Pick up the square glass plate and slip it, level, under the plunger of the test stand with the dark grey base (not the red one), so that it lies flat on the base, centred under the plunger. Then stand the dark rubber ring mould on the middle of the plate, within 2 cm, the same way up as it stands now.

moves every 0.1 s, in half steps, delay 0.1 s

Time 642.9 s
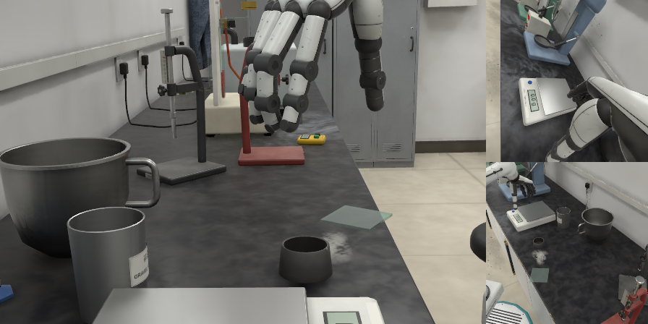C514 R524530430500600500426500433136t521485675i530648677m506649678r482650673l460647646e639485493

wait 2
Re501492502
Re503484501
R501500502e504478502
Re506474501
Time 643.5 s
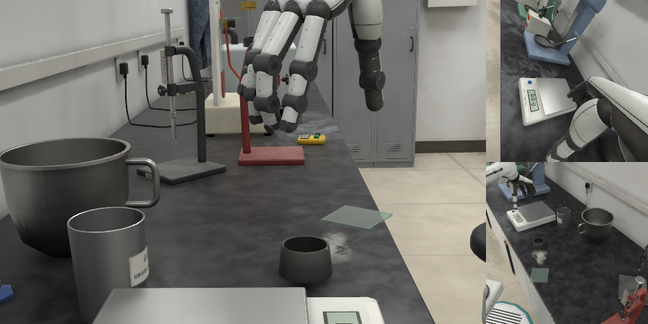C514 R524530430500600500426500433136t521485675i530648677m506649678r482650673l460647646e639484493

Re506468501
R500500500e504464502
Re504462502
Re504460502
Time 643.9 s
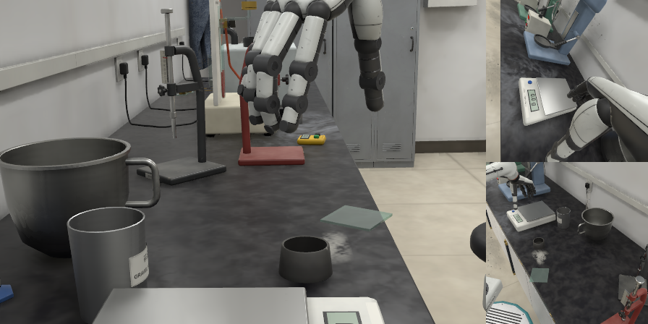C514 R524530430501600500426501433136t521484675i530648677m506649678r482650673l460647646e640477493

Re504460502
Re503460501
Re503462501
Re500466500
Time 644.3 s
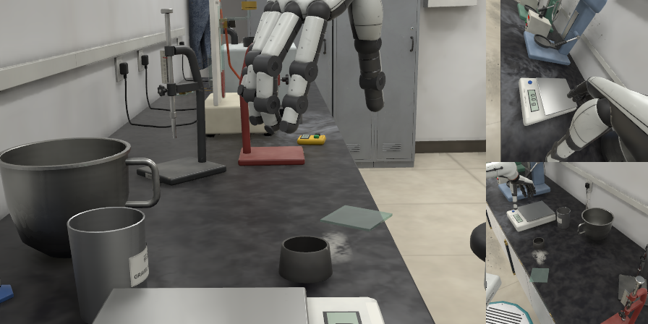C514 R524530430501600500426501433136t521484675i530648677m506649678r482650673l460647646e641468494

R500498500e500472500
Re500478500
R501496502
Re500490500
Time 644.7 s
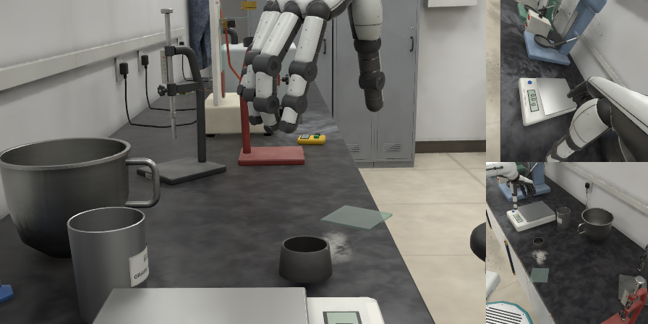C514 R524530430501600500426501433136t521484675i530648677m506649678r482650673l460647646e641462493

R501498502
hold
hold
hold
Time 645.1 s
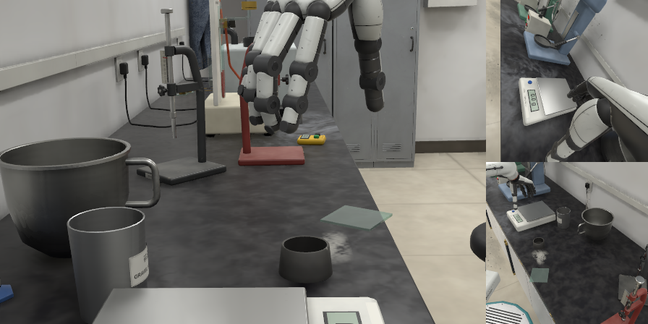C514 R524530430501600500426501433136t521484675i530648677m506649678r482650673l460647646e641460494

hold
Ri501500500r500493501l500499500
Ri502500500m501500500r500461498l502479508
Ri503500500m503500500r502416467l507436502
Rr503418431l510412468
Rr503454431l507433435
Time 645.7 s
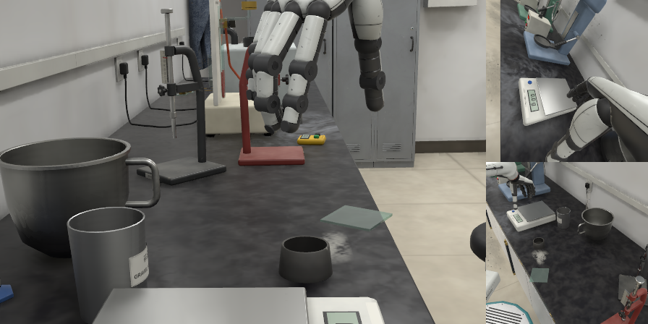C514 R524530430500600500426500433136t521485675i532648677m507649678r482605669l463621654e641460494

Ri501500500m501500500r501489459l503474440
Rr501499489l500500468
Rr501500497l501501495
R501500502500502500500t500504501i500493501m500496500r501500494l501500497
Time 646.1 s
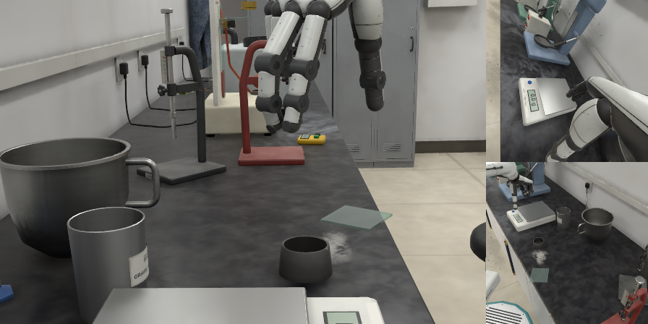C514 R524530430500600500426500433136t521484675i533648677m509649678r485557600l469555588e641460494

R502502506500506500500t500510501i500487501m500490500
R504506514500512500500t500511501i500486500m500488500r500500496
R508510523500520500500t500513500i500489500m500488500
R511514531500526500500t500512500i500489500m500488500
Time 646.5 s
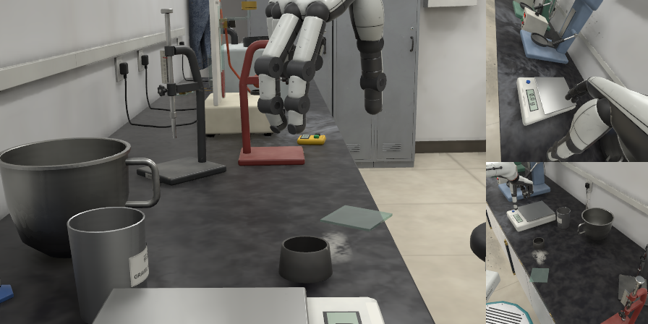C514 R524531432501600500423500437123t522493677i533635678m509640678r486557594l470555585e642460494

R513516537501532502500t500512500i500494500m500488500
R514520539501536502500t500506500i500495500m500495500
R515520540501538502500t500504500m500495500
R515520540503538501500t500504500i500497500m500498500r500500499l500500499
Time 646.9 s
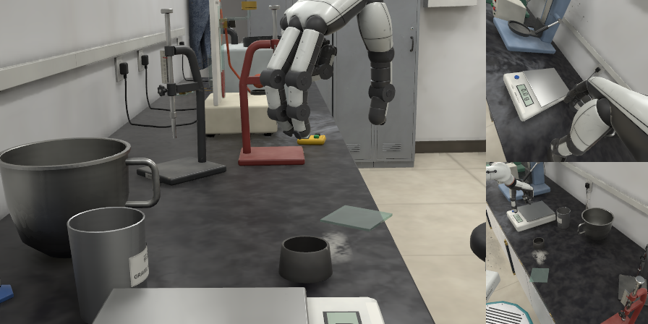C514 R527535439500600499410500457098t522507677i533626678m509627678r486557594l470555585e650461497

R514520539503538501500t500501500i500499500m500499500
R512522540502538499500m500499500
R513522542502538499500
R515520540503538501500r500500501l500500501
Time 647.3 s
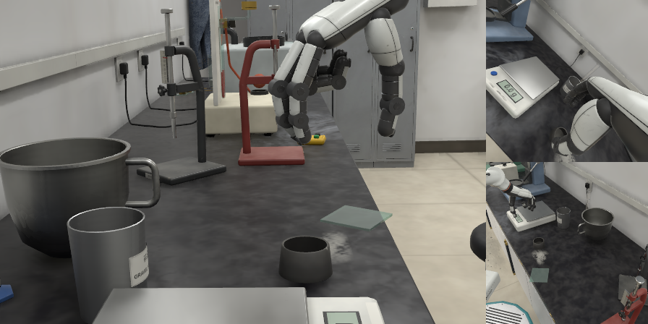C514 R530540448500600499401500485094t522509677i533624678m509625678r486557593l470555584e656463500

R515520540503538501500
R512522540503538501500
R512522540504538499500
R515522540503538498500
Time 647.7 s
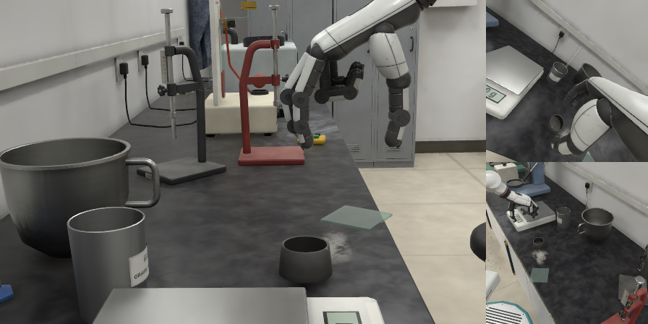C514 R533544457499600499401500514094t522509677i533624678m509624678r486557594l469555585e659464503

R515522540502538499500
R513522542502538499500
R512522540502538499500
R514522539503538498500
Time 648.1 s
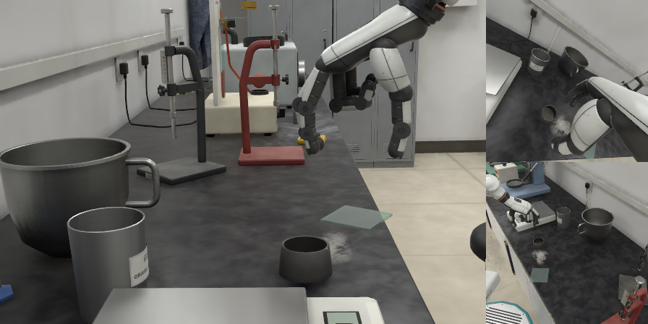C514 R537549466500600499409500542094t522509677i533624678m509624678r486557594l469555585e659464504

R514522539504538499500
R512522540503538501500
R513524542502538499500
R515524540503538498500
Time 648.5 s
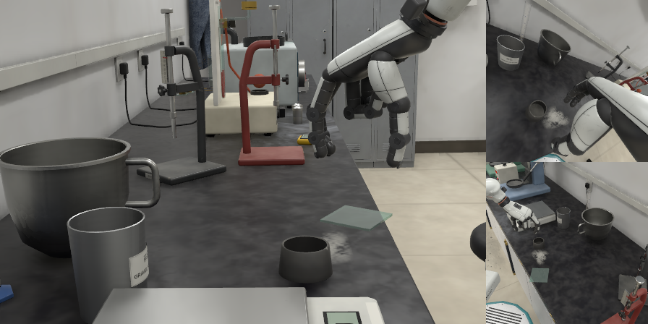C514 R540554474499600500425500566094t522509677i533624678m509624678r486557594l469555585e657463503

R515522540503538498500
R512522540502538499500
R512522540502538499500
R514522539502538499500
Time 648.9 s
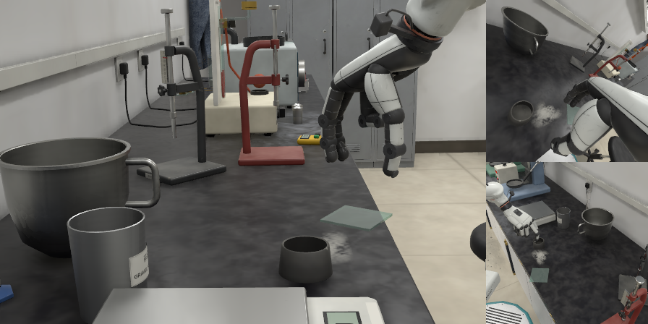C514 R543559483499600500447500585094t522509677i533624678m509624678r486557594l469555585e654462500

R515522540502538499500
R513522542502540499500
R512522540502538499500
R514522539502538499500
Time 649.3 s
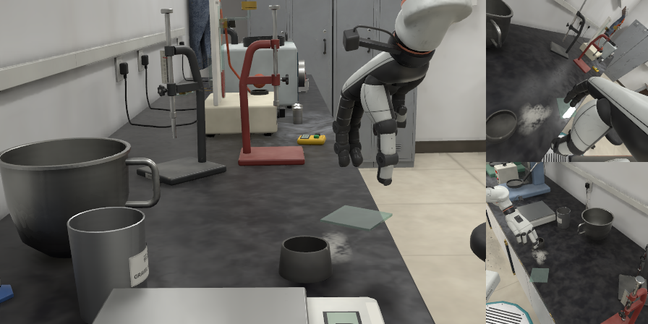C514 R546563491500600500471500596094t522509677i533624678m509624678r486557594l469555585e649461497

R515522540502538499500
R512522540502538499500
R513522542502538499500
R515522540502538499500
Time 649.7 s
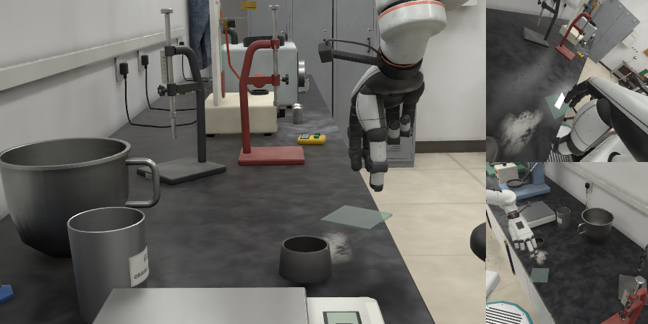C514 R550569501500600500504500600094t522509677i533624678m509624678r486557594l469555585e643460494

R514522539502538499500
R512522540502538499500
R513522542502538499500
R514520539502534499500
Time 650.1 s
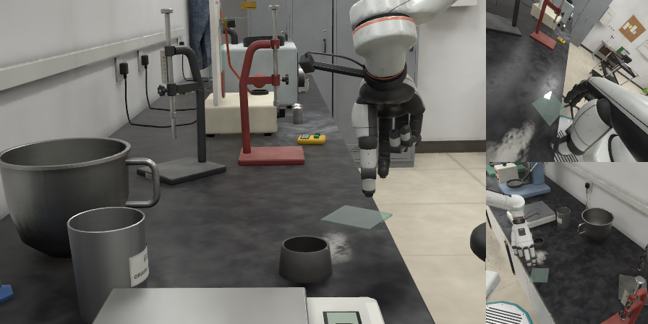C514 R553574510500600500533499594094t522509677i533624678m509624678r486557594l469555585e636460492

R512518533502530499500
R509514528500526500500
R506508520500518500500
R505504511502510499500
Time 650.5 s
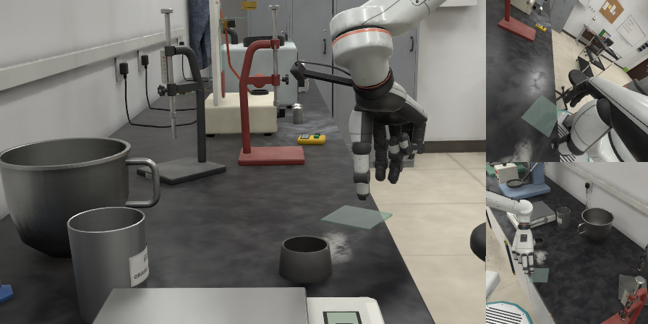C514 R555578517501600500554500584094t522509677i533624678m509624678r486557594l469555585e630460491

R502502503
hold
hold
R499508503
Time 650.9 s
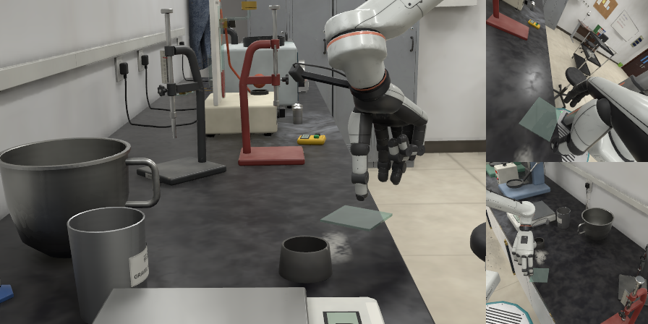C514 R556579518501600501558499581094t522509677i533624678m509624678r486557594l469555585e628460491

R500520507
R497536514500502500500
R496546515
R496548515501502502500
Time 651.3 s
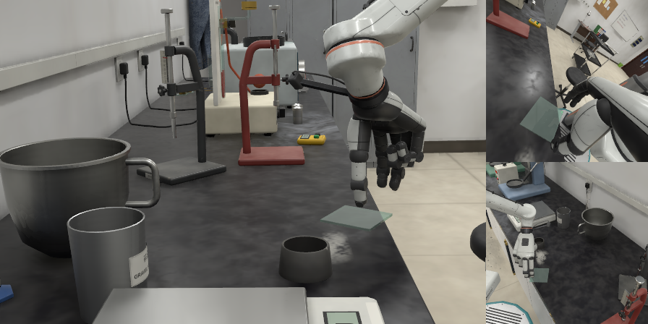C514 R556583520501600501558499581094t522509677i533624678m509624678r486557594l469555585e625461491

R498542511
R500534507
R499524503
R500516500
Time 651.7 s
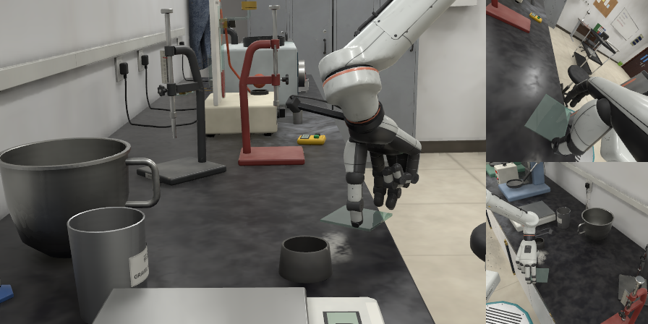C514 R555593523501600501559499580094t522509677i533624678m509624678r486557594l469555585e618462492

R503512501
R503510501
Rt501501501
hold
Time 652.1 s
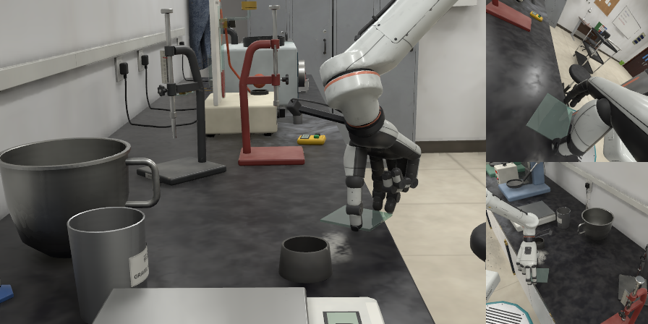C514 R555594523499600501559500581095t521508676i533624678m509624678r486557594l469555585e617462492

hold
R501500497
R499490496t501502500
Rt501502500
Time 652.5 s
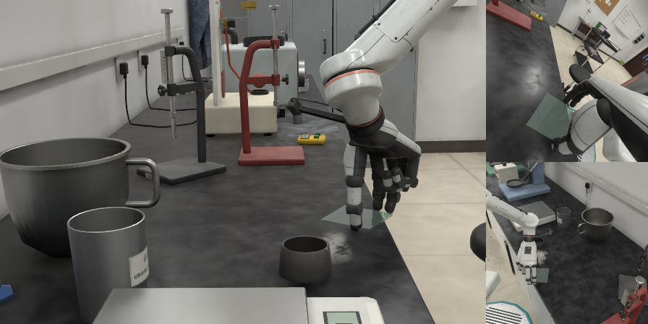C514 R555594522499600500559500581095t521508677i533624678m509624678r486557594l469555585e618462492

hold
Rt500499500
hold
Rt499502500i500497500m500497500
Rt500508500i500492500m500492500
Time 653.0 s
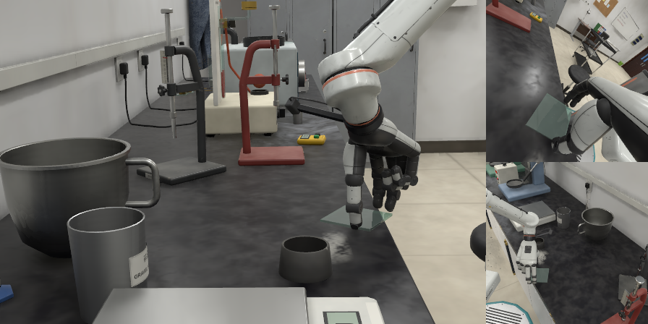C514 R555593522500600501559499581094t522509677i533624678m509624678r486557594l469555585e617462492

Rt500511500i500488500m500488500
Rt500511500i500488500m500488500
Rt500510500i500488500m500488500
Rt500499500i500501500m500499500
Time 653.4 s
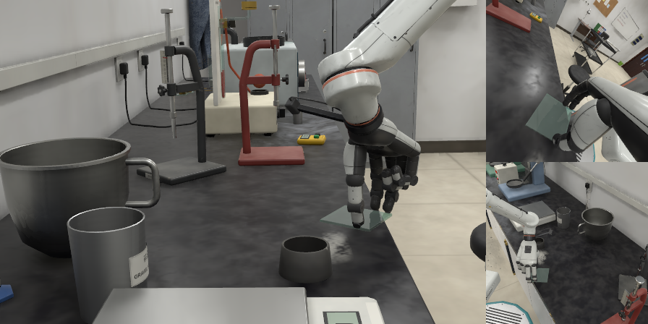C514 R555593522501600501559499581075t522517677i533611678m509615679r486557594l469555585e617462492

Rt500509499i500498499m500495498r500500497l501500498
Rt501520498i499495499m500491497r500500496l501501496
Rt501527496i499489498m500487496r500500496
R500496500i499492499r500500496l501501496
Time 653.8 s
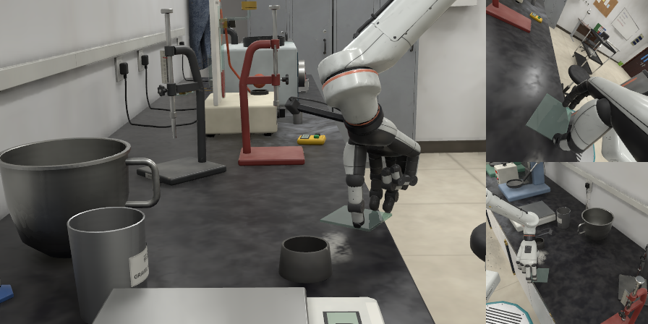C514 R555593522500600501559499581071t521519677i533606677m509617678r486557591l470556582e617462492

R500490500r500500496l501501496
R502482499r500500496
R503474501r499501496l500501497
R500474500r499501496l500501497
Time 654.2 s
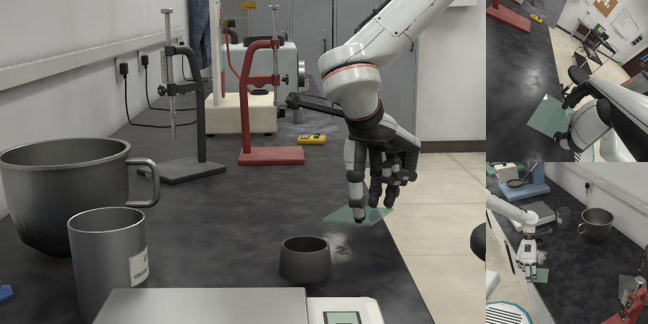C514 R555590522501600501559499581067t521522676i532600676m509620678r487557586l470557578e619462492

R500478500
R500488500r500501496l500501497
hold
Rl500501497
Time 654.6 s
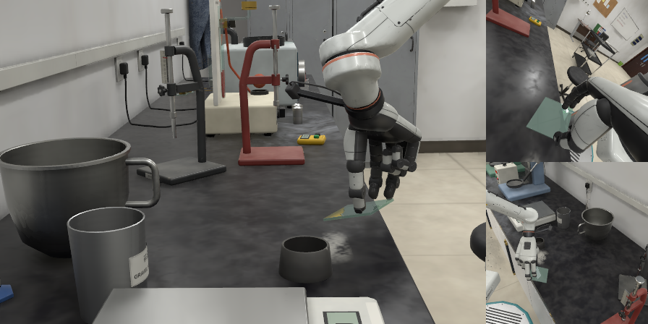C514 R555586522500600501559499581067t521522676i532600676m509620678r486558582l469559574e622461492

Rr500502498
hold
R502504499
R500512500r499502499
R500520500
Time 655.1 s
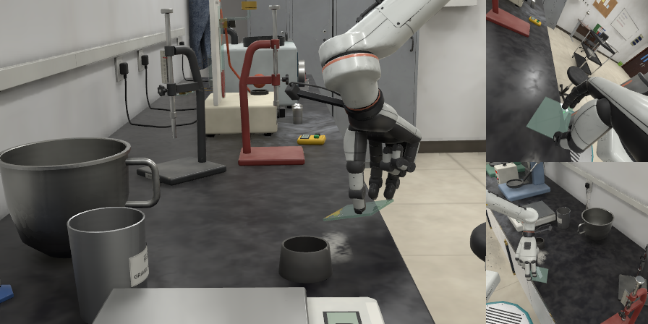C514 R555587522501600501559499581067t521522676i532600676m509620678r486560580l469559572e621461492

R500524500
R500520500
R500514500t501516497i500490499m499485498
R502508499i500489499
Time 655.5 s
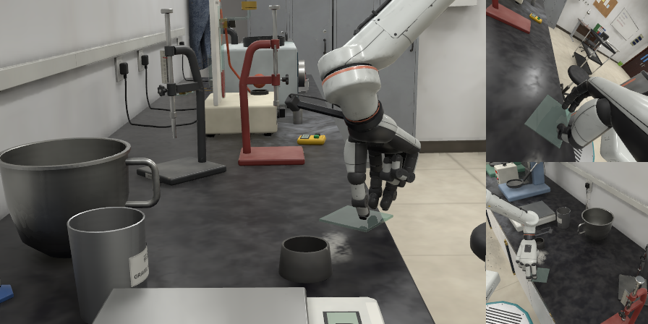C514 R555591522501600501559499581041t522540674i532600676m509604675r486561579l469559572e618462492

Rt499486504i501503502m500502504r500496515l501496513
Rm501508504
hold
Rt499490501i501504500r500500503
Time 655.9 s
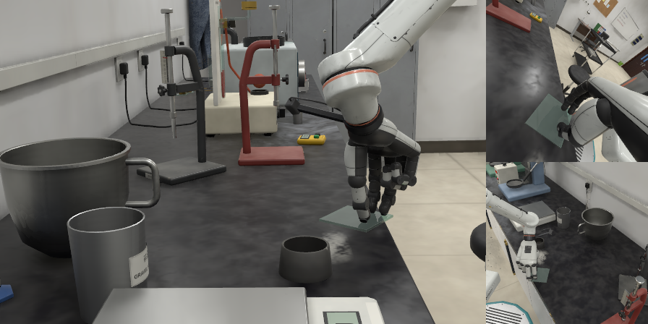C514 R555593522500600501559499581039t522539675i533599678m509600678r486557591l470555582e617462492

Rt499493501i500501500
Rt499493501
hold
hold
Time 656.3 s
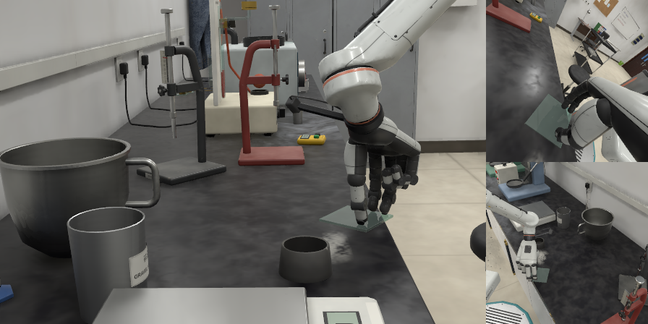C514 R555592522500600501559499581050t521531677i533602678m509602678r486557594l470555585e618462492

R502502499t500492500i500504500m500504500
R502498499t500493500i500503500m500503500
R500494500t500488500i500508500m500507500
R500488500t500497500i500502500m500502500
R502480499t500496500i500507500m500507500
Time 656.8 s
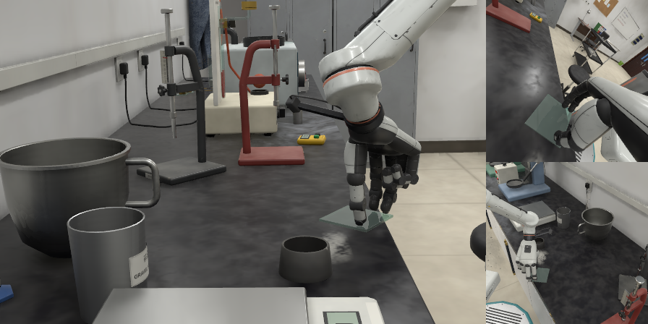C514 R555592522500600501559499581062t521523677i533606678m509606678r486557594l470555585e618462492

R502476499t500494500i500510500m500510500
R502478499t500489500i500515500m500515500
R502484499t500490500m500512500
R500490500i500506500
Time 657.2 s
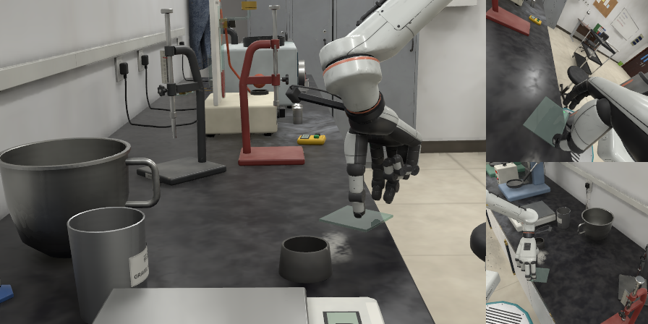C514 R555587522500600501559499581081t521515677i533618678m509617678r486557594l470555585e621461492

hold
hold
hold
R499508498500504500500
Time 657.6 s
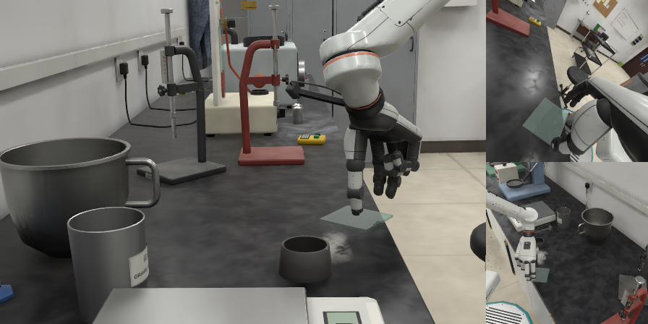C514 R555586522500600501559499581094t521509677i533624678m509624678r486557594l470555585e622461492

R498516497500508500500
R498524497500508500500
R499526496500508500500
R501526497500506500500
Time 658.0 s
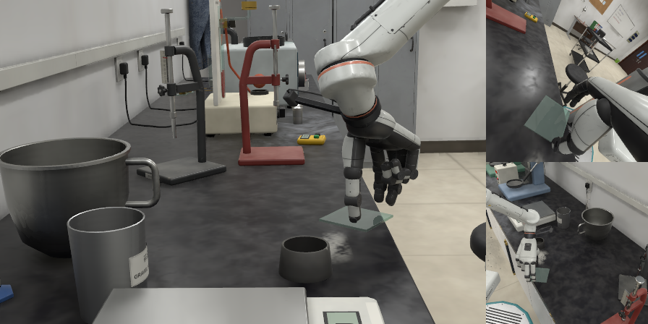C514 R554590521501600501563498577094t521509677i533624678m509624678r486557594l470555585e618462492

R499522498
R500514500
R502508499
R503508501t501500500
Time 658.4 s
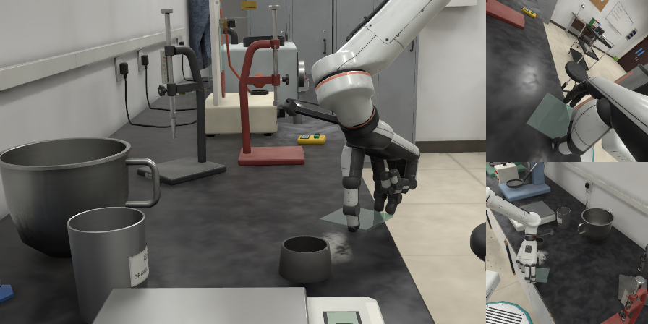C514 R554594521500600501565499576094t521509677i533624678m509624678r486557594l470555585e614463492

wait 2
R502502499i500501500
R502498499
Rt501500500
R501498502
hold
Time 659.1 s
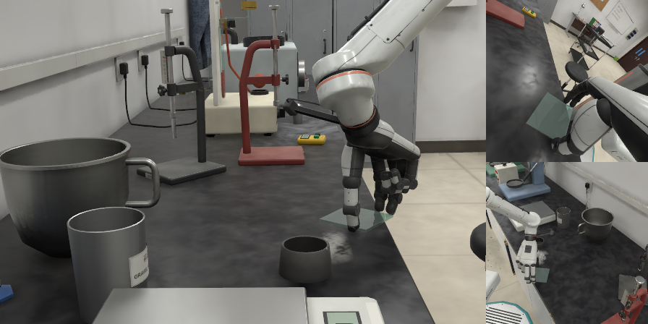C514 R554594521500600501565499576094t521508677i533624678m509624678r486557594l470555585e615463492

hold
Ri500498500m500497500
Rt500501500i500492500m500492500
Ri500489500m500488500
Ri500489500m500488500
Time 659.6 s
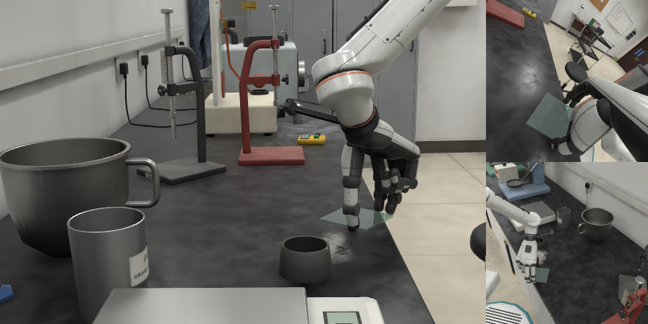C514 R554594521501600501565499576090t521508676i533620678m509620678r486557594l470555585e615463492

Rt500507500i500501500m500499499
Rt500511500i500499500m500498499r500500498l501500498
Rt500512500i500499500m500498499r500500496l501501497
R502498499t500511500r500500496l501500496
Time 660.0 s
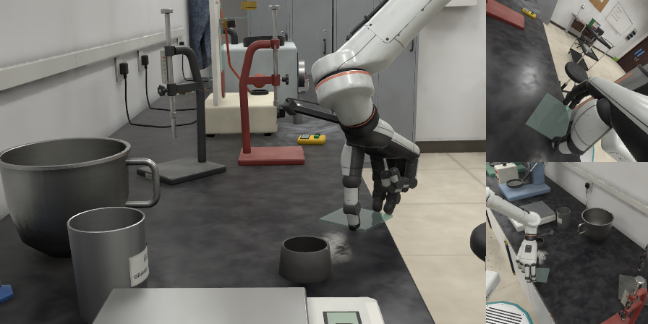C514 R554593521501600501565498576083t521512676i533616678m509616678r486557593l470555584e615463492

R502494499t501510500i500497500m499495500r500501496l500501497
R502486499t500507500i500498500r500501497l500501497
R500476500t500508500i500498500m500494499r500501497l500501497
R500472500t500509499i500498499r500501497
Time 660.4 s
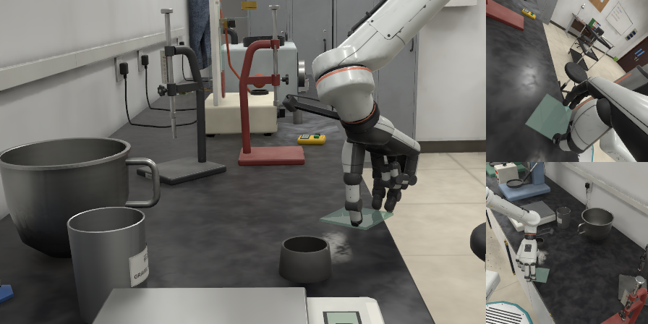C514 R554591521501600501565499576075t521518677i533612678m509616678r486558588l470557580e616462492

R500478500t501510499i500498499m500493498
R502488499r500501498l500500499
R500496500t501511499i500498500m500491498l500501499
Rt500512499r500501498l500501498
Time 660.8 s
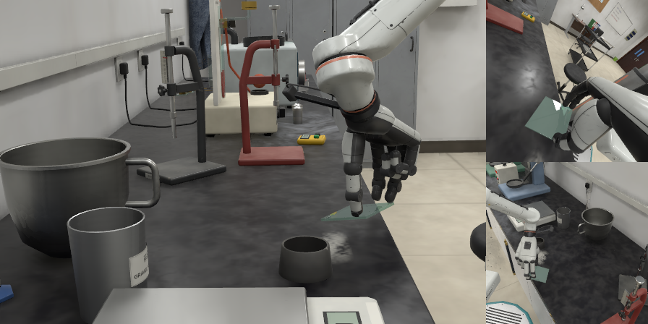C514 R554587521501600501565499576073t522519677i533610677m509617678r486559585l469557578e619462492

Rt500513499m500490498
Rt500514499i500498500r500501498
R502504499t501515499m499489498l501500499
R502510499t501516498r499501498
R500516500t501516498i499498500m500487498l501500499
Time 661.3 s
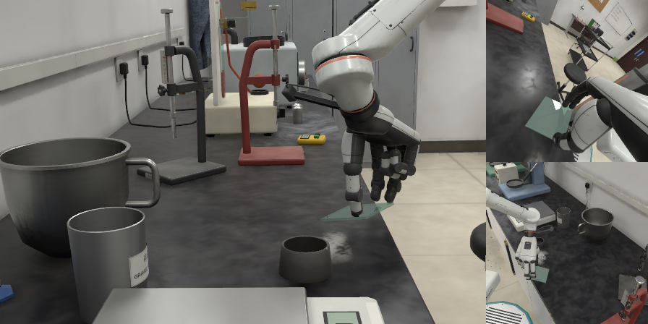C514 R554588521501600501565499576071t522520677i533607677m509618678r486560583l469558576e619462492

R500518500t501517498l500501499
R501516502
R501512502t501519498i500498500m500485497r500501498l500501499
R500506500t501520496i500488498m499483497l500500498
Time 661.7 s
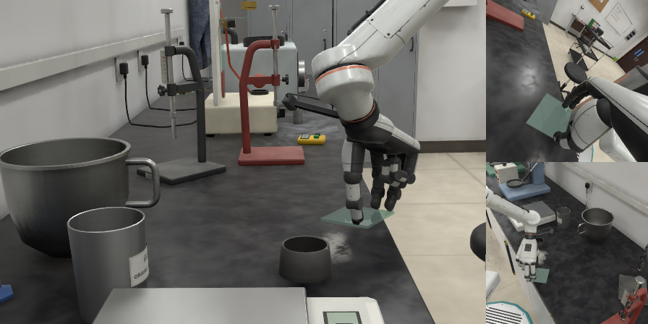C514 R554592521501600501565498576056t522530676i532605677m509610677r485560582l469559574e616462492

Rt501516496i500486498m500486498r500501498
Rt498491502i501500501m500501502r500496513l501496511
Rt498484504m501507503
Rm500508503
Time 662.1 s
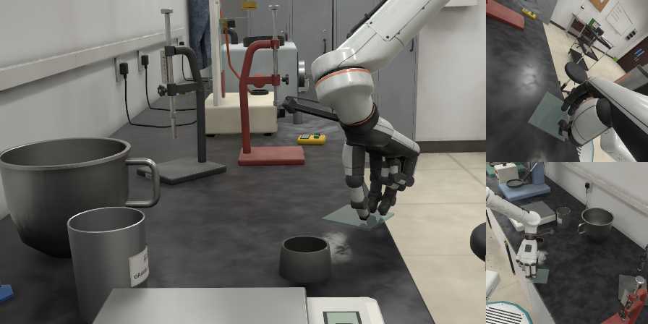C514 R554593521501600501565499576026t523547673i533594676m509594675r486560582l469558575e615463492

Rt500492501i500504500m500504501r500500503
Rt500489500i500508500m500508500
Rt500485500i500510500m500510500
Rt500486500
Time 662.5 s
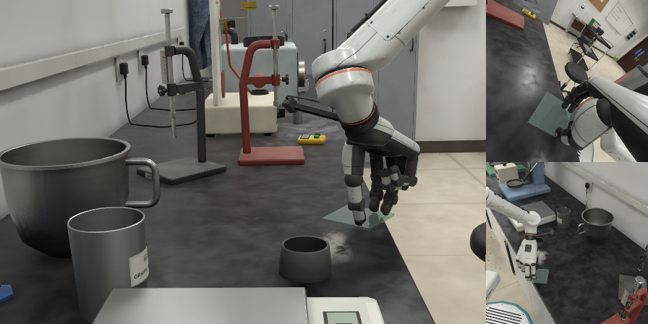C514 R554592521501600501565499576054t521529676i533604678m509605678r486557594l469555585e615463492

Rt500495500
R500498500t500501500
Rt500501500i500504500m500504500
Rt500494500i500509500m500509500
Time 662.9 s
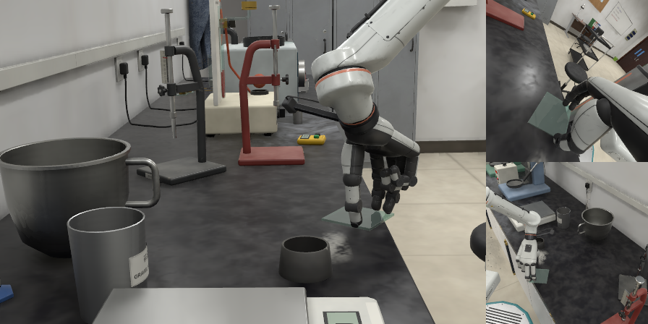C514 R554592521501600501565499576072t521519676i534612678m509612678r486557594l469555585e615463492

R502496499t500490500i500511500m500511500
R502494499
R500494500i500504500m500504500
R500494500
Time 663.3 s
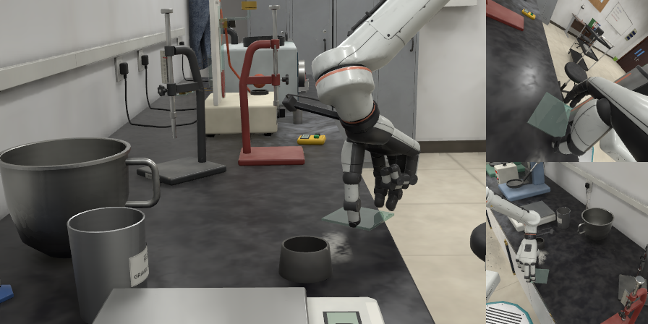C514 R554592521501600501565499576092t521510676i534623678m509623678r486557594l469555585e616462492

R500494500
hold
hold
R502500506500498500500
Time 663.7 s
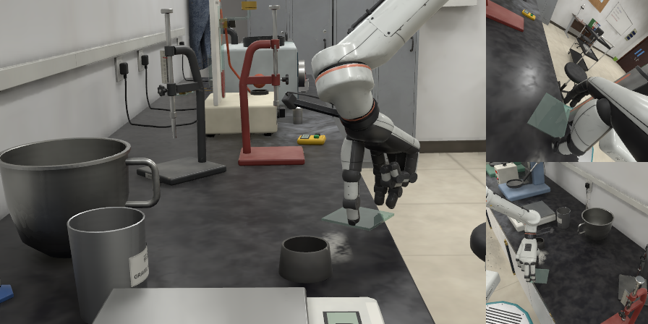C514 R554591521501600501565499576094t521509676i534624678m509624678r486557594l469555585e616462492

R501502512500496500500
R501506516498496501500
R502508513500496500500
R501508509500496500500
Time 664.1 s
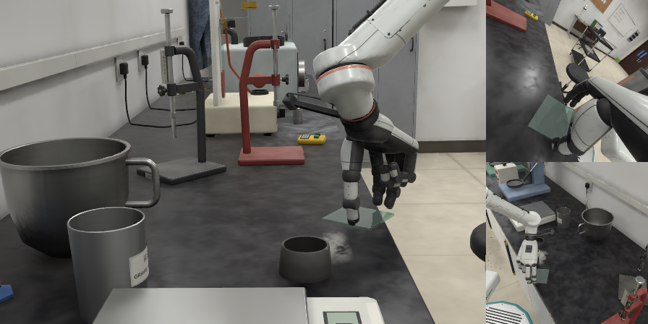C514 R554592524500600501563499578094t521509676i534624678m509624678r486557594l469555585e617462492

R501508502
hold
hold
R500500500
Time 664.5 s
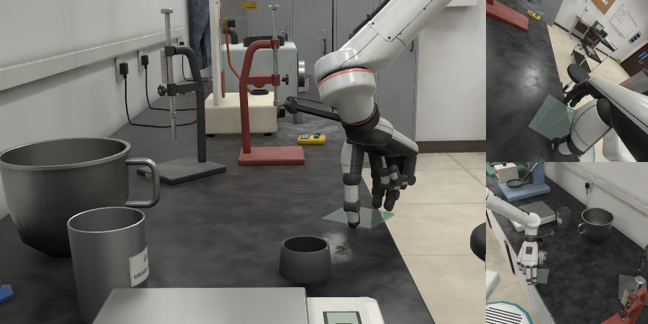C514 R554593524500600501562499579094t521509676i534624678m509624678r486557594l469555585e616462492

hold
Rt500504500i500497500m500497500
Rt500510500i500492500m500492500
Rt500513500i500488500m500488500
Rt500512500i500488500m500488500
Rt500511500i500488500m500488500
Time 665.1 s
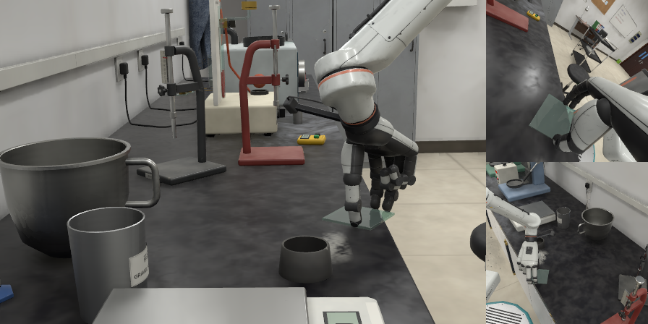C514 R554593524500600501562499579076t521518676i534614678m509617678r486557594l469555585e616462492

Rt500499500i500501500m500499500
Rt501510499i500497499m500495498r500501498l501501498
Rt502521498i499492499m499491498r500500496l501501496
Rt502528496i499488498m499487497r500500496
Rr500500496l501501496
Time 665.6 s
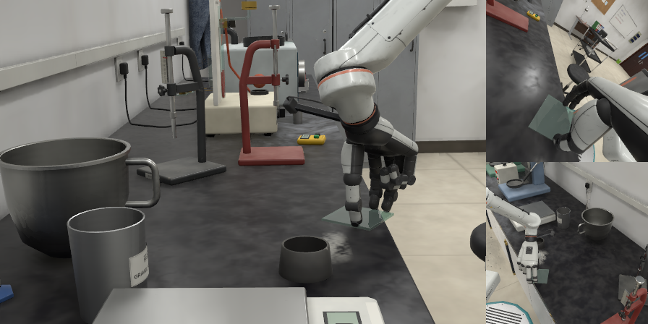C514 R554593524501600501562499579075t521517677i534612678m509616678r486557593l470556584e616462492

Rr500500496l501501496
Rr500501496
Rr500501496l500501497
Rr500501496l500501497
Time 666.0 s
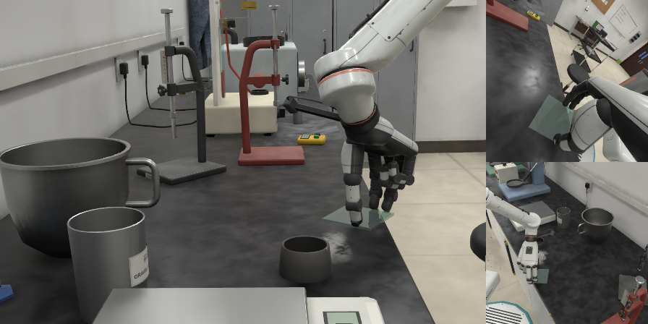C514 R554593524500600501562499579075t520518677i534612678m509616678r486557586l470557578e616462492

R502498499
R502492499r500501496l500501497
R500482500
R500474500
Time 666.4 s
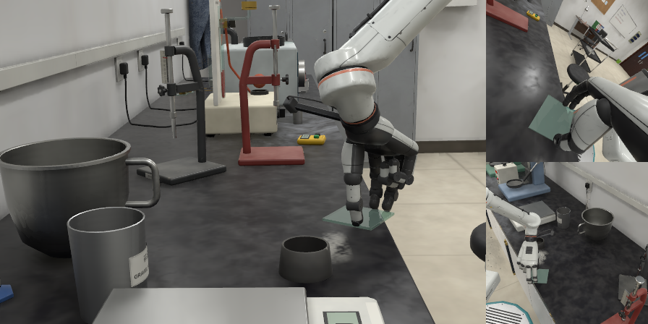C514 R554593524501600501562499579075t520518677i534612678m509616678r486558582l470558575e617462492

R500474500r499502498l500501499
R500478500
R502486499
hold
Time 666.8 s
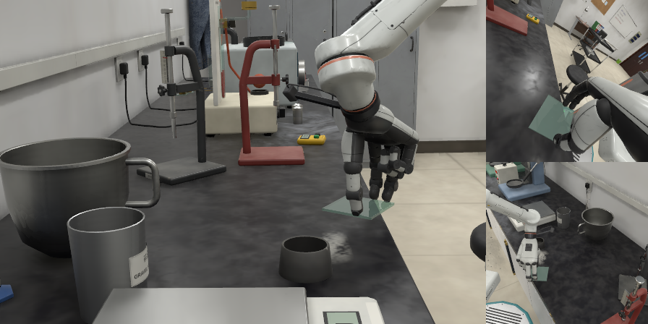C514 R554587524500600501562499579075t519518677i534611678m509616678r486560580l469560573e620462492

hold
hold
R494496506
R486492514
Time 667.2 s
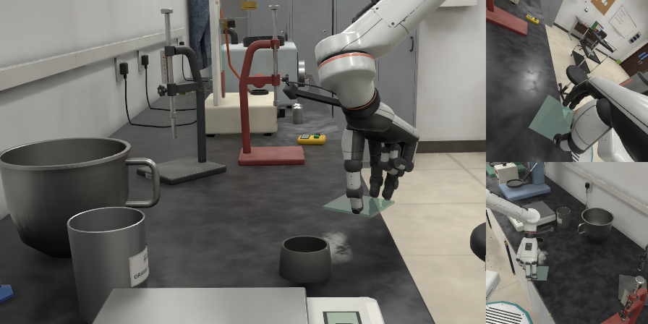C514 R554587524501600501562499579075t519518677i534611678m509616678r486560579l469560572e620462492

R475488527500498500500
R462486537500496500500
R447488550500492500500
R438490561501490502500
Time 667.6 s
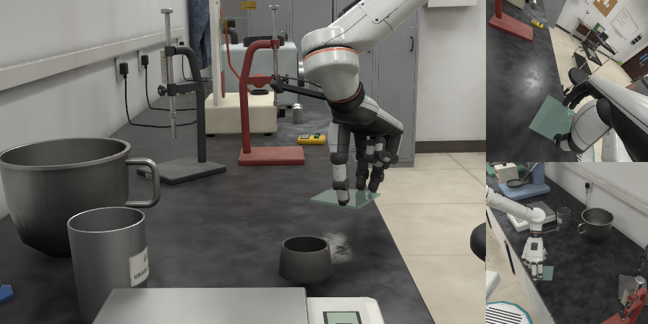C514 R547585531501600500560499580075t519518677i534611678m509616678r486560579l469560572e617462493

R433494565501488502500
R429496567503488501500
R427496571504486502500
R429498570502486503500
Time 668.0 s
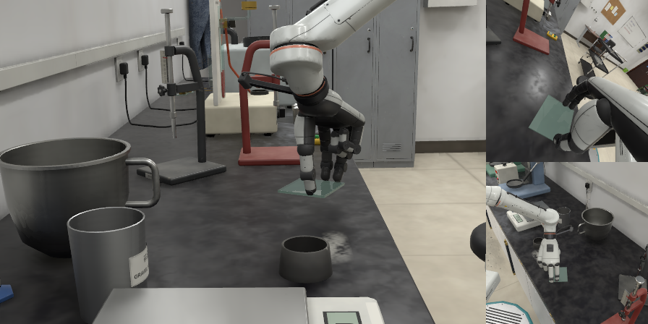C514 R534584544502600500554499584075t519518677i534611678m509616678r486560579l469560572e606465497

R429496570502486503500
R428496568502486503500
R428496568502486503500
R429496567502486503500
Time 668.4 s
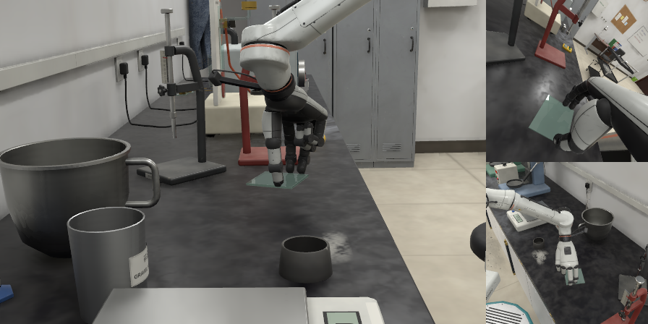C514 R516584561501600500543500590075t519518677i534611678m509616678r486560579l469560572e595471503

R428496568502486503500
R429496567502486503500
R429496570502486503500
R429496567502486503500
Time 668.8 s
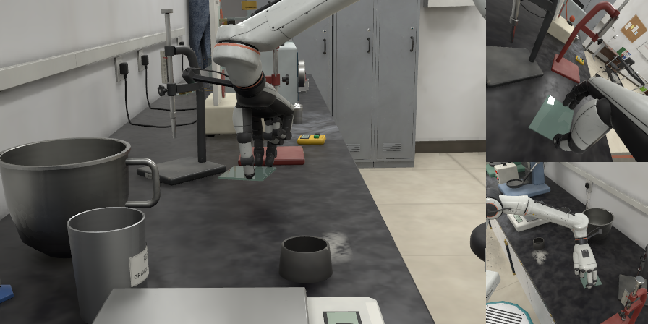C514 R503584575502600500535500594075t519518677i534611678m509616678r486560579l469560572e585479510

R436496560502488503500
R446494548502488503500
R461494536503492505500
R477496523503494505500
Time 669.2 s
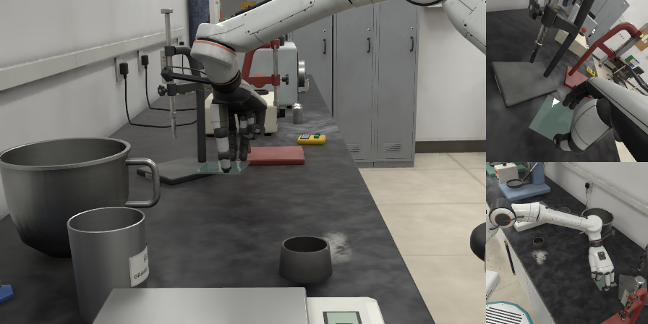C514 R488583590502600500525500597075t519518677i534611678m509616678r486560579l469560572e575489517

R489498509
hold
R501496497
hold
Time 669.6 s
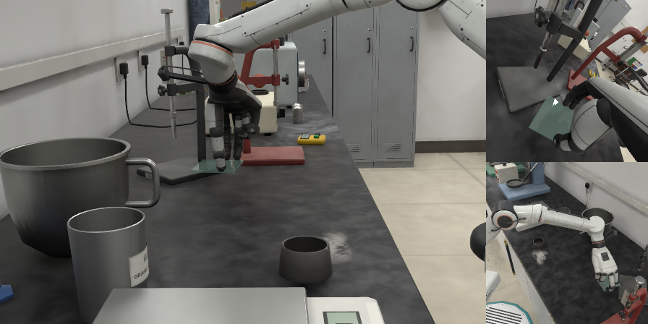C514 R485583592500600501524499597075t519518677i534611678m509616678r486560579l469560572e574491518

hold
hold
R502496499
R502494499
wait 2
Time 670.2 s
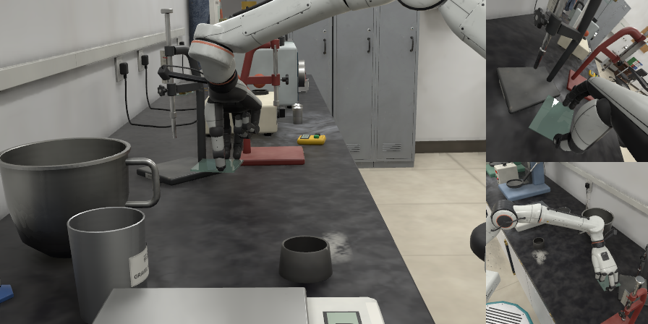C514 R485583592500600501524499597075t519518677i534611678m509616678r486560579l469560572e574491518

hold
R495498503
R488500508
R480502516
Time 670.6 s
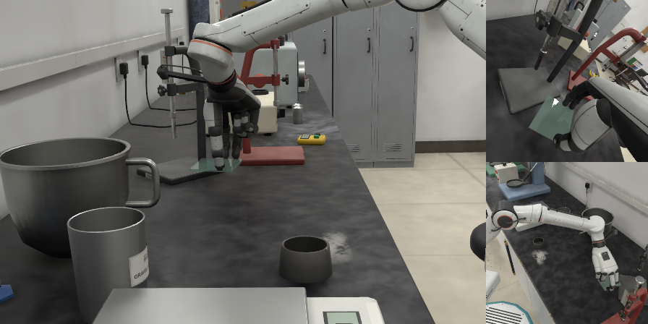C514 R484583592500600501523499597075t519518677i534611678m509616678r486560579l469560572e574491518

R471502525
R461502531
R456504535500500500500
R457506533
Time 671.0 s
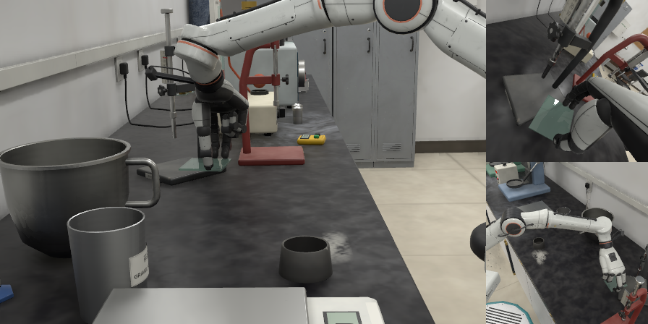C514 R478584597500600501524499597075t519518677i534611678m509616678r486560579l469560572e568500522

R464508529501498502500
R473508521
R482510512
R492512506
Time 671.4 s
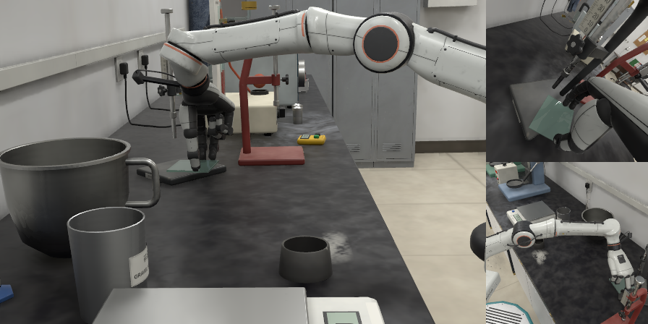C514 R469586604501600501523499597075t519518677i534611678m509616678r486560579l469560572e561517526

R498510501
R500504500
R500502500
hold
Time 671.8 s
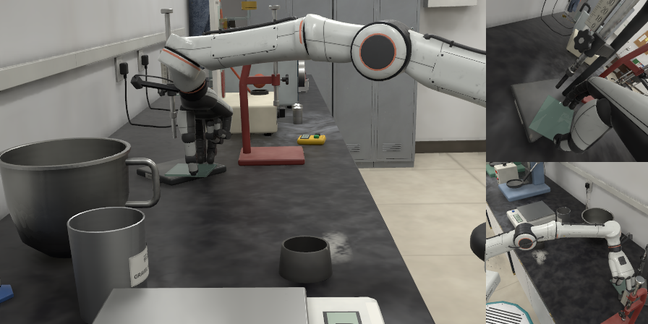C514 R468589605500600501523499597075t519518677i534611678m509616678r486560579l469560572e560520527

hold
R503502498
R503504498
hold
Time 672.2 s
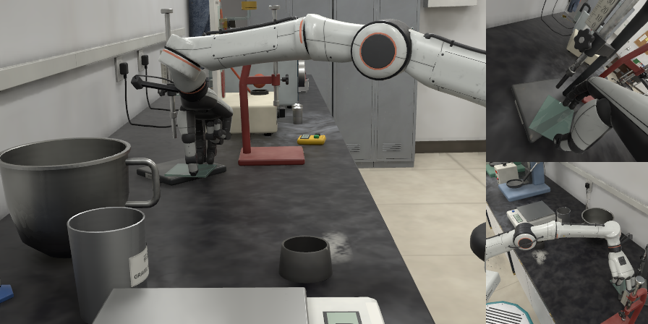C514 R469589605500600501523499597075t519518677i534611678m509616678r486560579l469560572e560520527

hold
R502500499501502502500t503522498i499490499m500489498r500501499
R502498499502504506500t503519498i499492499m500491498
R502496499505504511500t503516498i499493499m500492498
R503496501508506516500t503514499i499494500
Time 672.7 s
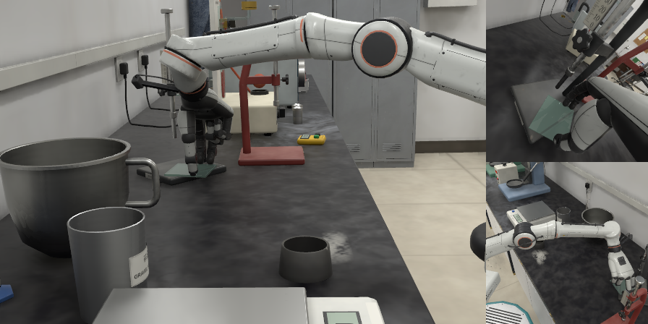C514 R468589605498600502524499597074t519518677i534611678m509616678r486561579l469560572e560518527

R503496501508510519500t502513499i500495500m499493499
R502496499507510522500t502512499m499494499
R500498500509512520500
R497498499508514516500t501509500i500501500
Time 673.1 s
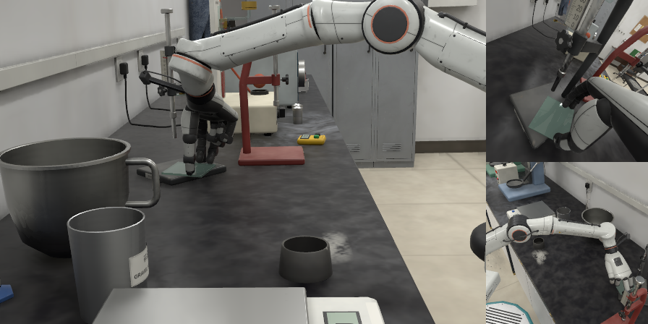C514 R468589606485598508531497595071t521519677i533607678m509617678r486561579l469560572e565507524

R496498501510516515500
R494498502510516515500
R492498503509516513500t501508499m500493499
R492498503508518512500
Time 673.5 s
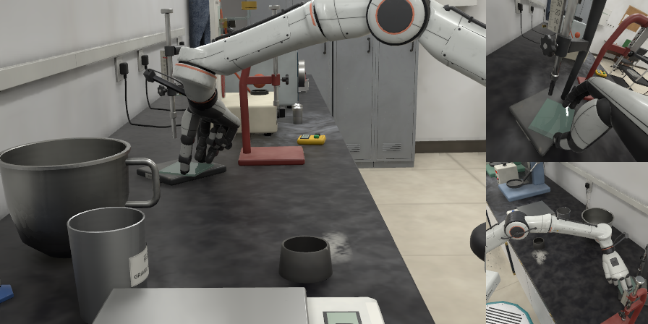C514 R466588606474595517542495591071t521520677i533607678m508618678r486561579l469560572e565505523

R491498501508520512500
R491500501509520511500
R488500501509520511500
R487500502508520509500
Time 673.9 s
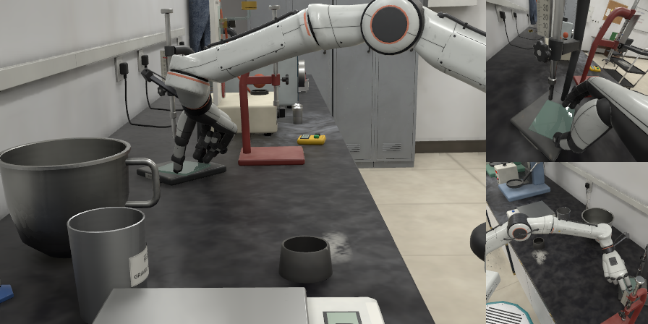C514 R463588608469591527555494583071t522520677i533608678m508618678r486561579l469560572e562509522

R486500504507520507500
R488500503507518507500
R491502501505512504500
R494500502502508503500
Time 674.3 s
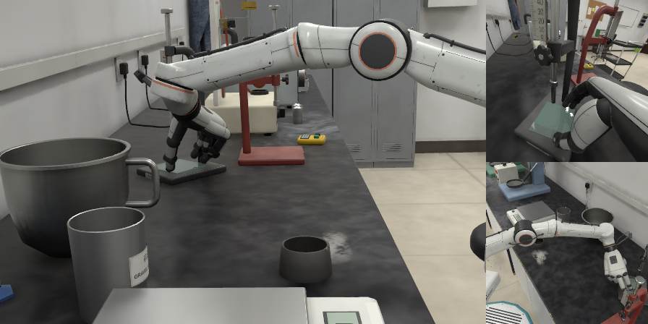C514 R460588609468587537567493574071t522520677i533608678m508618678r486561579l469560572e557521521

R498500501501504502500
hold
hold
hold
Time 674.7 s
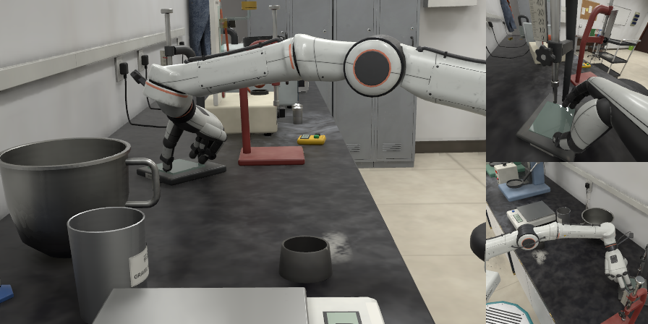C514 R459589609469587539570493571071t522520677i533608678m509618678r486561579l469560572e555526522

R501500497
hold
R499500496
R499500496
hold
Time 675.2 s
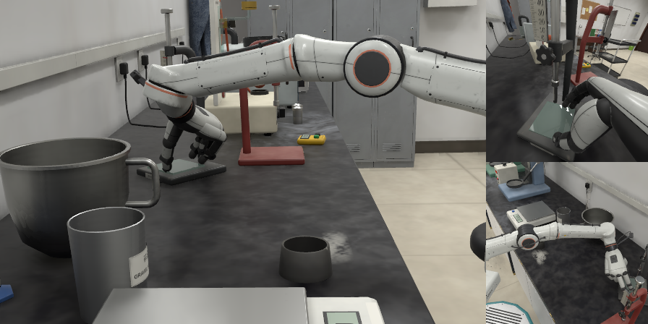C514 R459589609469587539570493571071t522520677i533608678m509618678r486561579l469560572e555526521

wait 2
Rt499506500i500502500m500493499r500500501l501499501
Rt499500500i500506500m500497499r500498506l501498505
Rt499494500i500511500m500501499r500497512l501497509
Rt499492500i500511500m500503500r500499508l501497510
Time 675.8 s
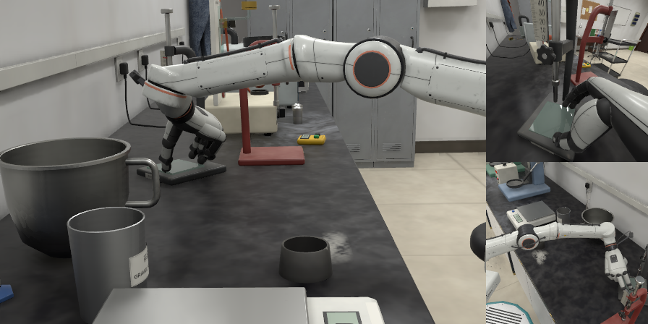C514 R459589609469587539570493571073t522520677i533610678m509618678r486560581l469559574e555527521

R502500499t499491500m500504500r500499504
Rt499492500r500500503l501499504
hold
Rt498495499r500500503
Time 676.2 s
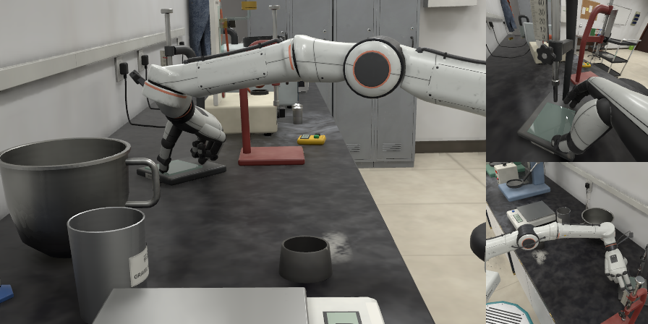C514 R458589609469587539570493571086t522513677i533620678m509621678r486558590l470556583e555527521

R503498498r500499502
R503494498t498498499r500499502
R510488493t498499500
R519480485t498501500
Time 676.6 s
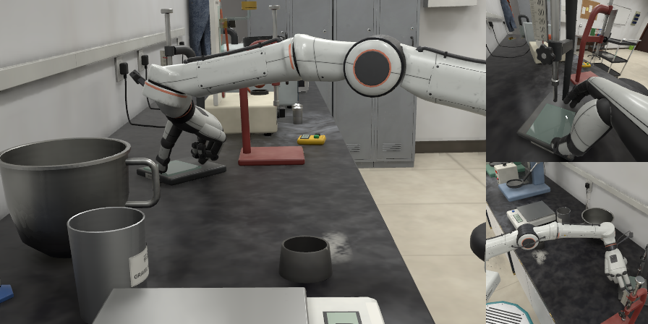C514 R459589608469587539570493571091t521508676i533620678m509621678r486557593l470555585e555526521

R530474473t500503501
R544474461
R553474450i500501500
R559474437t501501500
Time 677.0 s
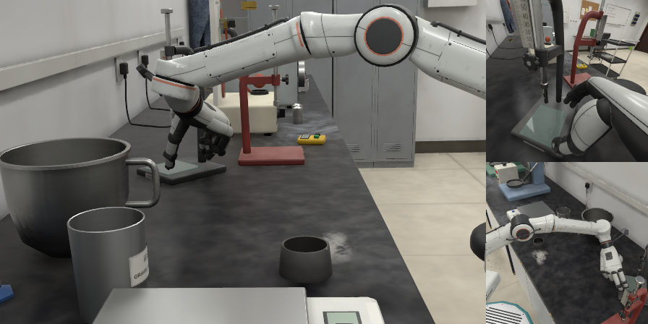C514 R464584603468586539570493571089t520511677i533620678m509621678r486557594l470555585e560510518

R558480425500502500500t501500500
R555486417
R551492410500502500500t500499500i500501500m500501500
R548496407
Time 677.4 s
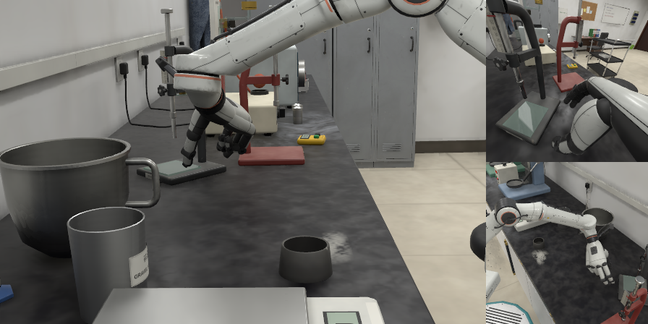C514 R476580587467586540570494571088t521512677i533621678m509622678r486557594l470555585e570492509

R547496406498504501500t500499500i500501500
R547496406498504501500t500499500
R547496406500502500500i500501500m500501500
R546496407500502500500t500499500
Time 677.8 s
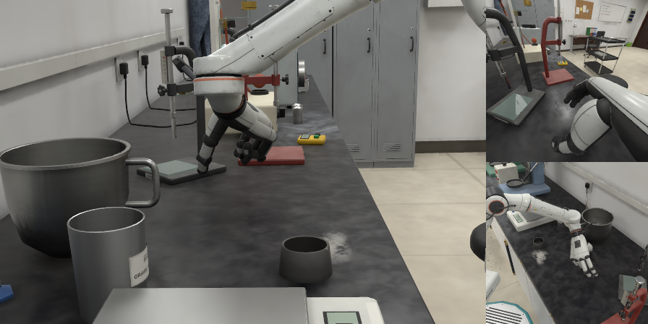C514 R487579566466585541571495570090t521511677i533622678m509622678r486557594l470555585e579481500

R547496406498502501500t500499500i500501500m500501500
R547498406498502501500
R546498404498502501500t500499500i500501500m500501500
R546496404498502501500t500499500
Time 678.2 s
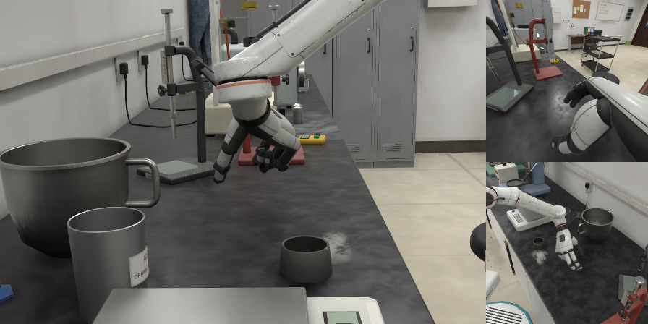C514 R497579546465584542572496570092t521510677i533623678m509623678r486557594l470555585e587475492

R546496407500502500500i500501500m500501500
R546498404501502502500t500499500
R546498404t500499500i500501500m500501500
R546496407498500501500
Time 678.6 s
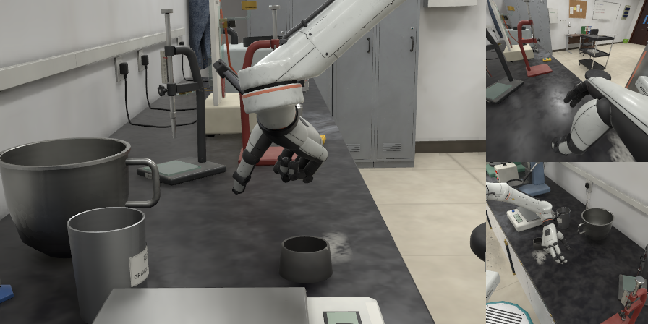C514 R506578525463582543572496569093t521509677i533624678m509624678r486557594l470555585e593471485

R546496404497500502500t500499500i500501500m500501500
R546498404498502501500t500499500
R545498405498502501500t500498500i500501500m500501500
R546498404498502501500
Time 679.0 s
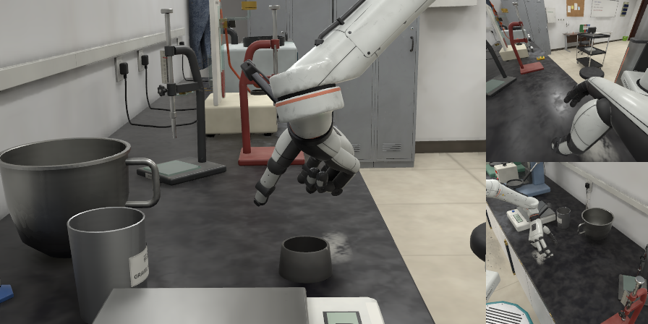C514 R516577505462581544573497569095t521509677i533625678m509625678r486557594l470555585e599469479

R547496406499502503500i500501500m500501500
R546498404
R545498405498500501500i500501500m500501500
R545498405498500501500
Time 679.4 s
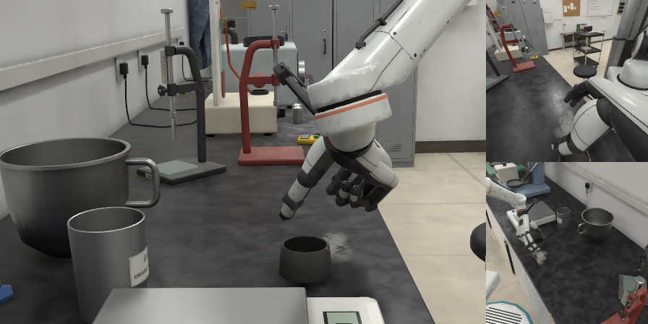C514 R526576484460580545574498568097t521507677i534625678m509626678r486557594l470555585e603469472

R546498407498502501500
R542498412498502501500
R535498426498500501500
R526498446498500501500
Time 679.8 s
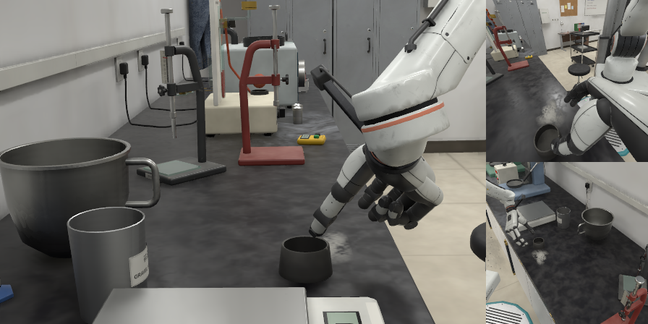C514 R535576466459579546574499567098t521507677i534626678m509626678r486557594l470555585e605470465

R514498467
R505500487
hold
hold
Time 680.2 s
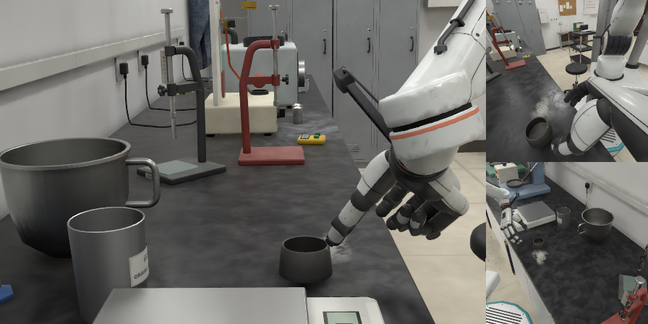C514 R539576456459579546574500567098t521507677i534626678m509626678r486557594l470555585e605471462

hold
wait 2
R499500503
hold
hold
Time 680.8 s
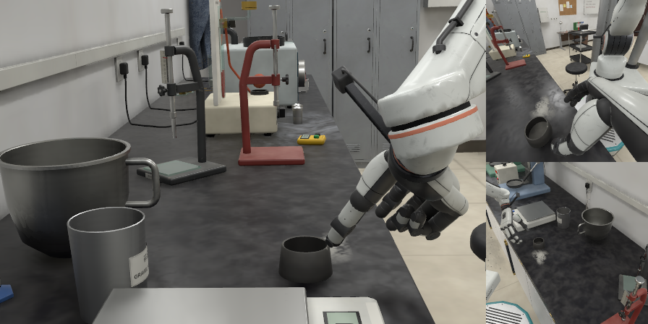C514 R539576456459579545574500567098t521507677i534626678m509626678r486557594l470555585e605471462

hold
R492502506
R482506512
R467514520
R454518524t500501500i500498500m500498500
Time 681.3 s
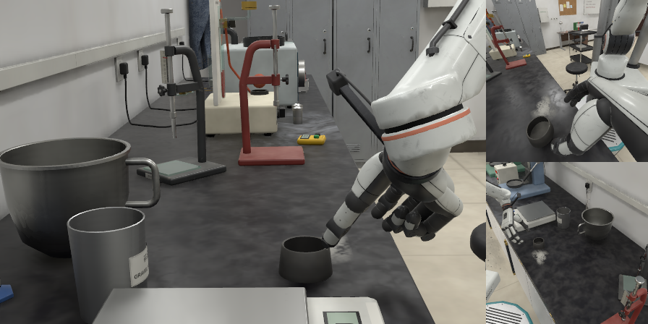C514 R537577457459579545574500567098t521507677i534626678m509626678r486557594l470555585e604472462

R450522529t500503500r500500499l500500499
R452526530t500501500i500498500r500501500l500500499
R463528525
R473530521t500504500i500497500m500497500r500500498l500500498
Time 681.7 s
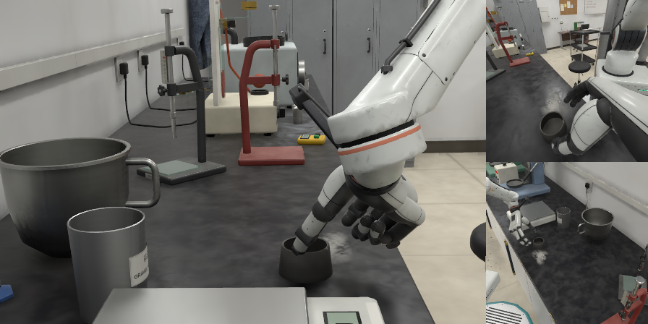C514 R527582463459579546574500567094t521509677i534624678m509624678r486557593l470555584e597475461

R482530517t500504500i500497500m500496500r500499500l500500501
R487530513t500502500i500498500m500498500r499500500l501500500
R492522510i500499500m500499500r500500501l501500502
R496512508t500502500i500498500m500499500l501500500
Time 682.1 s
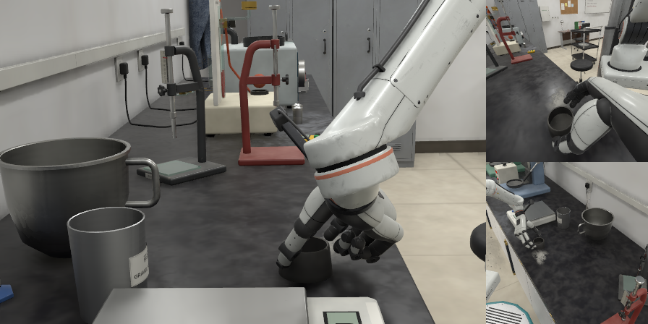C514 R522589467459579546574500567088t521512677i533621678m509621678r486557593l470555584e592478460

Rt500505500i500497500m500497500r500501496l500501497
R501500502t500501500i500499500m500499500r500500501l500501500
Rt500501500i500498500m500498500r500500501l500500501
Rt500505500i500493500m500493500
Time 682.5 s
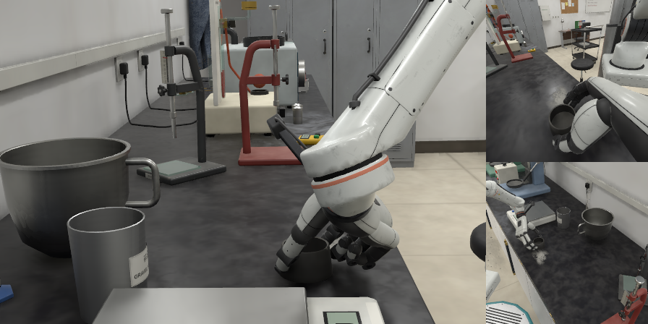C514 R521591467459579545574500567083t521515677i533619678m509619678r486557591l470556582e591479460

Rt500511500i500488500m500488500
Rt500511500i500488500m500488500
Rt500498500i500488500m500488500
Rt500501500i500500499m500500499
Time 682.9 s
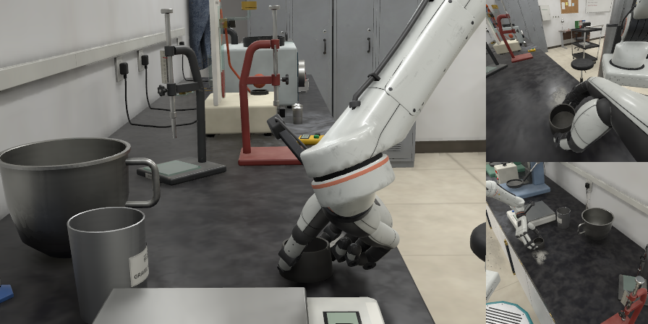C514 R521591467459579545574500567069t521520677i534610678m509610678r486557594l470556585e591479460

Rt500504499m500502499r500500496l500501497
R501496502i500504500l501500496
R501492502t500507499i500497500m500498500r500500496l501501496
R501484502m500496500r500500496l501501496
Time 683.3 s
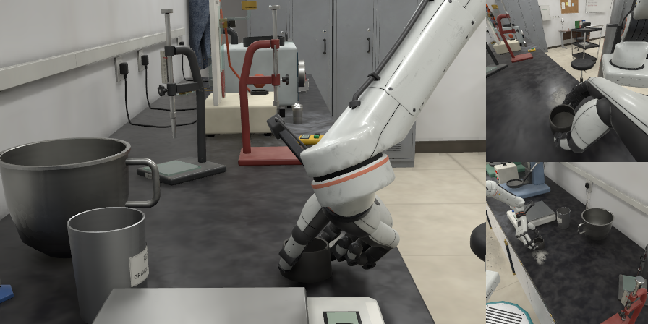C514 R521591467459579545574500567067t521522676i534610677m509610677r486557591l470556582e592479460

R503476501m500495500r500500496
R503468501r500501496l500501497
R501462502t501505500i500497500r499501497l500501497
R501466502
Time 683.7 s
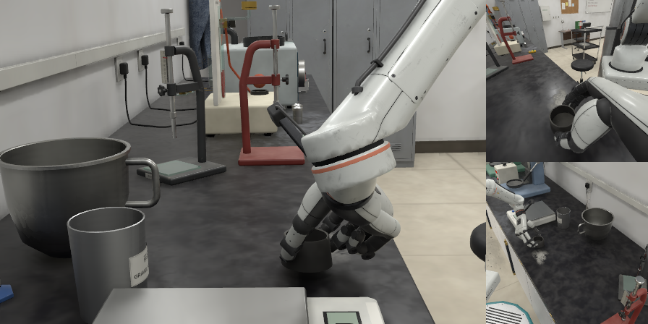C514 R521586467459579545574500567063t521523676i534607678m509607678r486557586l470557578e594477461

R501476502t501505500i500497500m500497500r499502498
R501488502
Ri500497500
Rt500505500i500496500m500497499
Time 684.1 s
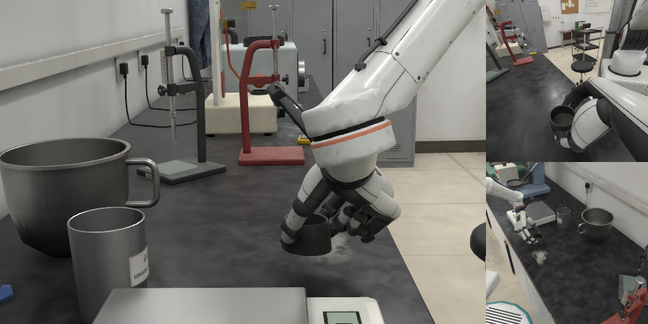C514 R521581467459579545574500567059t521525676i534606678m509606678r486559584l469558576e596475463

hold
R501498504
R495498518t501506499i499497499m500497499
R487498535
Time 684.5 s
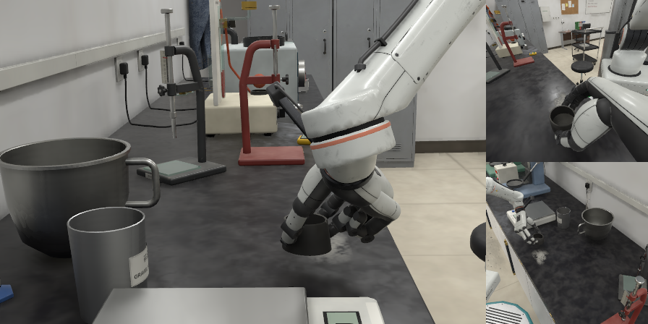C514 R521581467459579545574500567057t521526677i534604678m509604677r486559583l469558576e595475463

R477498559
R467498580
R462498593
R459498600
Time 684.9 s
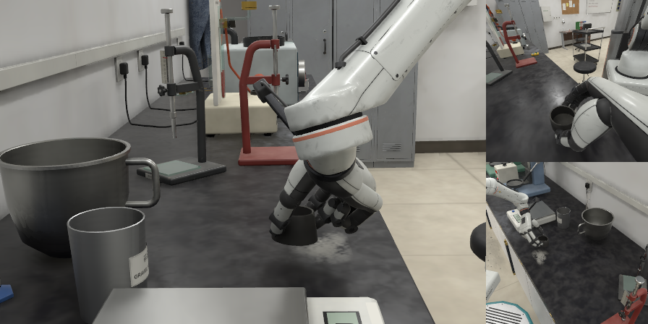C514 R516581479459579545574500567055t521528676i533604677m509603677r486559583l469558576e594474468

R459498600
R459498600503500501500
R460496602
R460498602
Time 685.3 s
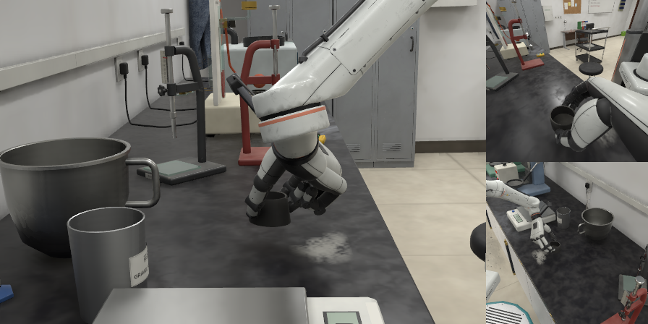C514 R508581499459580545574500567054t521528676i533603677m509603677r486559583l469558576e591474476

R459498600
R459498600
R460496599
R459496600
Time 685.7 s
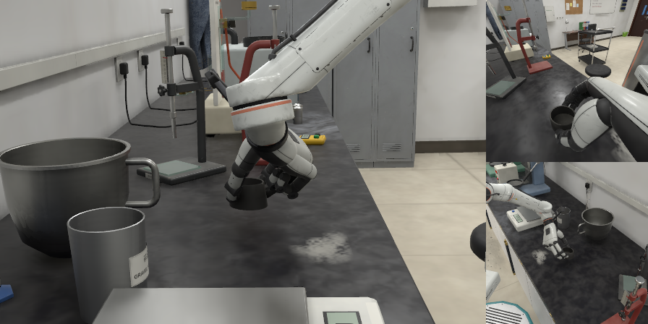C514 R498582524459580545574500567054t521528676i533603677m509603677r486559583l469558576e587476483

R459498600
R460498599
R459496597
R459496600
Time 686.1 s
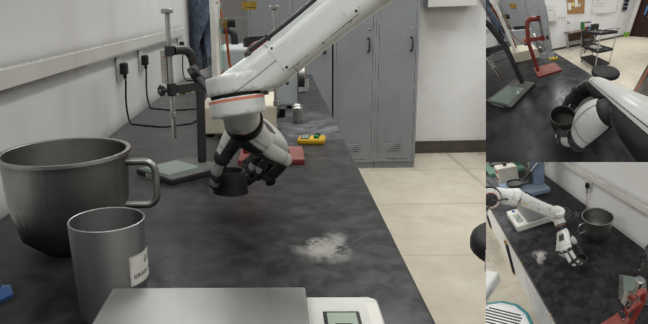C514 R489582546459580545574500567054t521528676i533603677m509603677r486559583l469558576e581479492

R459498600
R459498600
R459496597
R459496597t500503500i500497500m500498500
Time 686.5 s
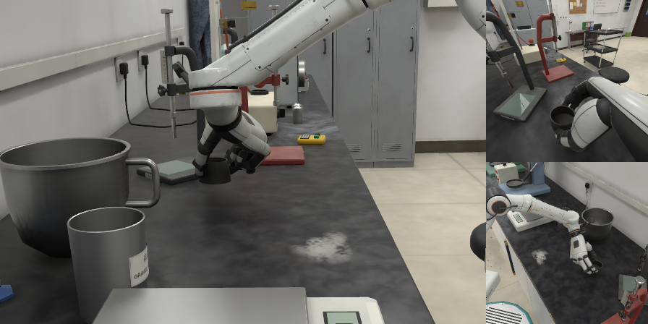C514 R480582568460580545574500567054t521528676i533603677m509603677r486559583l469558576e574485501

R460496594
R460498587
R458498577
R458500570t501505500i500497500m500498500
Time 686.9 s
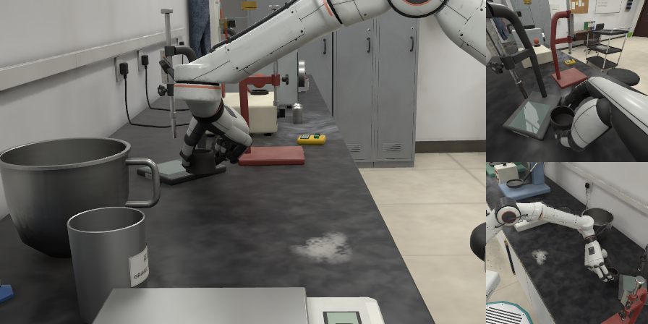C514 R471582589460580545574500567054t521527676i533603678m509603677r486559583l469558576e568495510

R456498563
R458498560
R461500553
R464500546t500506499i500496499m500496499
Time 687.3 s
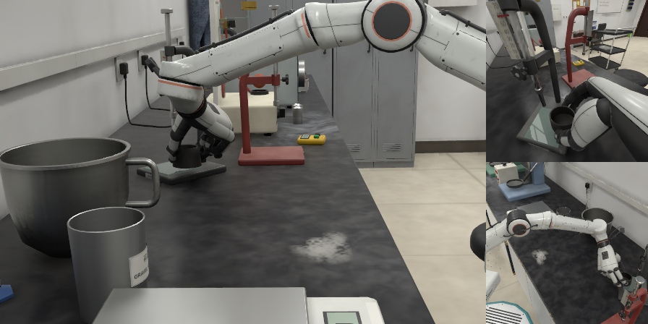C514 R463583602460580545574500567054t521528677i534603678m509603678r486559583l469558576e561509517

R471502532
R482506519
R489508509
R498510504
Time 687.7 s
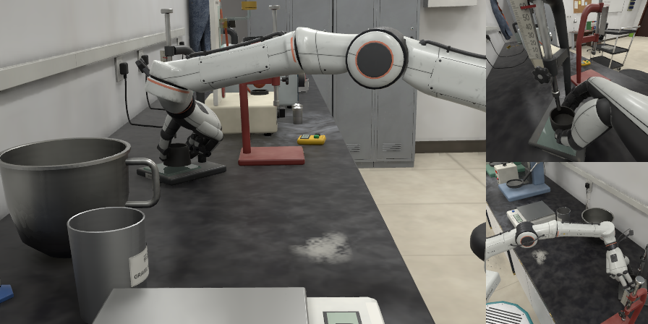C514 R456584611459580545574500567052t521528677i534601678m509601677r486559583l469558576e556524521

R500508500
R502504499
hold
R502502499
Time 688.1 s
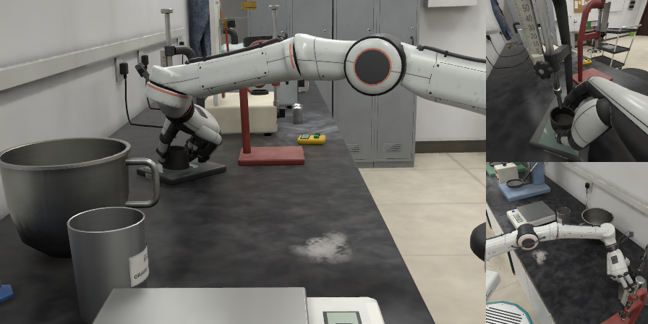C514 R455586612459579545574500567051t521529676i534601678m509601677r486559583l469558576e556526522

hold
hold
R501498497
R499496496
R496496493t501504500i499497500m500498500
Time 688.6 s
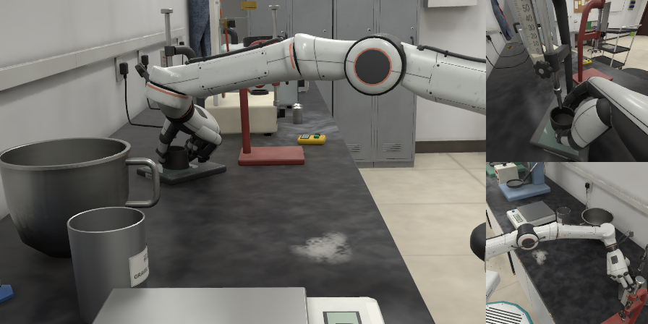C514 R455586612459579545574500567051t521529676i534601677m509601677r486559583l469558576e556526522

R494496492
R496500493
R499504496
R501506497
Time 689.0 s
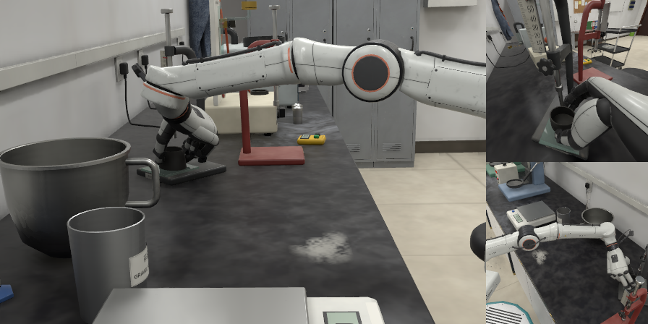C514 R453586611459579545574500567051t521528677i533601678m509601678r486559583l469558576e555528521

R502506499
R504506502
R506504506
R510502508
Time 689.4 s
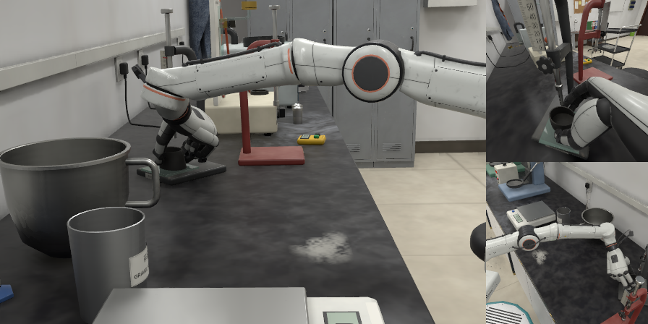C514 R453587611459579545574500567051t522528677i533600678m509601678r486559583l469558576e555528521

R511502509
R510502508
R509502506
hold
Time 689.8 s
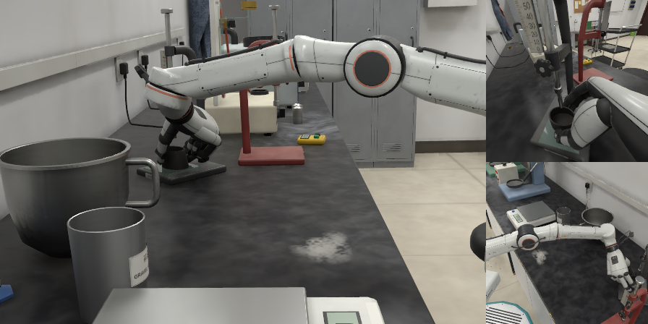C514 R454586613459579545574500567051t522528677i533600678m509601678r486559583l469558576e555526522

R506502501
hold
hold
R506502501
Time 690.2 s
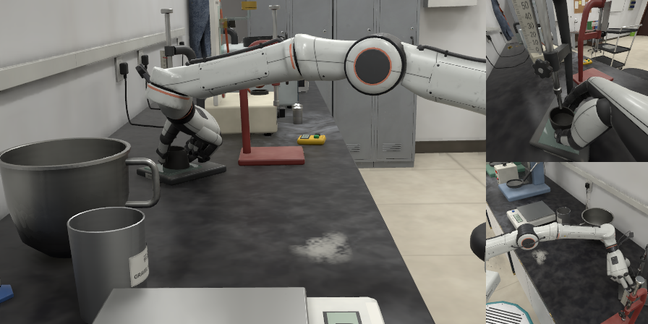C514 R455587613459579545574500567051t522528677i533600678m509601678r486559583l469558576e556526522

R508502504
R509502506
R508502504
hold
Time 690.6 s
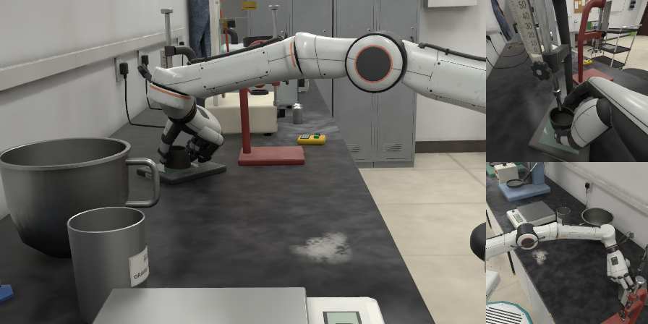C514 R456587614459579545574500567051t522528677i533600678m509601678r486559583l469558576e556525522

R504500499
R502498496
R498498494t499505499i500499500
R496498491
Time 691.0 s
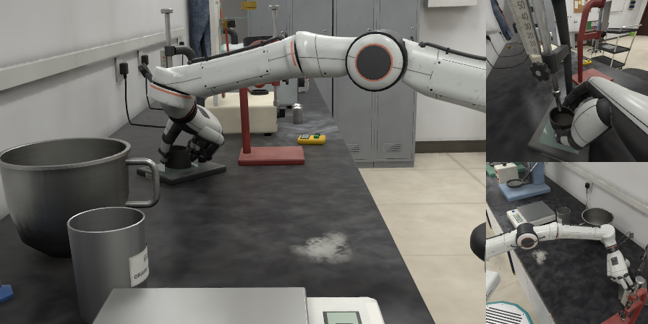C514 R456586614459579545574500567051t522528677i533600678m509601678r486559583l469558576e556524522

R496498491
hold
hold
hold
R502500499t499502500m500499500
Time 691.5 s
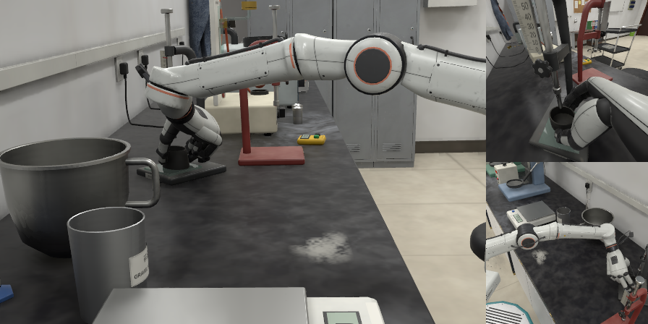C514 R455586612459579545574500567051t522529677i533601678m509601678r486559583l469558576e556525522

Rt500499500i500499500m500500501l500500501
Ri500501500m500501500l500500501
Rt500498500i500502500m500502500l501500500
Rt500498500i500503500m500502499l500500499
Rt500498500i500503500m500503500
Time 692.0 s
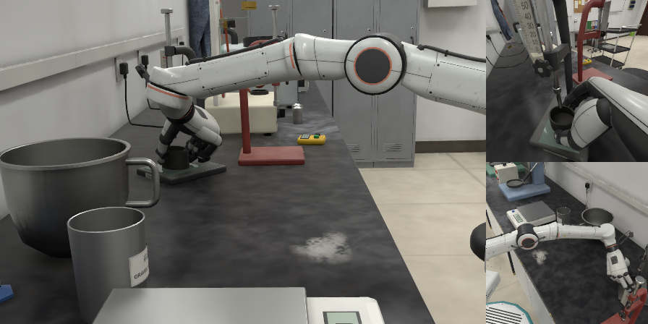C514 R455587612459579545574500567055t522527677i534603678m509603678r486559584l469558576e556525522

Rt500492500i500510500m500510500r500499503l500499502
Rt500486500i500514500m500515500r500501505l500500504
Rt500489500m500512500r500501505l501498507
Rt500495500m500505500r500501504
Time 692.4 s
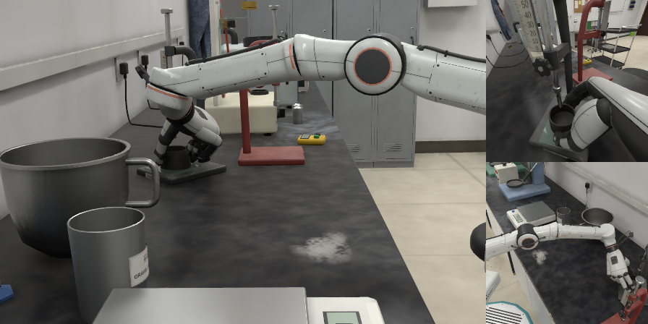C514 R455587612459579545574500567072t522519677i534613678m509613678r486559586l469558578e556526522

Ri500501500r500500503l501498504
Rl501500502
R505496497r500499502l501500502
R509494492l501500501
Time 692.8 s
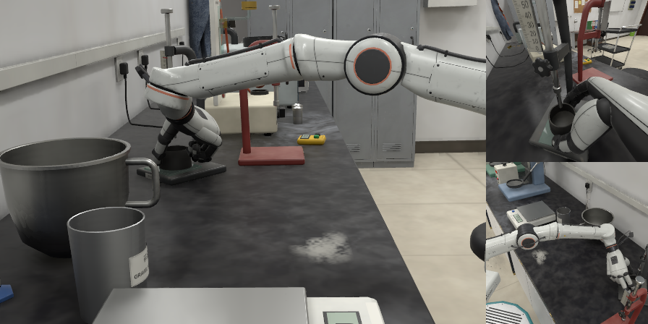C514 R455587612459579545574500567083t522514677i534618678m509618678r486560591l469556583e556525522

R516494484i500501500m500501500
R525494476r500499501
R534486468t500496500i500504500m500504500
R541478458m500504500r500499501
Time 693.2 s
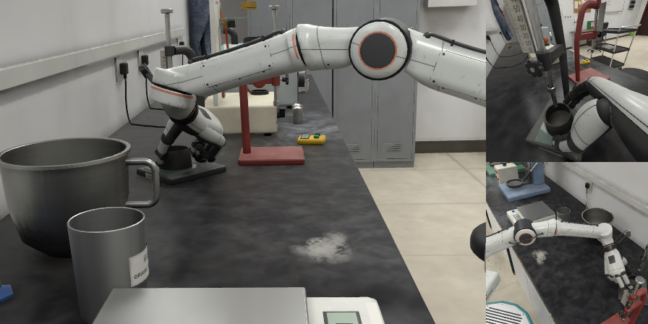C514 R458586609458579545574500567083t522514677i534619678m509619678r486559592l470556584e558517520

R549468450t500495500i500505500m500505500r500499501
R552460445t500495500i500505500m500505500r500499501
R552454445t500495500i500505500m500505500
R549456448
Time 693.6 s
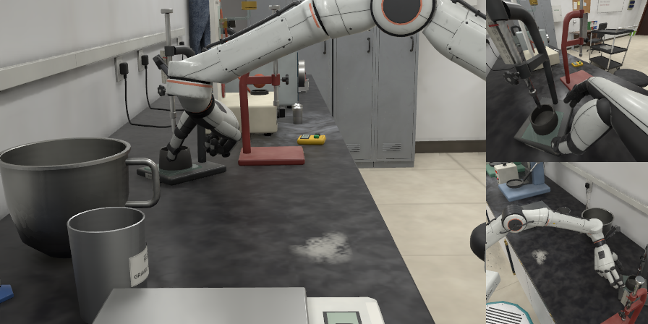C514 R468580599458578546574500568094t522509677i534624678m509624678r486557593l470556584e566499514

R540464456
R529476471
R518486483
hold
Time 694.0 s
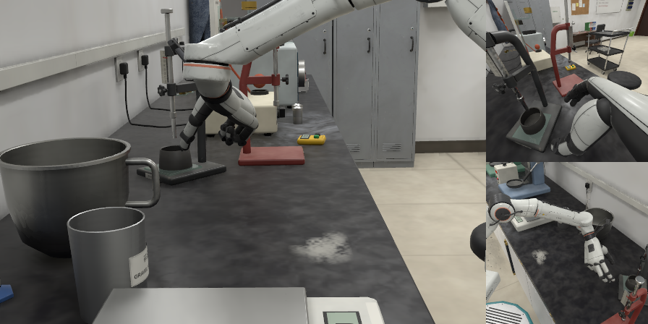C514 R476572589458578545574500568100t522506677i534627678m509627678r486557594l470556584e574487509

hold
hold
hold
hold
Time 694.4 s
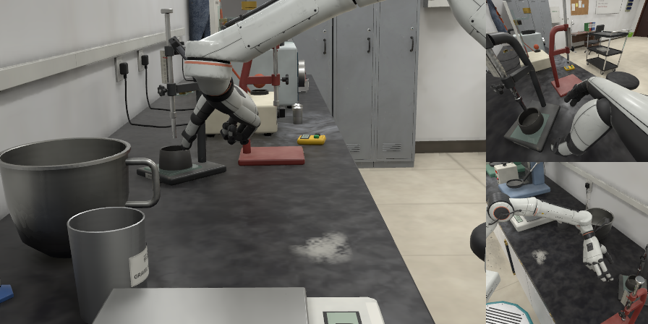C514 R477572588459579545574500567100t522506677i534627678m509627678r486557594l470556584e575487508

hold
R503496498
hold
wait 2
R495504503502502499500
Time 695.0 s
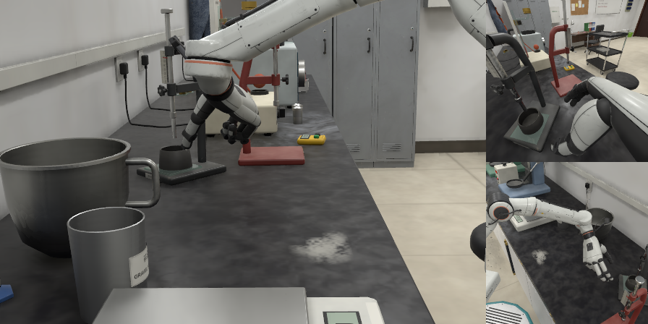C514 R477571588459579545574500567100t522506677i534627678m509627678r486557594l470556584e575487508

R488512511
R479522519502504496500
R470528527504506495500
R461534531507508496500
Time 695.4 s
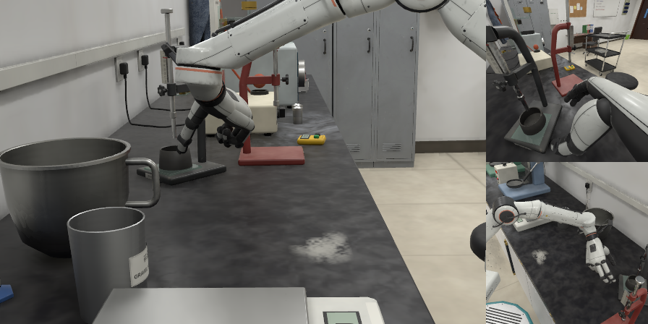C514 R473575592462580547576497565100t522506677i534627678m509627678r486557594l470556584e571492510

R459536532507508496500
R462534533505506497500
R465530533503504498500
R472524531
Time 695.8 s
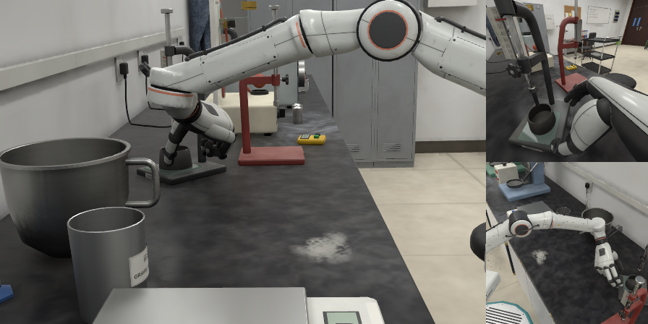C514 R465583599468579552579492560100t522506677i534627678m509627678r486557594l470556584e559511514

R478520529
R484516523
R490514514
R494508506
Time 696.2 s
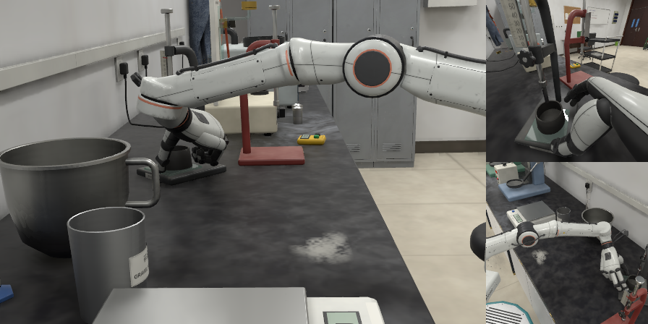C514 R460588605469580552580491560100t522506677i534627678m509627678r486557594l470556584e554526517

R499504503
R505502504503500501500
R509500506t499500500
R512498507
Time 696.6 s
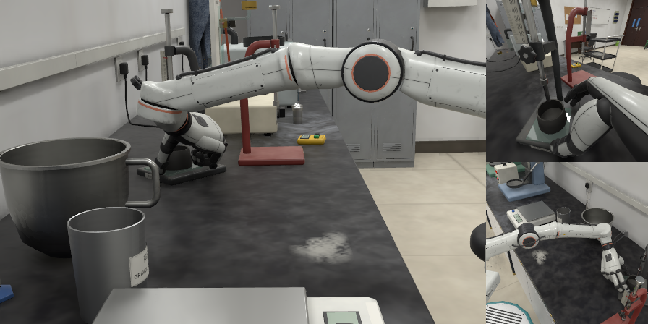C514 R460589606468579553579491560101t522504677i534627678m509627678r486557594l470556584e554528518

R513498508t499503500
R514498510t499506500
R513498508t499508500
R509496506t499512501
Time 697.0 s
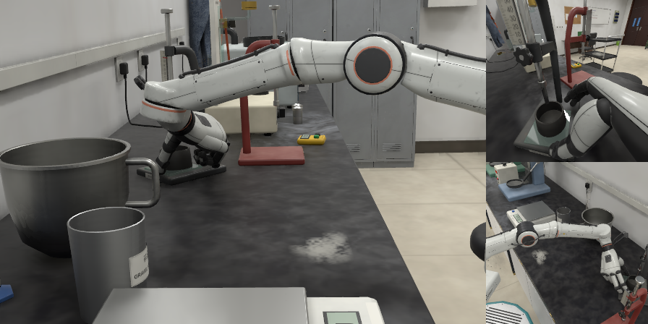C514 R461589607468579553579491560108t522498676i534627678m509627678r486557594l470556584e555525518

R508492504t499514501
R507486503t499515501
R506482501t499517501
R502488499t500502500
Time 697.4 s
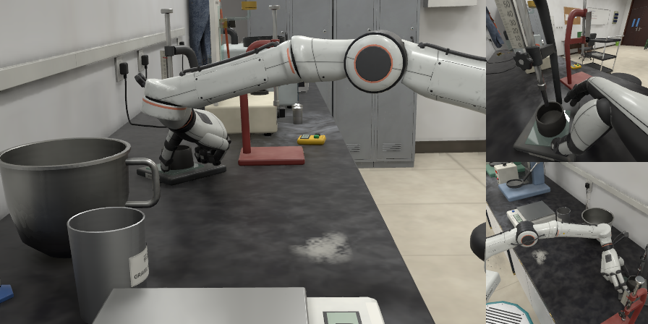C514 R462587608468579553579491560096t521510677i534627678m509627678r486557594l470556584e555524518

Rt501496500
R502498499t501493500
hold
R503496498
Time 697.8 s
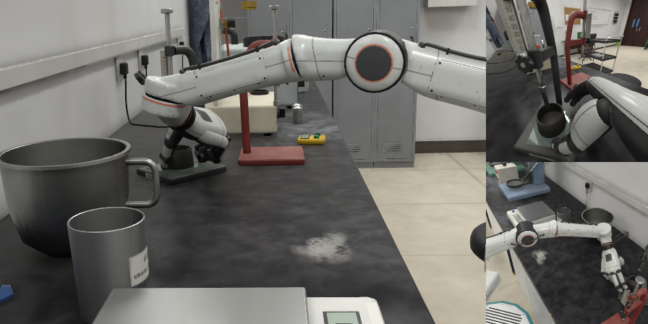C514 R462587608469579553579491560098t521508677i534627678m509627678r486557594l470556584e555524518

R507494493
R514488486
R524478472
R534470458
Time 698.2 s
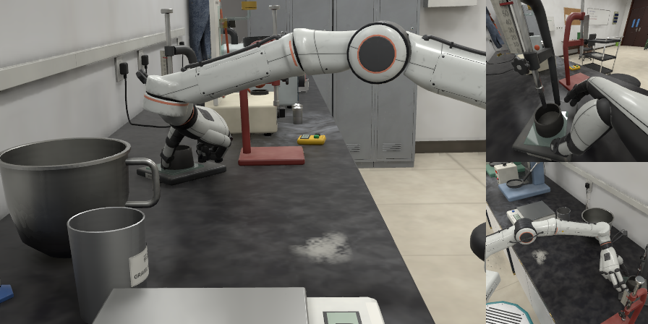C514 R463586606468578553579491560100t521506677i534627678m509627678r486557594l470556584e556520517

R544462444
R551456437
R555452432
R553454435
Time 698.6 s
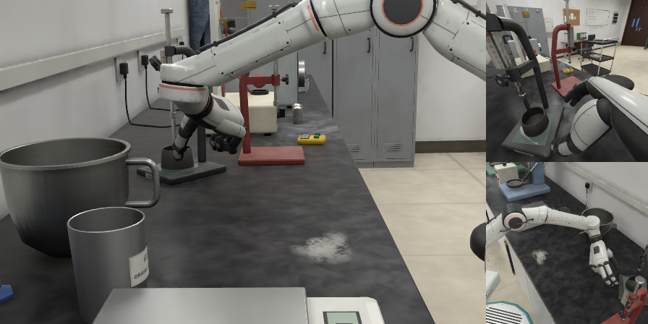C514 R473577593467578553579491561100t521506677i534627678m509627678r486557594l470556584e564501511

R541464450
R526478468
R513490484
hold
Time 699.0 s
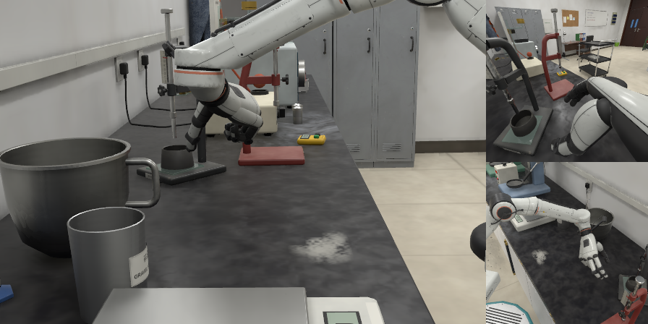C514 R481570583468578553579491561100t521506677i534627678m509627678r486557594l470556584e572489506

hold
hold
hold
hold
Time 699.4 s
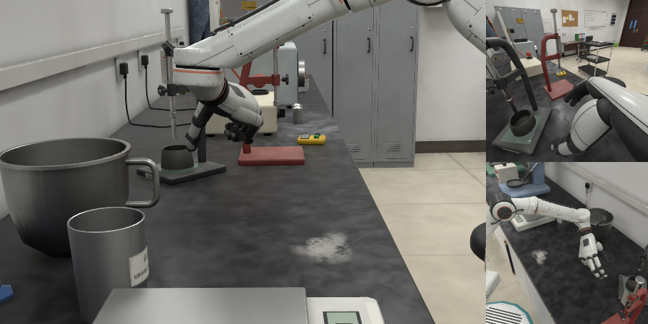C514 R481570583469579553579491560100t521506677i534627678m509627678r486557594l470556584e572489505

hold
hold
hold
hold
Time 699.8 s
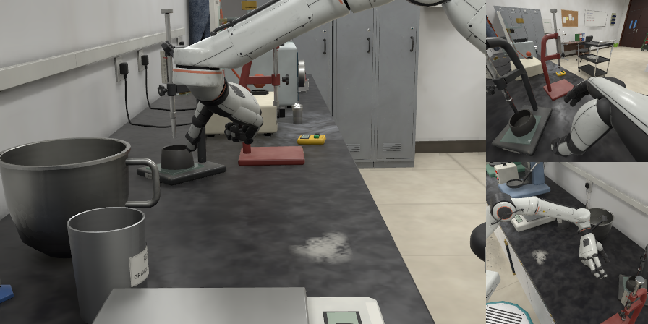C514 R481570583469579553579491560100t521506677i534627678m509627678r486557594l470556584e572489505

hold
hold
hold
hold
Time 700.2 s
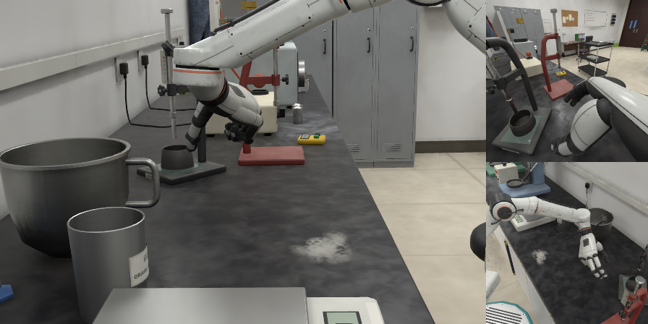C514 R481570583469579553579491560100t521506677i534627678m509627678r486557594l470556584e572489505

done
